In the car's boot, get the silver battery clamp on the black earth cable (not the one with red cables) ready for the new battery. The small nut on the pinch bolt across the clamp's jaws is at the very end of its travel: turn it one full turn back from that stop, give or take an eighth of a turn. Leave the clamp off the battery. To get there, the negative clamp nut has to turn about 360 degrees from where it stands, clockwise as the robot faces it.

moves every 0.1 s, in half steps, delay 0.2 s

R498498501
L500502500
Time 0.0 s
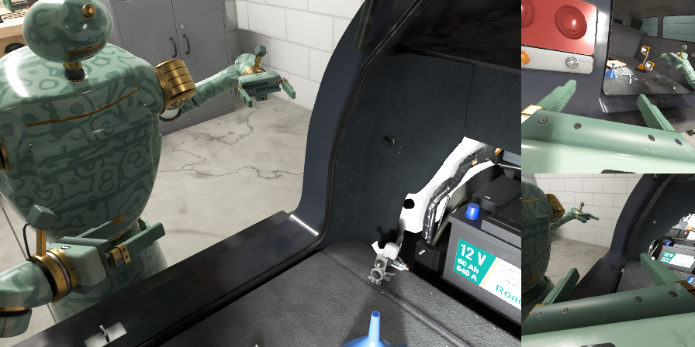C530 R443606397555513582582472450110e359636382 L501609537531510405405500469110e417633593

R498496501e504508495 L500510500e501512494
Re508516490 L500518500e503522491
Re513524487 L502526499e502528489
Re516526484 L500530500500500500500e501532487
Re515528483 L498532501e500534486
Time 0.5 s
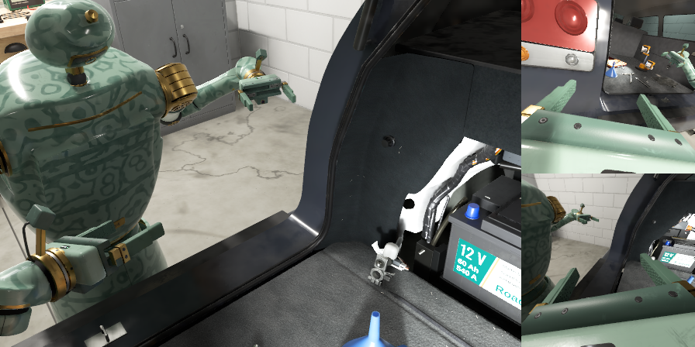C530 R443605397555514582582472450110e359637381 L501613537531510405405500469110e417635592

Re515528483 L498532501e500532486
R500498500e516526484 L500530500e501530487
R500500500e514520488 L498524501e499526488
Re509514492 L497516502e500518490
Le504510495
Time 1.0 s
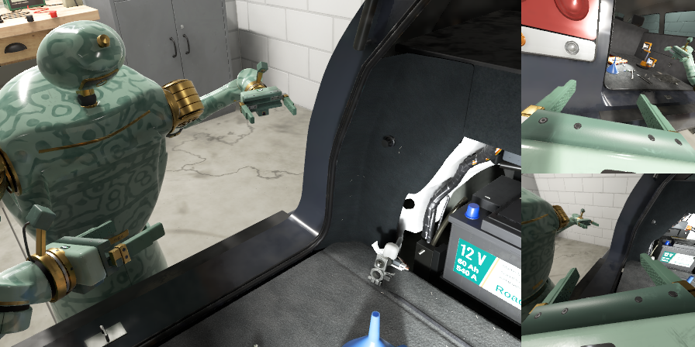C530 R443606397555514582582472450110e363645376 L501622537531510405405500469110e417644588

hold
hold
hold
hold
R500502500 L498496501
R500504500e493492507 L498486504499500498500e499494503
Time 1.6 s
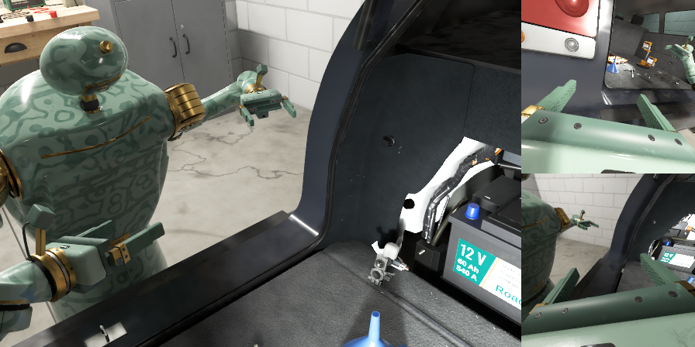C530 R443605397555513582582472450110e365647375 L501623537531510405405500469110e417647587

Re487484513 L498476501e501486504
R498498501e486478515 L498472501e501480509
Re487478513 L500474500e501478509
R500500500e489482512 L500478500e503482508
R499498503e493488507 L500488500e502488506
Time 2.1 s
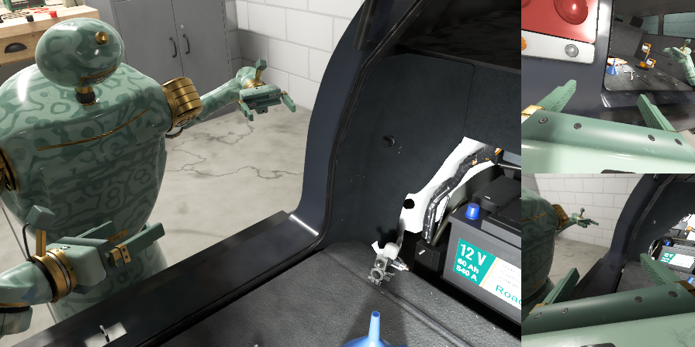C530 R443606397555513583582472450110e363644377 L501618537531509405405500469110e418644588

Le501496502
R500500500
L500498500
hold
hold
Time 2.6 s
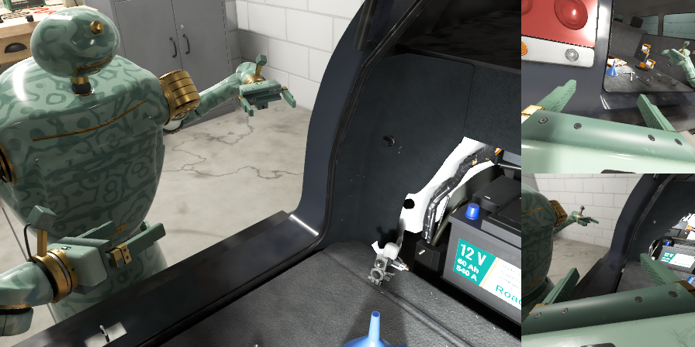C530 R443606397555513583582472450110e361641379 L501616537531509405405500469110e418641589

L498506487493500505486
L497516471486502512472
L496526455478502517500
L494532441469502521486
L493538425463502528500
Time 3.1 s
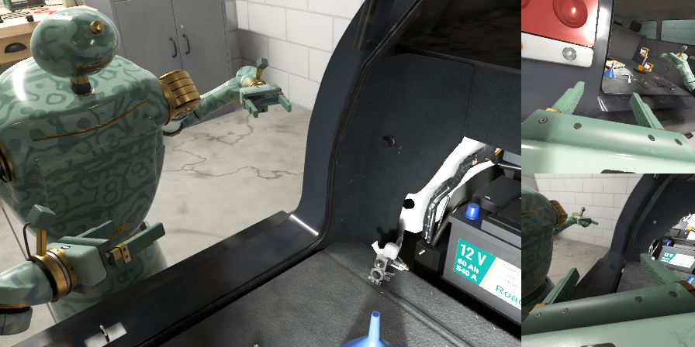C530 R443606397555513582582472450110e361641379 L501617535530507405405497469083e418643587

L495544414461502531486
L496544409458500534500
L497538407460500534486
L500534401462498536500
L504530396463496538486e477532424
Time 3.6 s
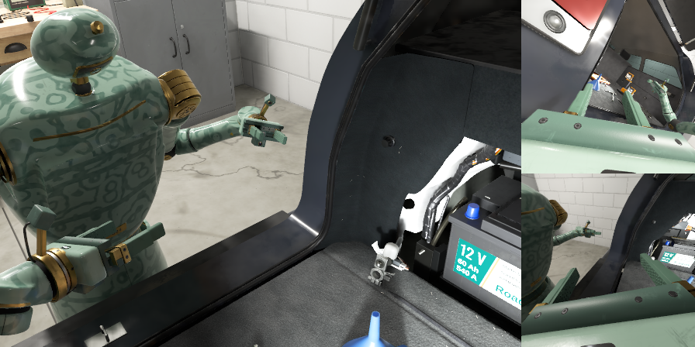C530 R443606397555514582582472450110e361641379 L500629513530480407411460479054e413657571

L511522391467492540500e490518454
L519516390469488543500e507516471
L525510391474484544500e526520482
L528506396481484547500
L525504415486486543500
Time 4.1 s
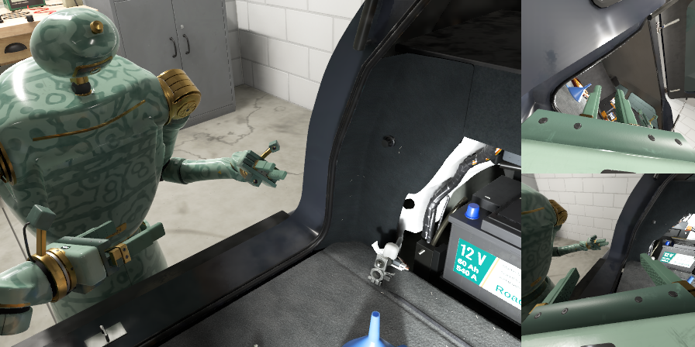C530 R443606397555513582582472450110e361641379 L503636483546462420432427495026e410666554

L522504437489486537500e615510540
L523508445492486534500e619510518
L530520438495484542500e601520470
L539528430495484549500
L546532430497484553500
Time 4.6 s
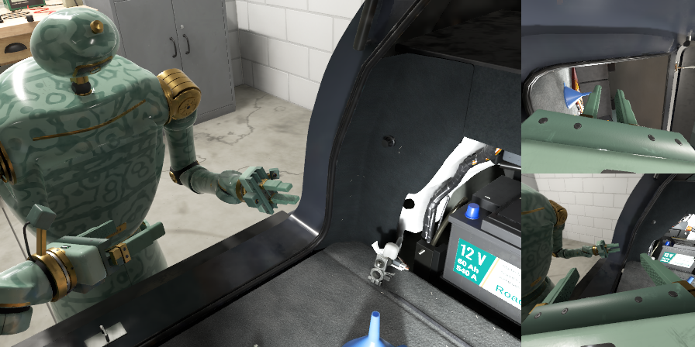C530 R443605397555513582582472450110e361641379 L510637461569472433464407501026e433671556

L551532436497484553500
L551532443496484551500
L549532447496484551500
L543530454498480550500e510488377
L537528458498478550500e504476374
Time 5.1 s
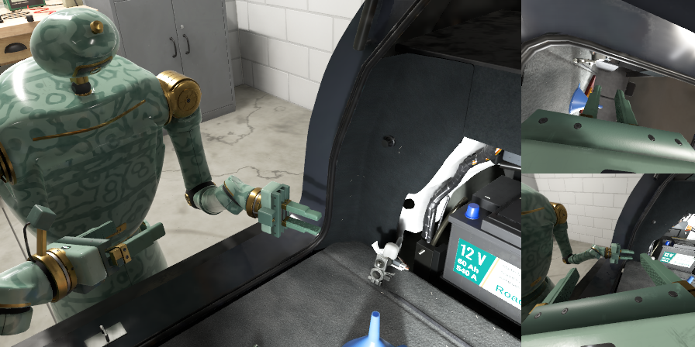C530 R443606397555513582582472450110e361641379 L523645442584506446510401504026e445676527

L531526464498476550500e505468380
L525526469499474549500e521462399
L521522478499472549500e531458414
L518518488500470546500e530454424
L514516495500468543500e526452432
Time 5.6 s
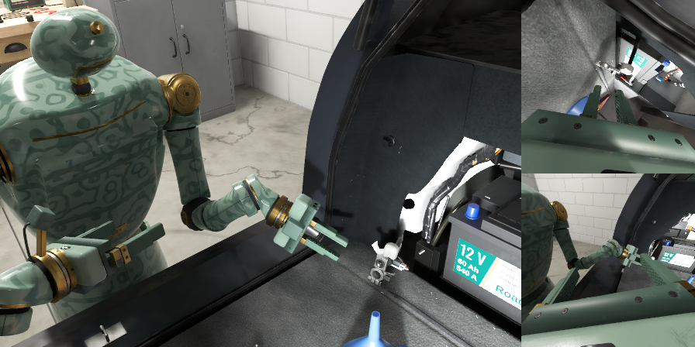C530 R443606397555513582582472450110e361641379 L533653430581545463553416514026e448670496

L507514500499466542500e525452437
L503512505503462539500e528452445
L503512508506460537500e533450453
L503512508505458533500e538448460
L506512508508456529500e540448466
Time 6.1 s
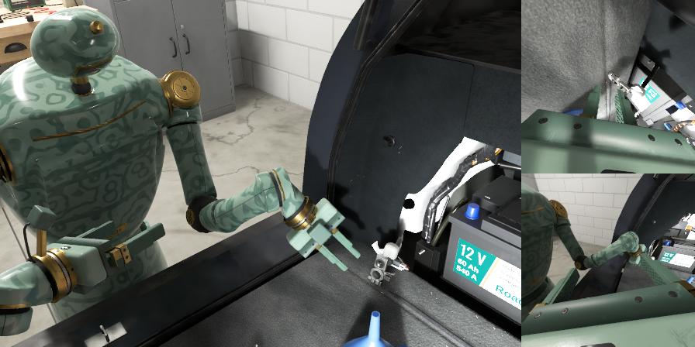C530 R443606397555513582582472450110e361641379 L536658429564575486574444536026e456657478

L510512508511458524500e543448471
L514512507512462518500e539450476
L516510509511472512500
L513506508507480507500
R498498501 L510504508503486505500
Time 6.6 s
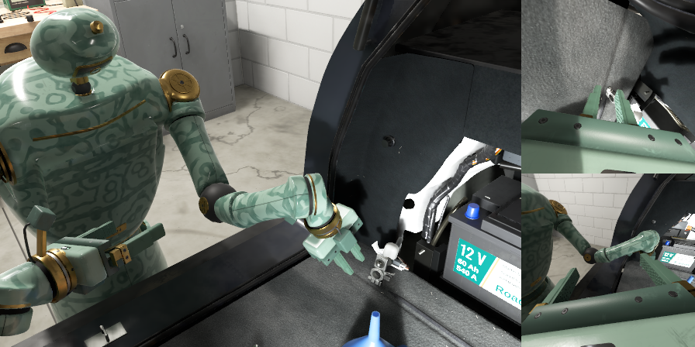C530 R443606397555513582582472450110e361641379 L538662430542589514568458560026e467643469

L506502505502492503500
hold
hold
hold
hold
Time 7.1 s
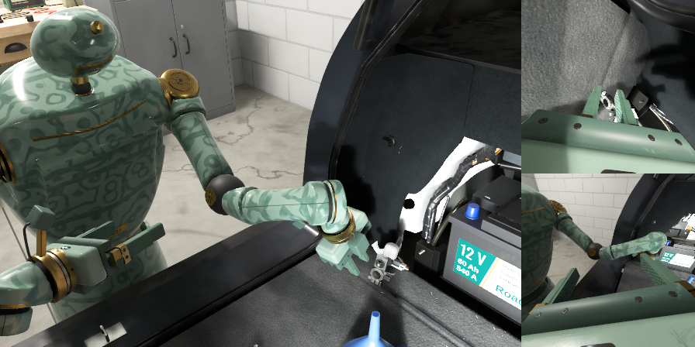C530 R443606397555513582582472450110e361641379 L540664431536591522563459566026e471637467

hold
hold
L499496503
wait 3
L504510499495498506490
L510520500490498514500
L513526501488498518500
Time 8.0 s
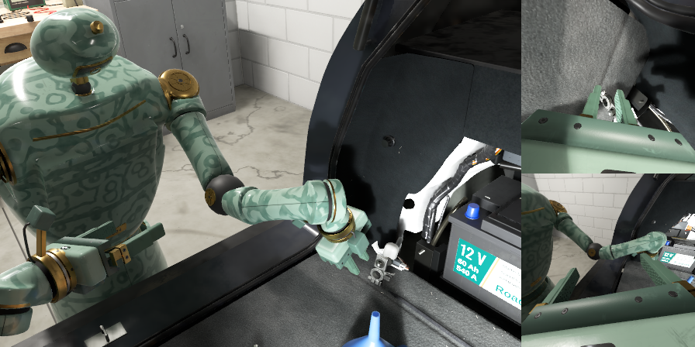C530 R443606397555513582582472450110e361641379 L540664432536591522563459566026e471638467

L513526501488498518500
L510520500489498515500
L507514500491498511500
L503510501495498506500
L501506502
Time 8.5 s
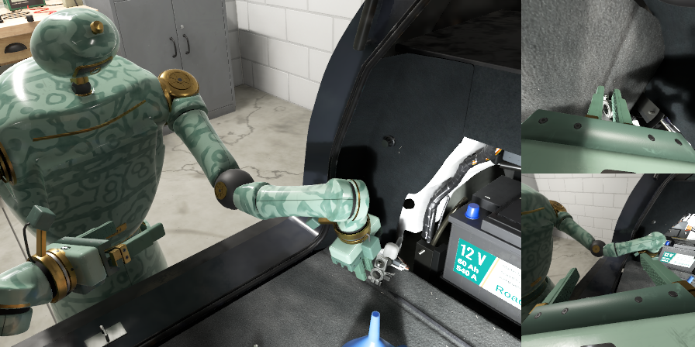C530 R443606397555513582582472450110e361641379 L544670431522597513566475571016e476635468

L498504501500500500500
hold
hold
L499502498
L499500496
hold
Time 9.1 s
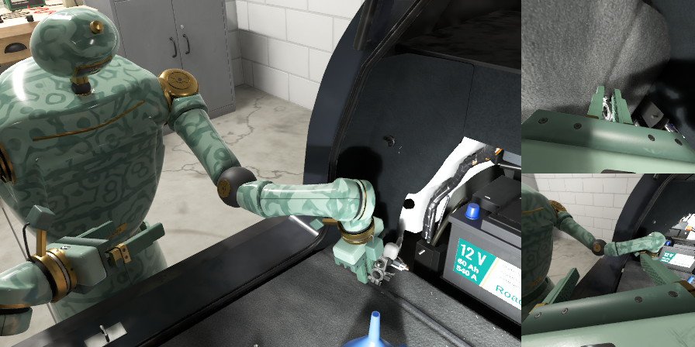C530 R443606397555513582582472450110e361641379 L544671431519598511566479572016e478634469

hold
L500500500500500500492
hold
hold
hold
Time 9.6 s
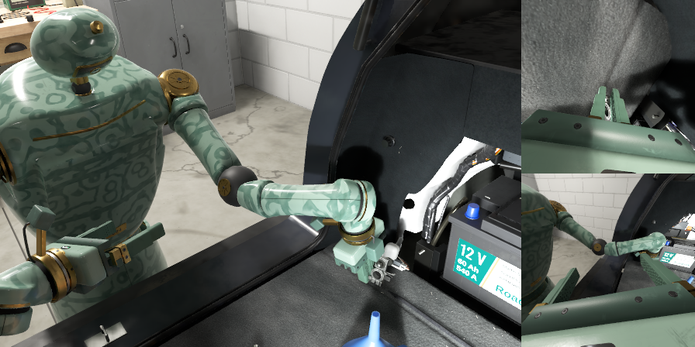C530 R443606397555513582582472450110e361641379 L544671431519598512566479572010e478633468

L498498501500500500497
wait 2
L500498500508502490500
L498496501516502482500
L498494501525504473500
L499494503530506465500
L499494503530506463500
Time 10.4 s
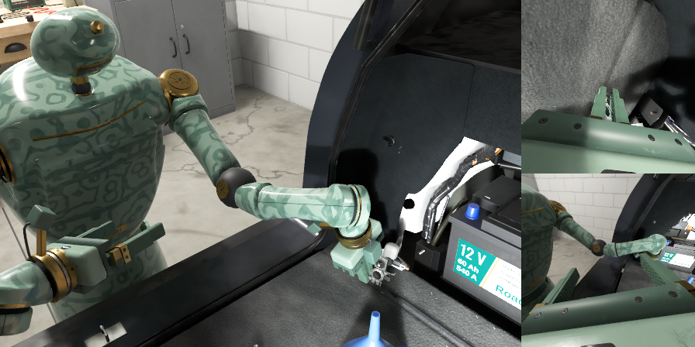C530 R443606397555513582582472450110e361641379 L544671431525595517565470569009e477634468

L499494503533506463500
L499494503533508463500
L499494503531510464500
L499494503527510469500
L499494503522508475500
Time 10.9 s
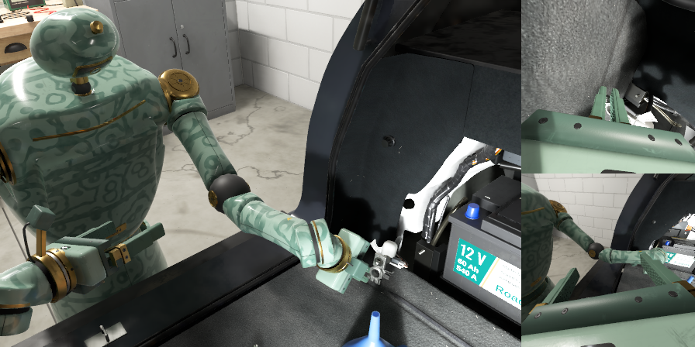C530 R443606397555513582582472450110e361641379 L544670431556572541552431551010e472639468

L501494502515504483500
L500496500509504489506
L500496500505502494500
hold
hold
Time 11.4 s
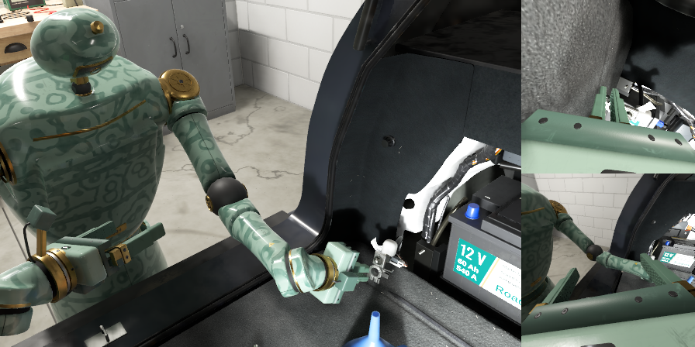C530 R443606397555513582582472450110e361641379 L544669432571551549538414534015e471641469

L498502501497500502500
L498502501484496516500
L500504500473492531500
L499506498462490543500
L498508497456490549500e521482498
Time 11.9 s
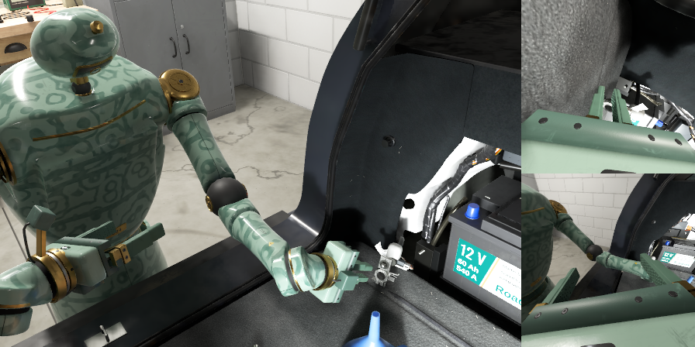C530 R443606397555513582582472450110e361641379 L544669432571552548539415535015e471641469

L498508497456490552500
L499508498456492549500
L501506497464494539500
L501504497473496528500
L500502500484496516500
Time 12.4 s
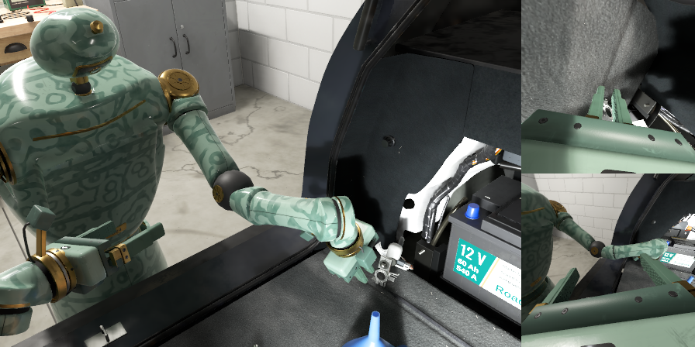C530 R443606397555513582582472450110e361641379 L544671431532592523564462567015e476636468

hold
L501498502498500501500
hold
hold
hold
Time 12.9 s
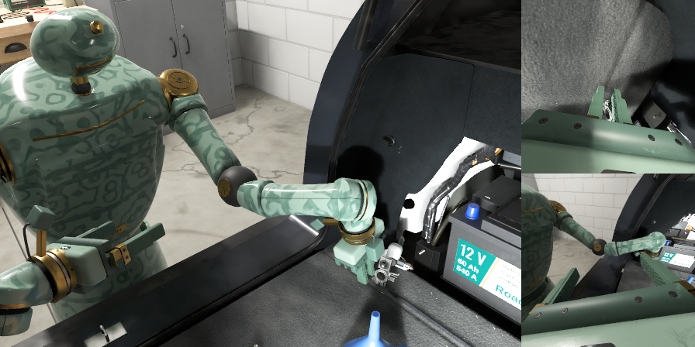C530 R443606397555513582582472450110e361641379 L544671431518598510567481572016e478633469

L505498497500490500500
L513500494500482500500
hold
L503498501500496500500
hold
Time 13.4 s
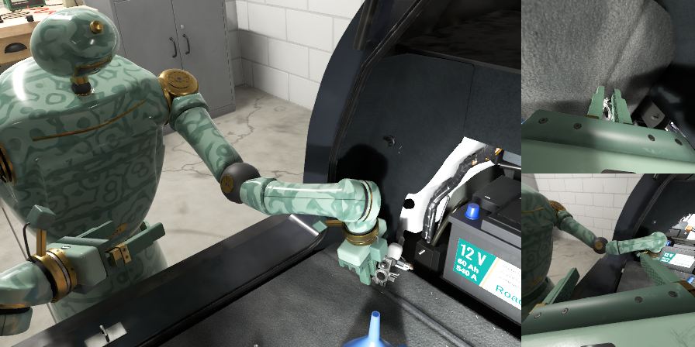C530 R443606397555513582582472450110e361641379 L545671430517598511562481576016e480630468

L501498502499500498492
hold
hold
hold
L500498500500500500497
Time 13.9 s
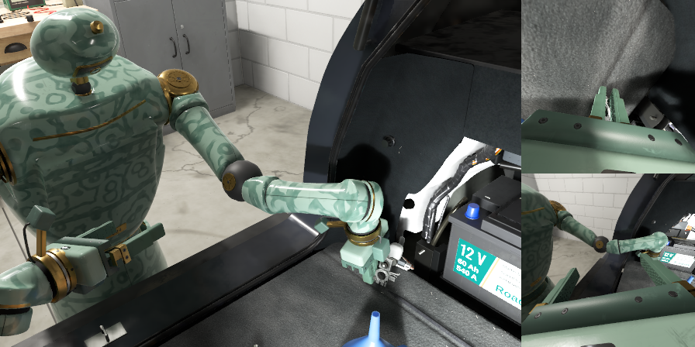C530 R443606397555513582582472450110e361641379 L546671430517598511560481577010e481630468

L500498500500500500504
hold
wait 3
L498498501508502490500
L498496501517504479500
L498494501526506470500
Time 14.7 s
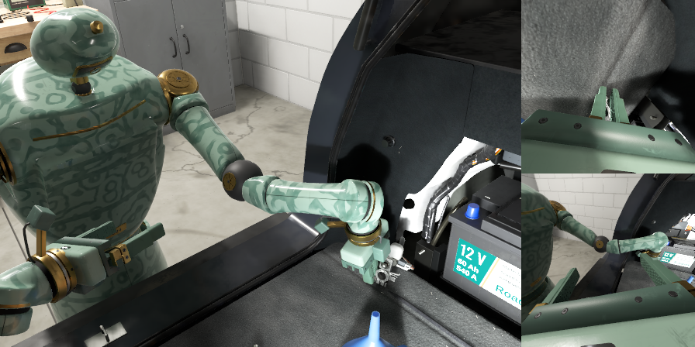C530 R443606397555513582582472450110e361641379 L546671430517598511560481577009e481630468

L499494503530508465500
L499494503532508461500
L498494501533510460500
L498494501533512463500
L499494503531514464500
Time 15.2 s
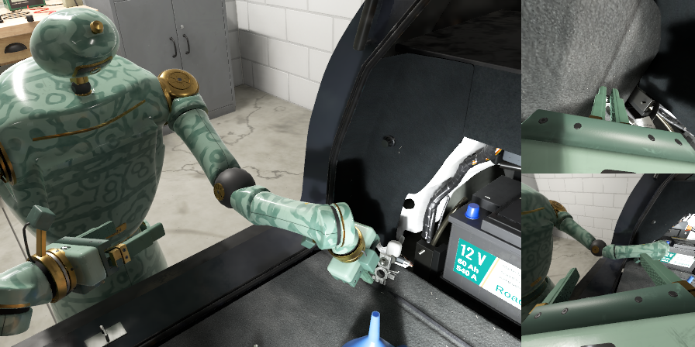C530 R443606397555513582582472450110e361641379 L546670430544584532554447565009e475635468

L499494503527514469500
L501494502524512474500
L501494502518508480500
L501496502511506488510
L500496500504506492506
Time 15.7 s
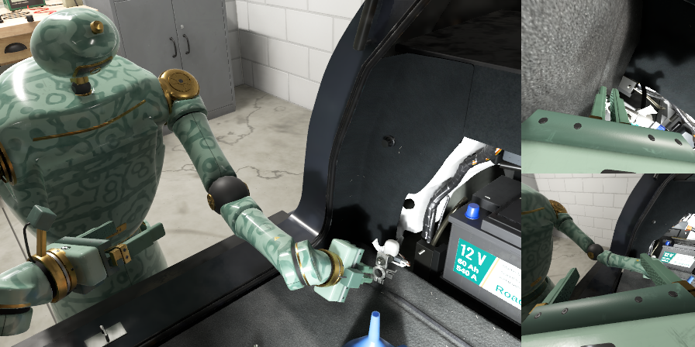C530 R443606397555513583582472450110e361641379 L546669431570555545539418542010e472640469

hold
R500500500
L500502500498498504500
L500502500485492517500
L499504498471488532500
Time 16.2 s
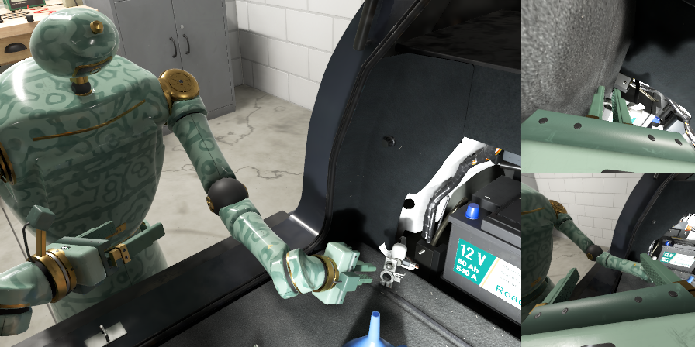C530 R443606397555513582582472450110e361641379 L546669431575548546534413536015e471642470

L499506498462484543500
L499508498456484549500
L499510498456486552500e529472500
L499510498457488551500e534472504
L501508497465490541500
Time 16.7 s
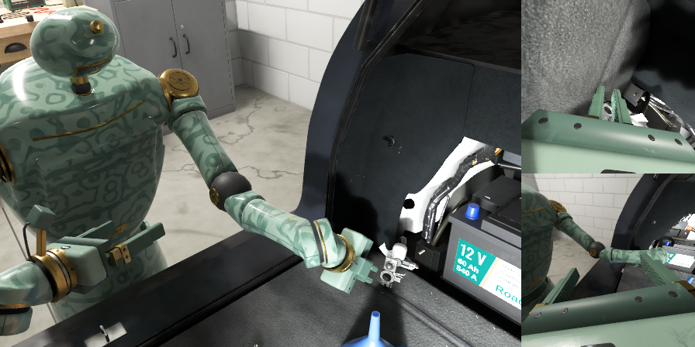C530 R443606397555513582582472450110e361641379 L546670431550579536551439561015e474636468

L501504497474494530500
L500502500485496517500
L501500502493498507500
hold
hold
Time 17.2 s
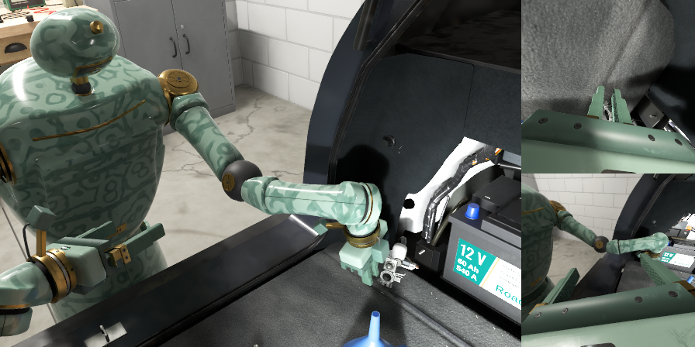C530 R443606397555513582582472450110e361641379 L546671430518597513560478577016e481630468

hold
L499498506500502500500
L500498510500504500500
L500500507
hold
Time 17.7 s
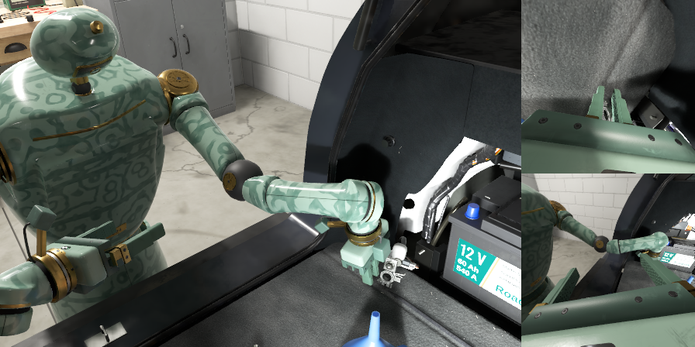C530 R443606397555513583582472450110e361641379 L546671430517598512560481577016e481630469

hold
L499498503500500500492
hold
hold
hold
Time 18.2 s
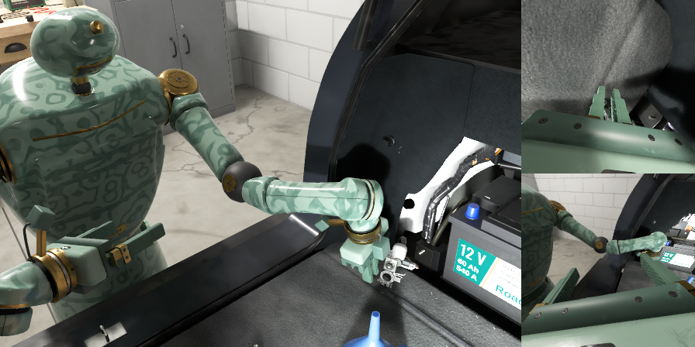C530 R443606397555513582582472450110e361641379 L546671431517598511562481576005e481631469

hold
hold
L500500500500500500511
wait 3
L499498498499498498500
L501496497499496498500
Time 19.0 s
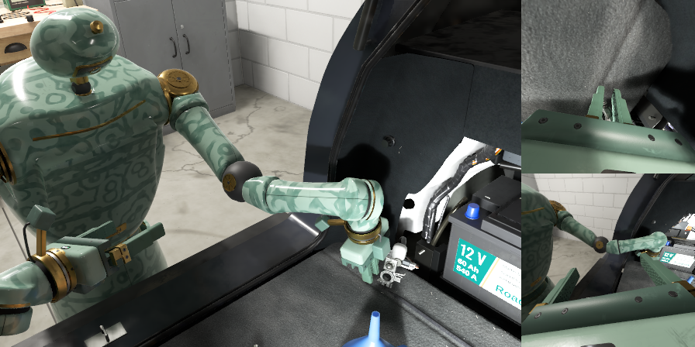C530 R443606397555513582582472450110e361641379 L546671431517598511562481576016e481631469

L504496495499494498500
L507496495497492499500
L507498493497490499500
L507500493497490499500
L505500494497494499500
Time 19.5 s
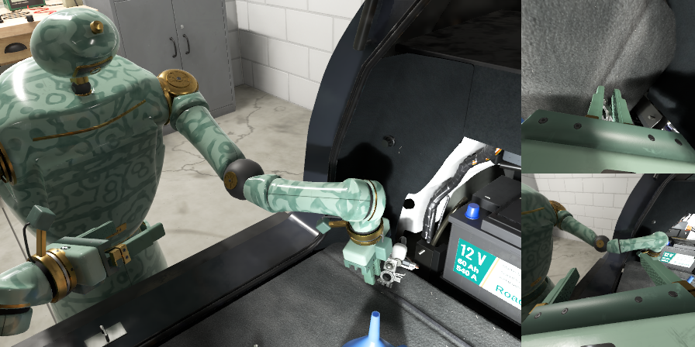C530 R443606397555513582582472450110e361641379 L547671430517598511557481580016e482629469

L505500497499496498500
hold
hold
L500500500
hold
hold
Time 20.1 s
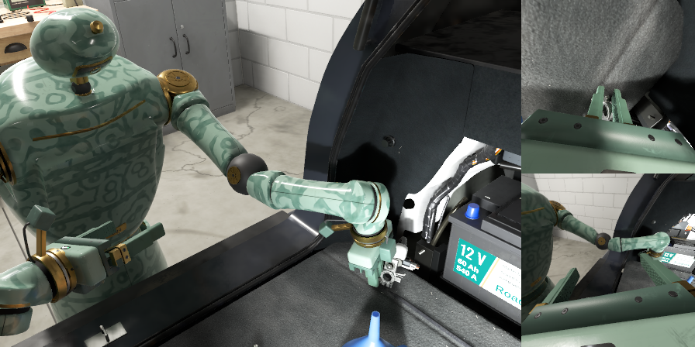C530 R443606397555513582582472450110e361641379 L548671428517598511553482582016e484626469

L499500498
L499500498498498501500
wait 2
L499500498499500498492
hold
L500500500
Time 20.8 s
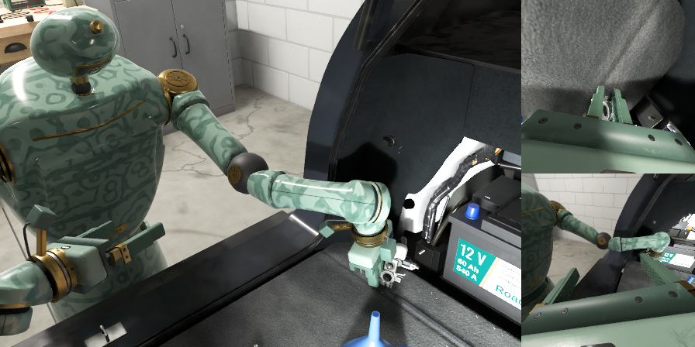C530 R443606397555513582582472450110e361641379 L548671428516598511553482583016e484626469

hold
L501500502500500500497
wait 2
L497498502509504492500
L495496503519508482500
L493496505529510475500
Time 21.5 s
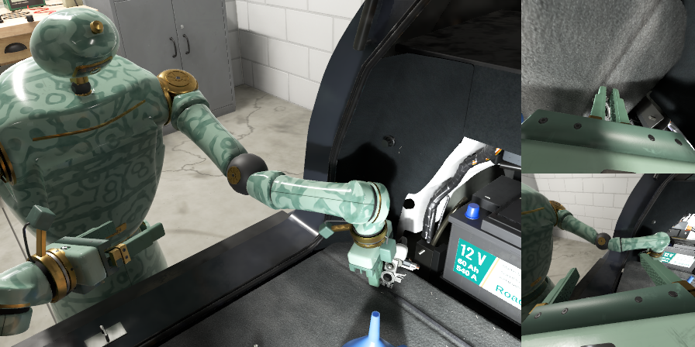C530 R443606397555513582582472450110e361641379 L548671428518598511553481583010e484626469

L492494506535514469500
L490494507538516467500
L490494507538516467500
L490494507537516465500
L490494507535516466500
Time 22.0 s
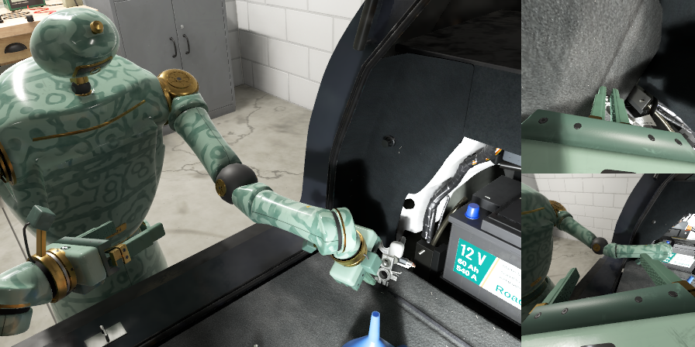C530 R443606397555513583582472450110e361641379 L547670429545582535551444565010e478631467

L493496507531514471500
L495496506525512476500
L495496503518508483500
L497496502510504490506
L498496504505502494500
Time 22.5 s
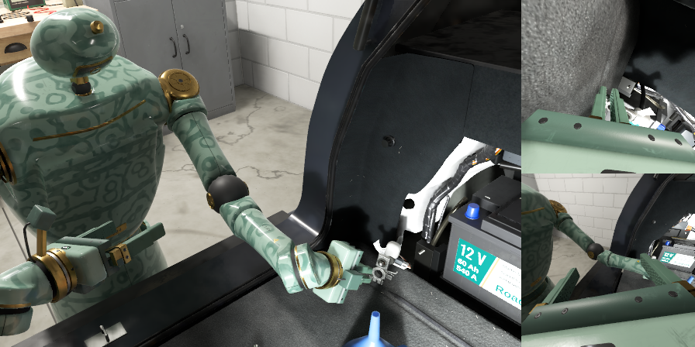C530 R443606397555513583582472450110e361641379 L545669431569555547539417539010e472638468

L498502501502502499500
hold
L498502501498500504500
L497504502484496516500
L497506502471492532500
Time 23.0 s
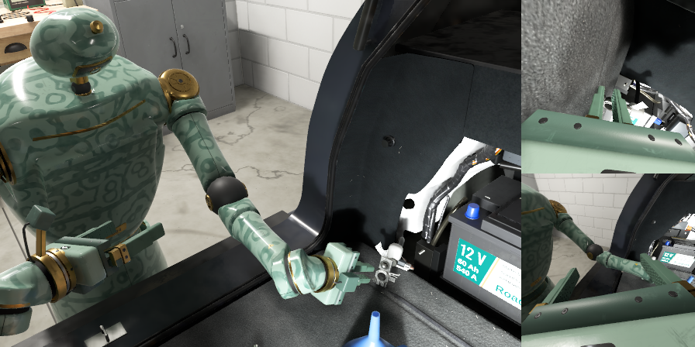C530 R443606397555513582582472450110e361641379 L545669431572550548537414535015e471640468

L494508502460492544500
L494510499454492550500
L496510498454492553500e519484499
L497510495454492550500e524480500
L498508497463494542500
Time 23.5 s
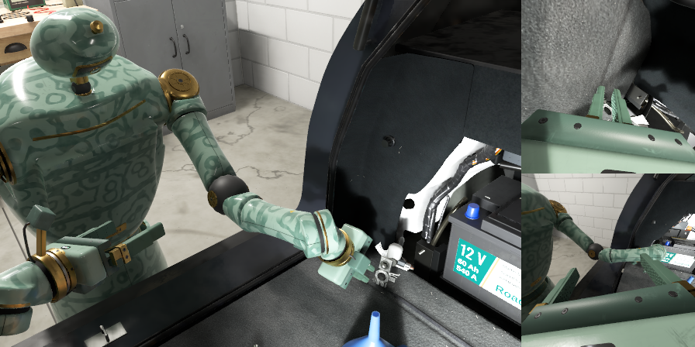C530 R443606397555513583582472450110e361641379 L545670431546583530558446561015e472639469

L499504496474496530500
L501502497484498516500
L500500500492498506500
L501500502497500502500
hold
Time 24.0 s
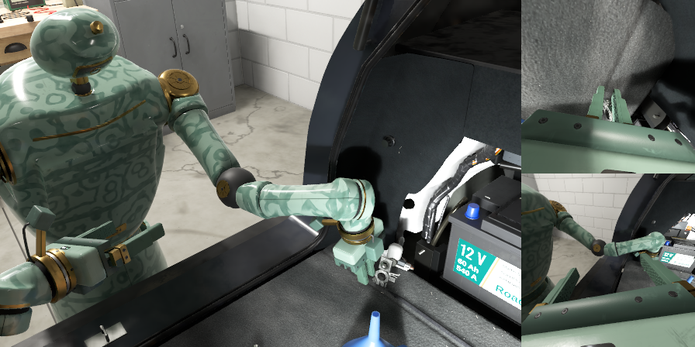C530 R443606397555513582582472450110e361641379 L544671430519598508566481573016e477634468

hold
L508500497498490501500
L515500494498482501500
L511500495498488501500
hold
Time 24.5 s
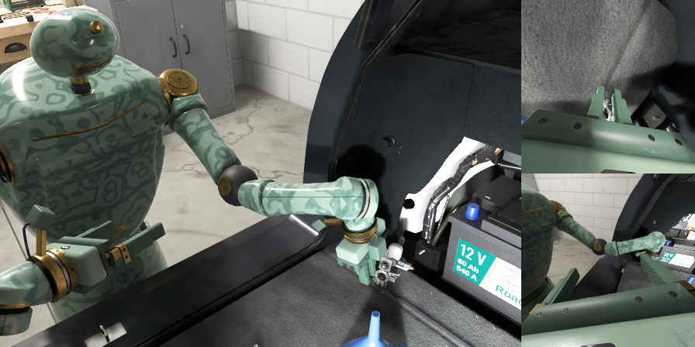C530 R443606397555513582582472450110e361641379 L545672430517598508563483576016e478633468

L501498502
L501498502499500498492
hold
hold
hold
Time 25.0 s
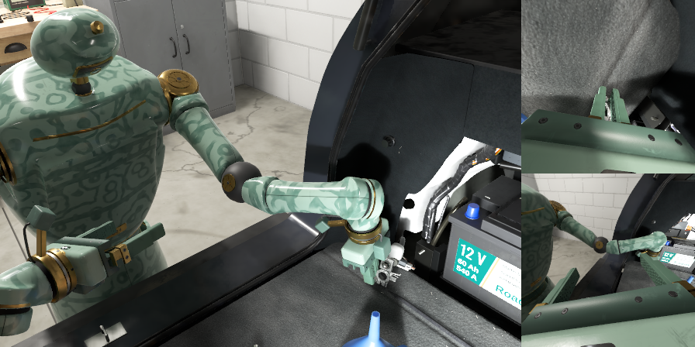C530 R443606397555513582582472450110e361641379 L546672429517598507560484579010e480631469

L498498501500500500497
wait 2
L498498501509502492500
L497496502522506483500
L495494503531508474500
L495494506535510469500
L495494506537510465500
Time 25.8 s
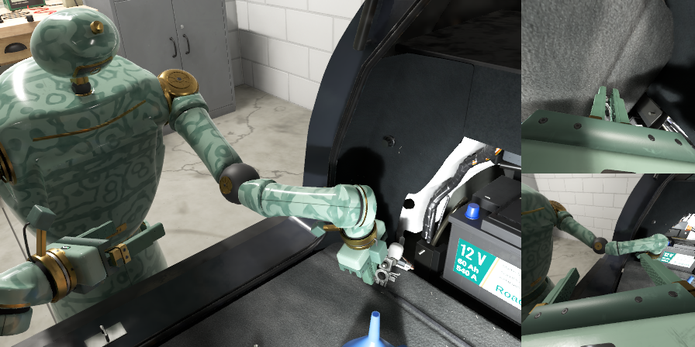C530 R443606397555513582582472450110e361641379 L546671430525595518560470574010e479631468

L493494505537512462500
L493494505536512464500
L493494505537512465500
L495494506532512469500
L495496506525510473500
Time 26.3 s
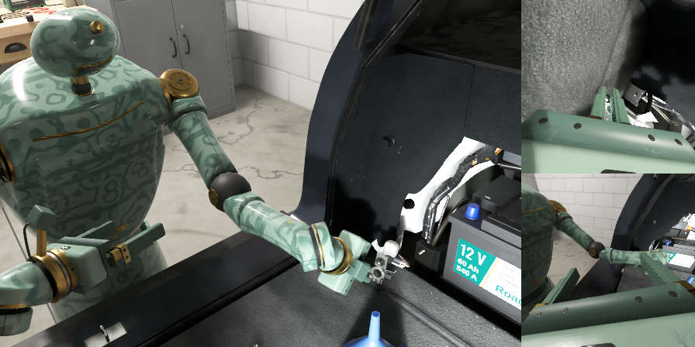C530 R443606397555513583582472450110e361641379 L545670431554573541551433554010e473636467

L496496505516506482500
L498496504512504489506
hold
hold
hold
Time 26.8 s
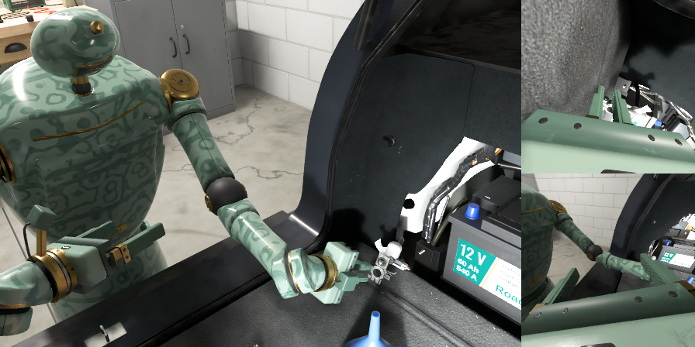C530 R443606397555513582582472450110e361641379 L544669432571550549537413534016e470640468

L498502501498500504500
L497504502485498517500
L497506502471494532500
L494508502460494544500
L494510499453494552500e511494502
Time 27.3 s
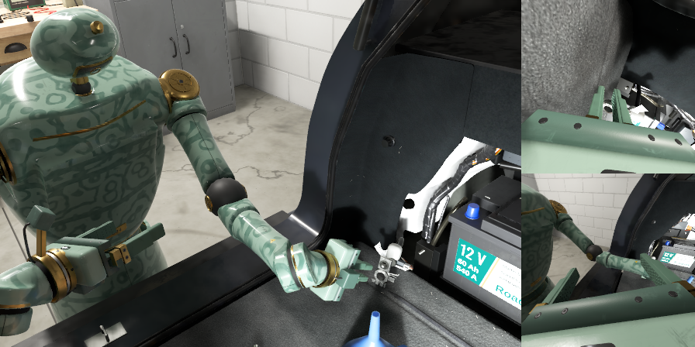C530 R443606397555513582582472450110e361641379 L544669432567558546543419540015e470641469

L498510497450492554500e521482498
L501510494451490553500e525474495
L503508491460490541500e527472496
L506504491471490529500e526474502
L507502495481492515500e517484503
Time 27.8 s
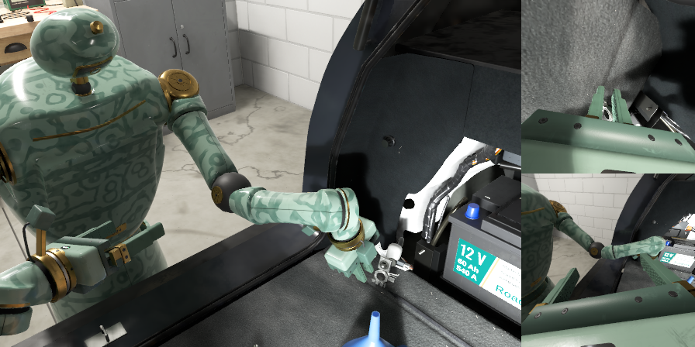C530 R443606397555513582582472450110e361641379 L544671432528595517566469569016e474637469

L504500499490494507500
hold
hold
hold
L504498495500494500500
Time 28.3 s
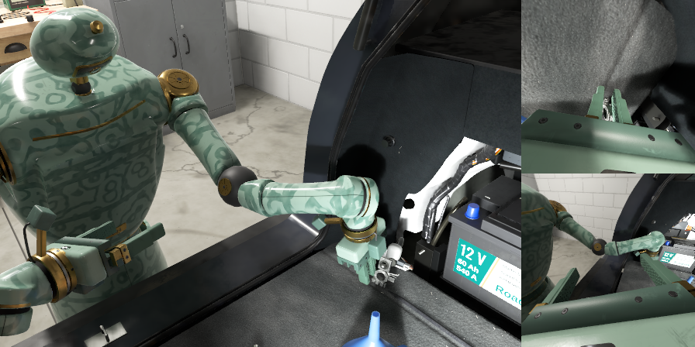C530 R443606397555513583582472450110e361641379 L545672430517598506565484575016e478633469

L509498492500488500500
L508498494
hold
hold
L498500501500498500492
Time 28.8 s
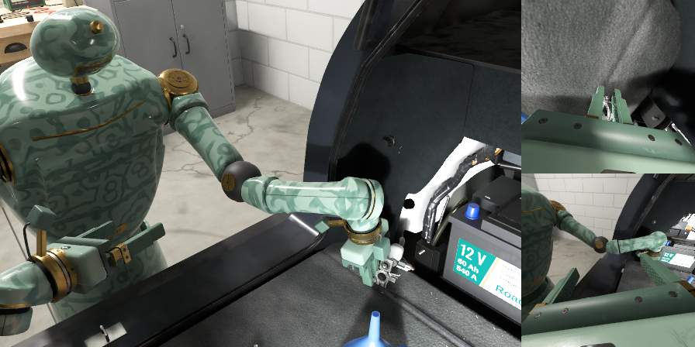C530 R443606397555513582582472450110e361641379 L546671429516598507561484578016e480630468

hold
hold
hold
L498498501500502500497
L498498501500502500497
L500498500500500500497
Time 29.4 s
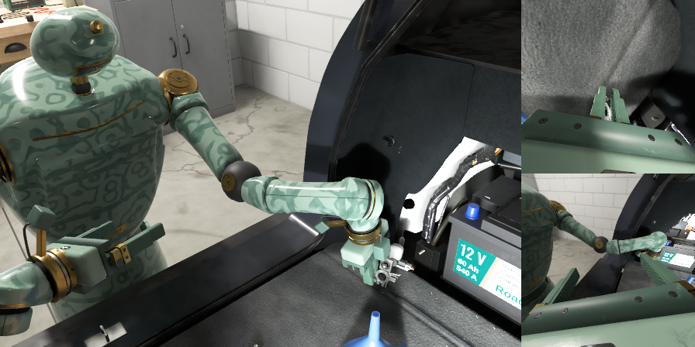C530 R443606397555513582582472450110e361641379 L546672429516598508560484578011e480630468

L500498500500500500497
L501498502500500500497
L499498503500500500497
L498498501500500500497
L498498501502500496497
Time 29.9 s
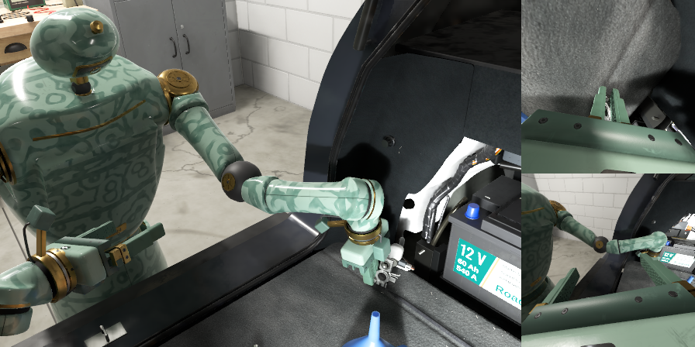C530 R443606397555513582582472450110e361641379 L546672429516598508560484578010e480630468

L498498501512502489497
L497496502521506481497
L495494503530508473500
L493494505535510466500
L493494505537512465500
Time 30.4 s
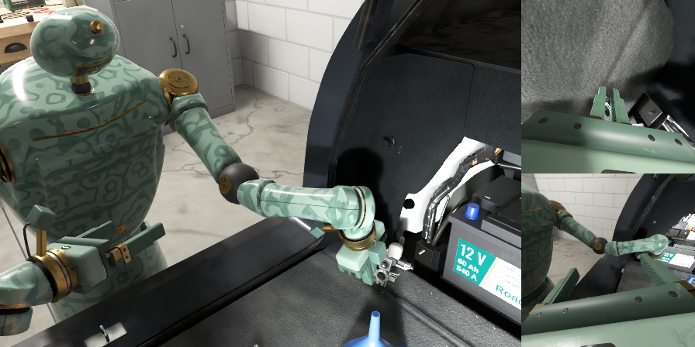C530 R443606397555513582582472450110e361641379 L546671429527595518560469574010e479631468

L495494506538512464500
L493494507537512462500
L493494505534512465500
L493494505530510470500
L496496505525508476500
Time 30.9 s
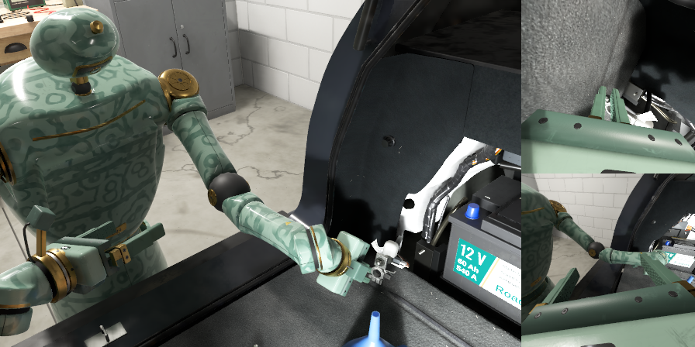C530 R443606397555513582582472450110e361641379 L545670431559568543548428549010e473637467

L498496504518506483500
L498496504510504490506
hold
hold
hold
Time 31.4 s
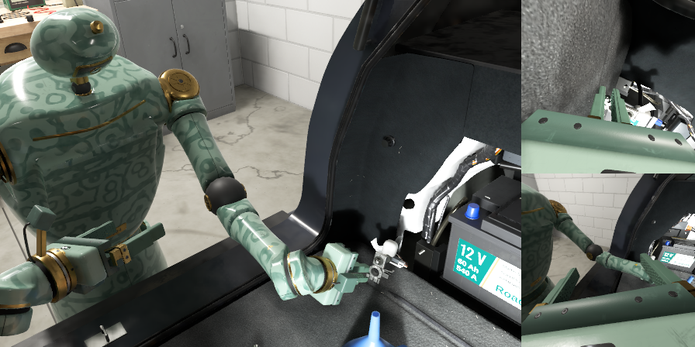C530 R443606397555513583582472450110e361641379 L544669432571549550537413533016e470640468

L497502499496500505500
L497504499482498520500
L496506501466496535500
L494508502457494546500
L496510501453492552500
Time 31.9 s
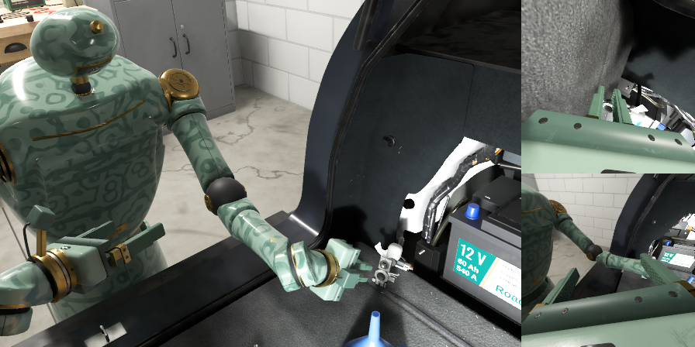C530 R443606397555513582582472450110e361641379 L544669432566560546544420541016e470640469

L498510497451490553500e522480497
L501510494454490550500
L504508492462490540500
L507504493472492526500
L507502495485494513500
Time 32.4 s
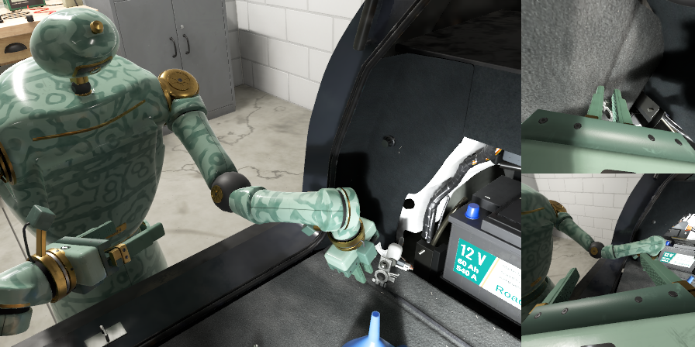C530 R443606397555513582582472450110e361641379 L543671431527595516566470569016e474637468

L503500498493496505500
hold
hold
L501498502
hold
hold
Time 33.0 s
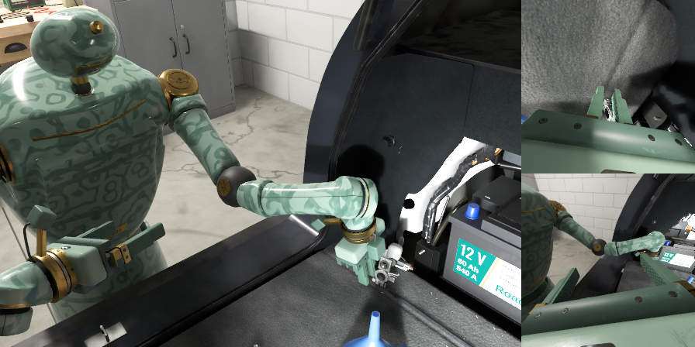C530 R443606397555513583582472450110e361641379 L544672430517598506565484574016e478633468

hold
L506498498507494495500
L511498498510488490500
L509500499507492493500
hold
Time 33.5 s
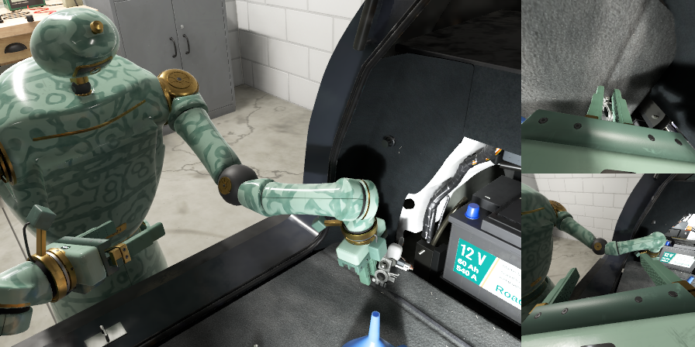C530 R443606397555513582582472450110e361641379 L545671430519598510562480576016e478632468

hold
hold
L500502500500500500491
hold
hold
hold
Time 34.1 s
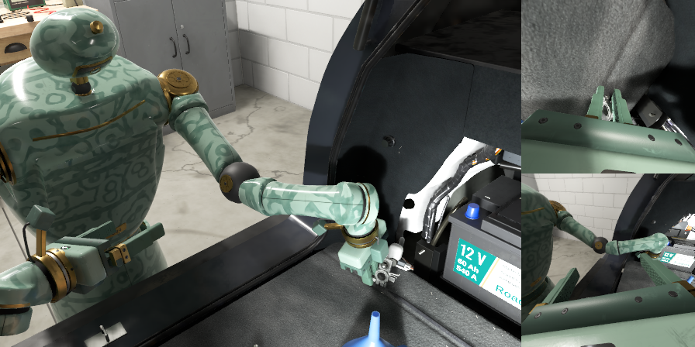C530 R443606397555513582582472450110e361641379 L546671429521597513560477577016e479631468

L498500501500500500497
L498500501500500500497
hold
hold
hold
hold
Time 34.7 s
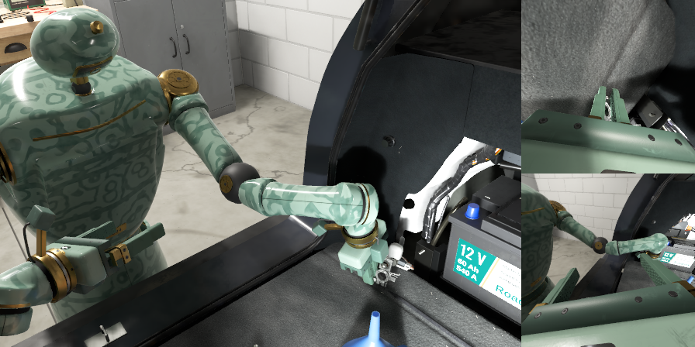C530 R443606397555513582582472450110e361641379 L546671429521597513560476577011e479631468

L498498501512504492500
L497496502522506483500
L493496505531508471500
L493494507537510465500
L493494507540512463500
L493494507540514463500
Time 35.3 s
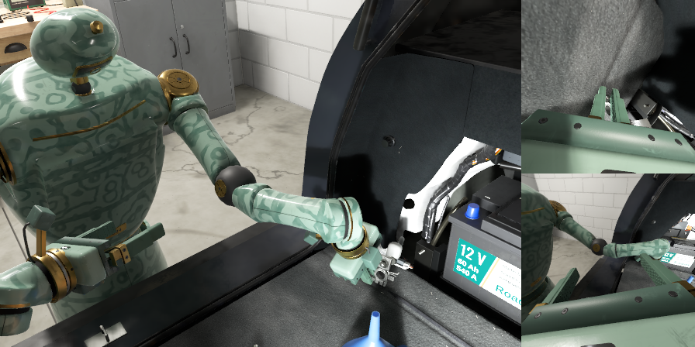C530 R443606397555513582582472450110e361641379 L546671430534590526558458569011e477632467

L493494507535512466500
L495494506530510470500
L496496505521508478500
L498496504515506487500
L498496504508502494497
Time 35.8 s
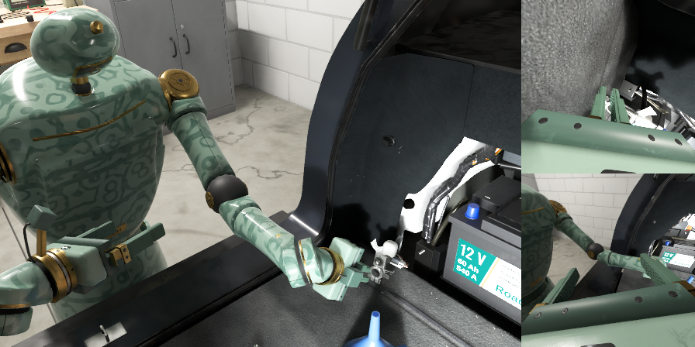C530 R443606397555513583582472450110e361641379 L544670431565559548543420541011e471638467

L499498503503500498497
hold
L500498500499502498497
L500498500499502498497
L500498500500500500497
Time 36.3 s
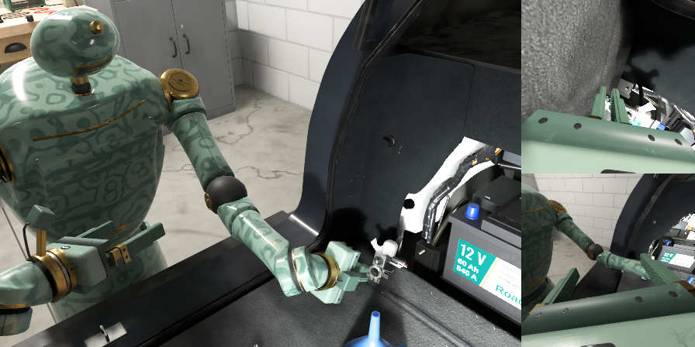C530 R443606397555513582582472450110e361641379 L544669432568554550540416536011e471639467

L500498500500500500497
hold
hold
L500498500499500498506
hold
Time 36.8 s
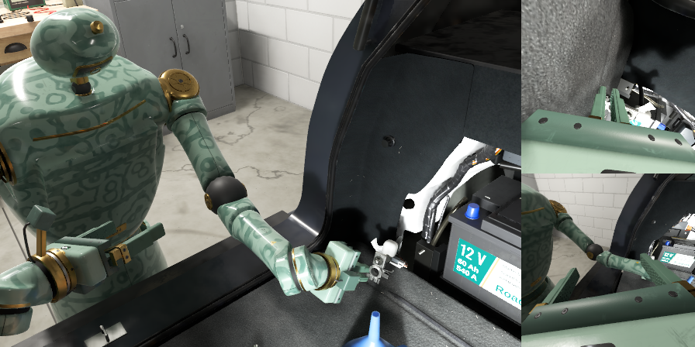C530 R443606397555513582582472450110e361641379 L544669432568554549541416536011e470639468

hold
hold
L497504499494500509500
L496504501480498524500
L496506501464496536500
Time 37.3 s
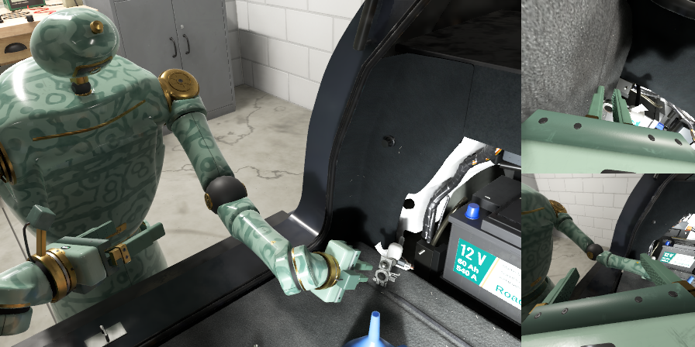C530 R443606397555513582582472450110e361641379 L544669432568554549540416537016e471639468

L496508501457496544500
L497510499455494548500
L501510497453492549500e523480499
L503508493459492543500e529476500
L505506494468490531500e527476501
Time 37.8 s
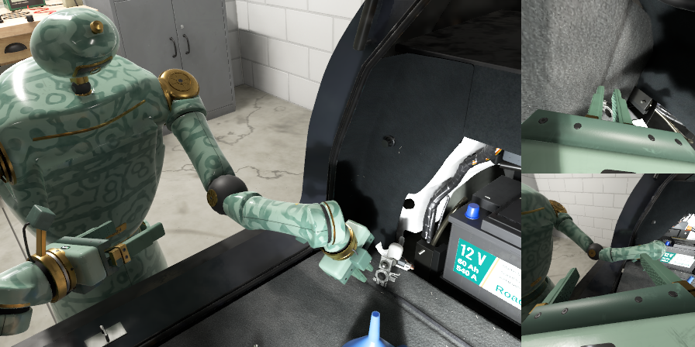C530 R443606397555513582582472450110e361641379 L544670432539588526563454563016e472639468

L505504497480492521500e521482503
L503502498490494510500
L503500498495496503500
hold
hold
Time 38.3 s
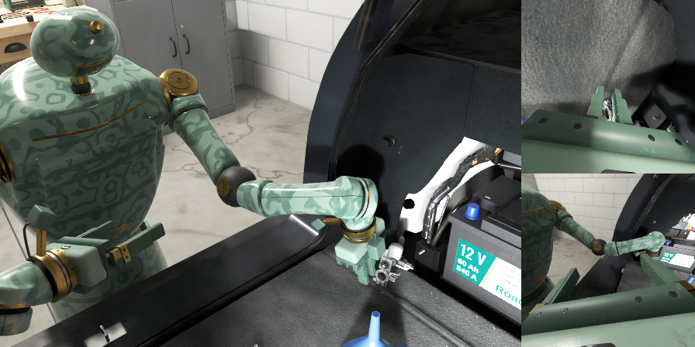C530 R443606397555513582582472450110e361641379 L544672430517598507565484574017e477633468

hold
L507498500500492500500
L512498497500486500500
L511500498500490500500
hold
hold
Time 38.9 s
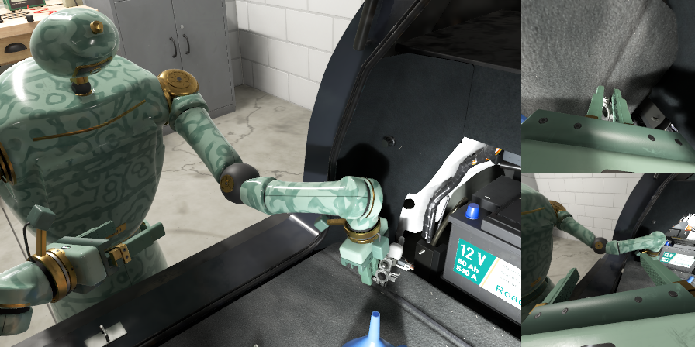C530 R443606397555513582582472450110e361641379 L546672430516598508561484578017e480631468

L500498500499500498491
hold
hold
hold
L498498501500500500497
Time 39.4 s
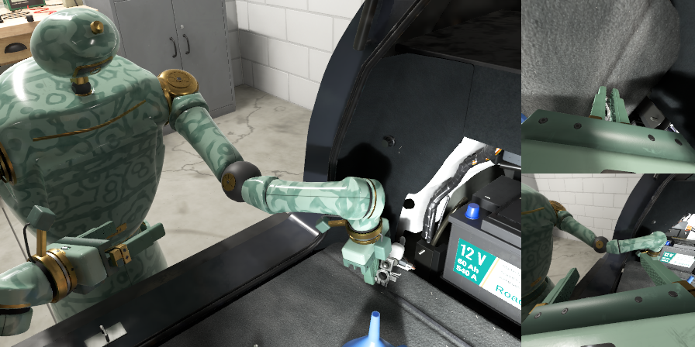C530 R443606397555513582582472450110e361641379 L547672429516598508559484579010e480630468

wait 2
L498496501510502490500
L499496503521506481500
L497494502529508471500
L495492503534510465500
L495492503537510462500
L496492505539510461500
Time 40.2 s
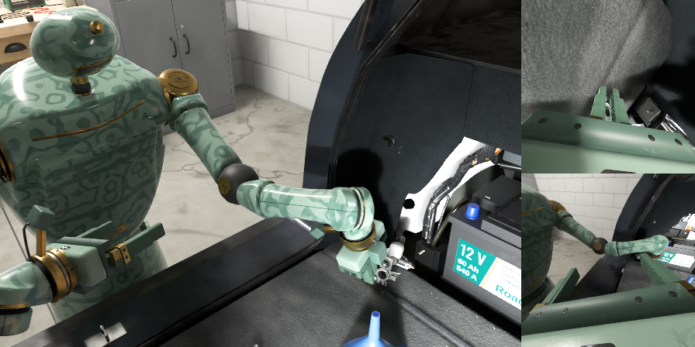C530 R443606397555513582582472450110e361641379 L546671430529593520559466573010e478632467

L496492505539512461500
L495492503535514462500
L495492503531514467500
L497492502527512472500
L498492501518508480500
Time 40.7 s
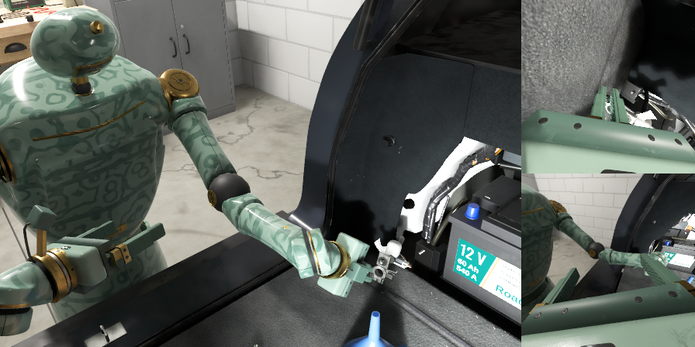C530 R443606397555513583582472450110e361641379 L546670431562565544545424547010e472638468

L498494501511504488500
L498494501504502492500
L497496499502502496500
hold
hold
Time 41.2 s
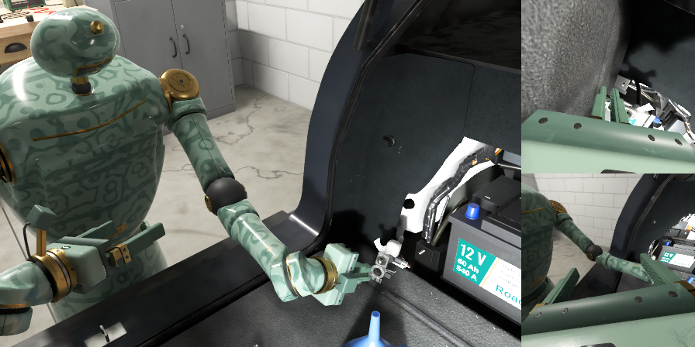C530 R443606397555513582582472450110e361641379 L545669432574547549534412533010e470641469

hold
L500496500500500500507
hold
hold
hold
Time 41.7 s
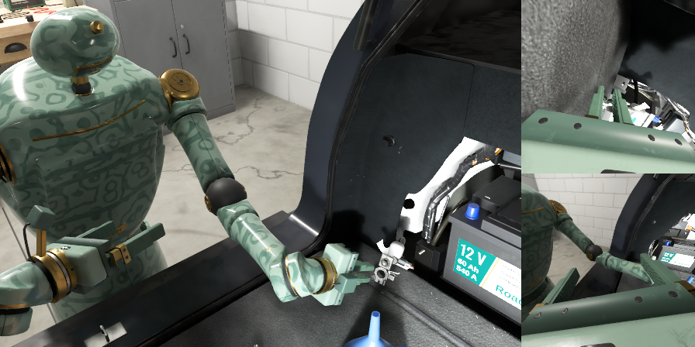C530 R443606397555513582582472450110e361641379 L545668431574546549534412532017e470641469

hold
hold
L497498502493500507500
L494498502484498516500
L488494501475496527500
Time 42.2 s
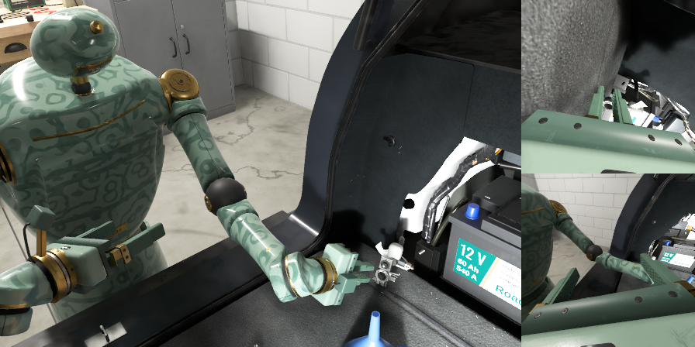C530 R443606397555513582582472450110e361641379 L545669431574547548535412533017e470641469

L481486501469494533508
L473474499466492535500
L467466501466492535514
L465458502471494532500
L468456503476496526517e484480480
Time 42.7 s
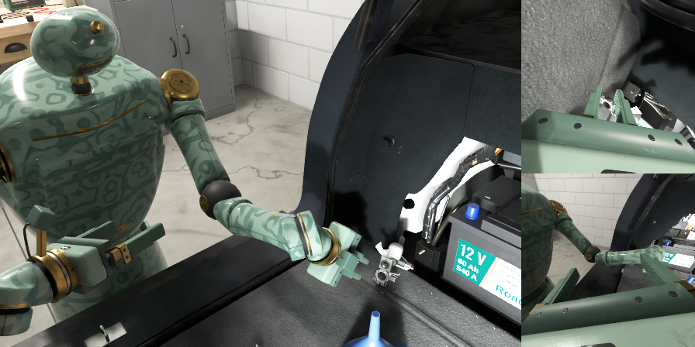C530 R443606397555513583582472450110e361641379 L541666431557573537552433553025e467642468

L475464502485498517500
L483476504492498510500
L492486503
hold
hold
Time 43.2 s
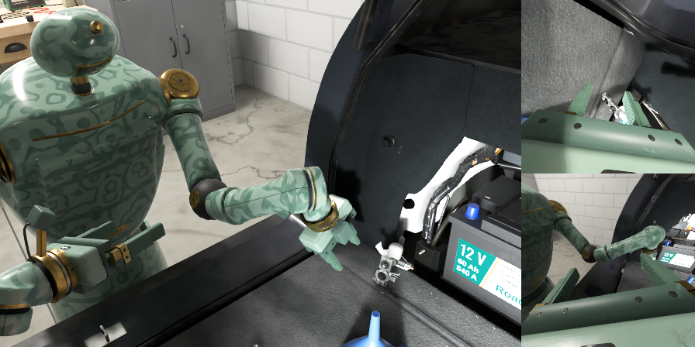C530 R443606397555513583582472450110e361641379 L533656432539590522562457566056e462637463

hold
hold
hold
hold
hold
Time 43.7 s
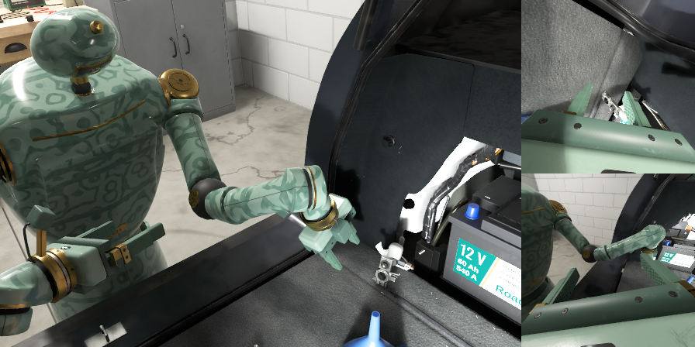C530 R443606397555513582582472450110e361641379 L533656431539590522562457566056e462637463

hold
hold
hold
hold
hold
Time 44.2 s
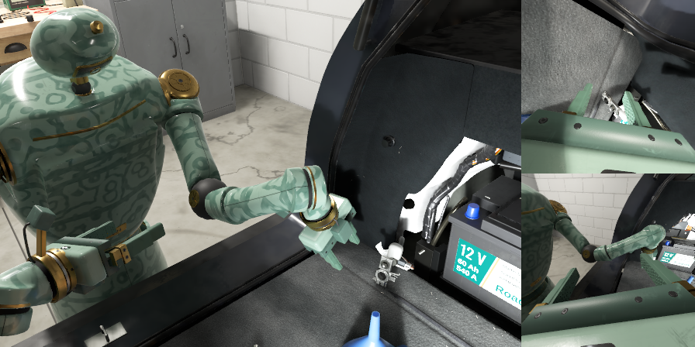C530 R443606397555513582582472450110e361641379 L533656431539590522562457566056e462637463

done
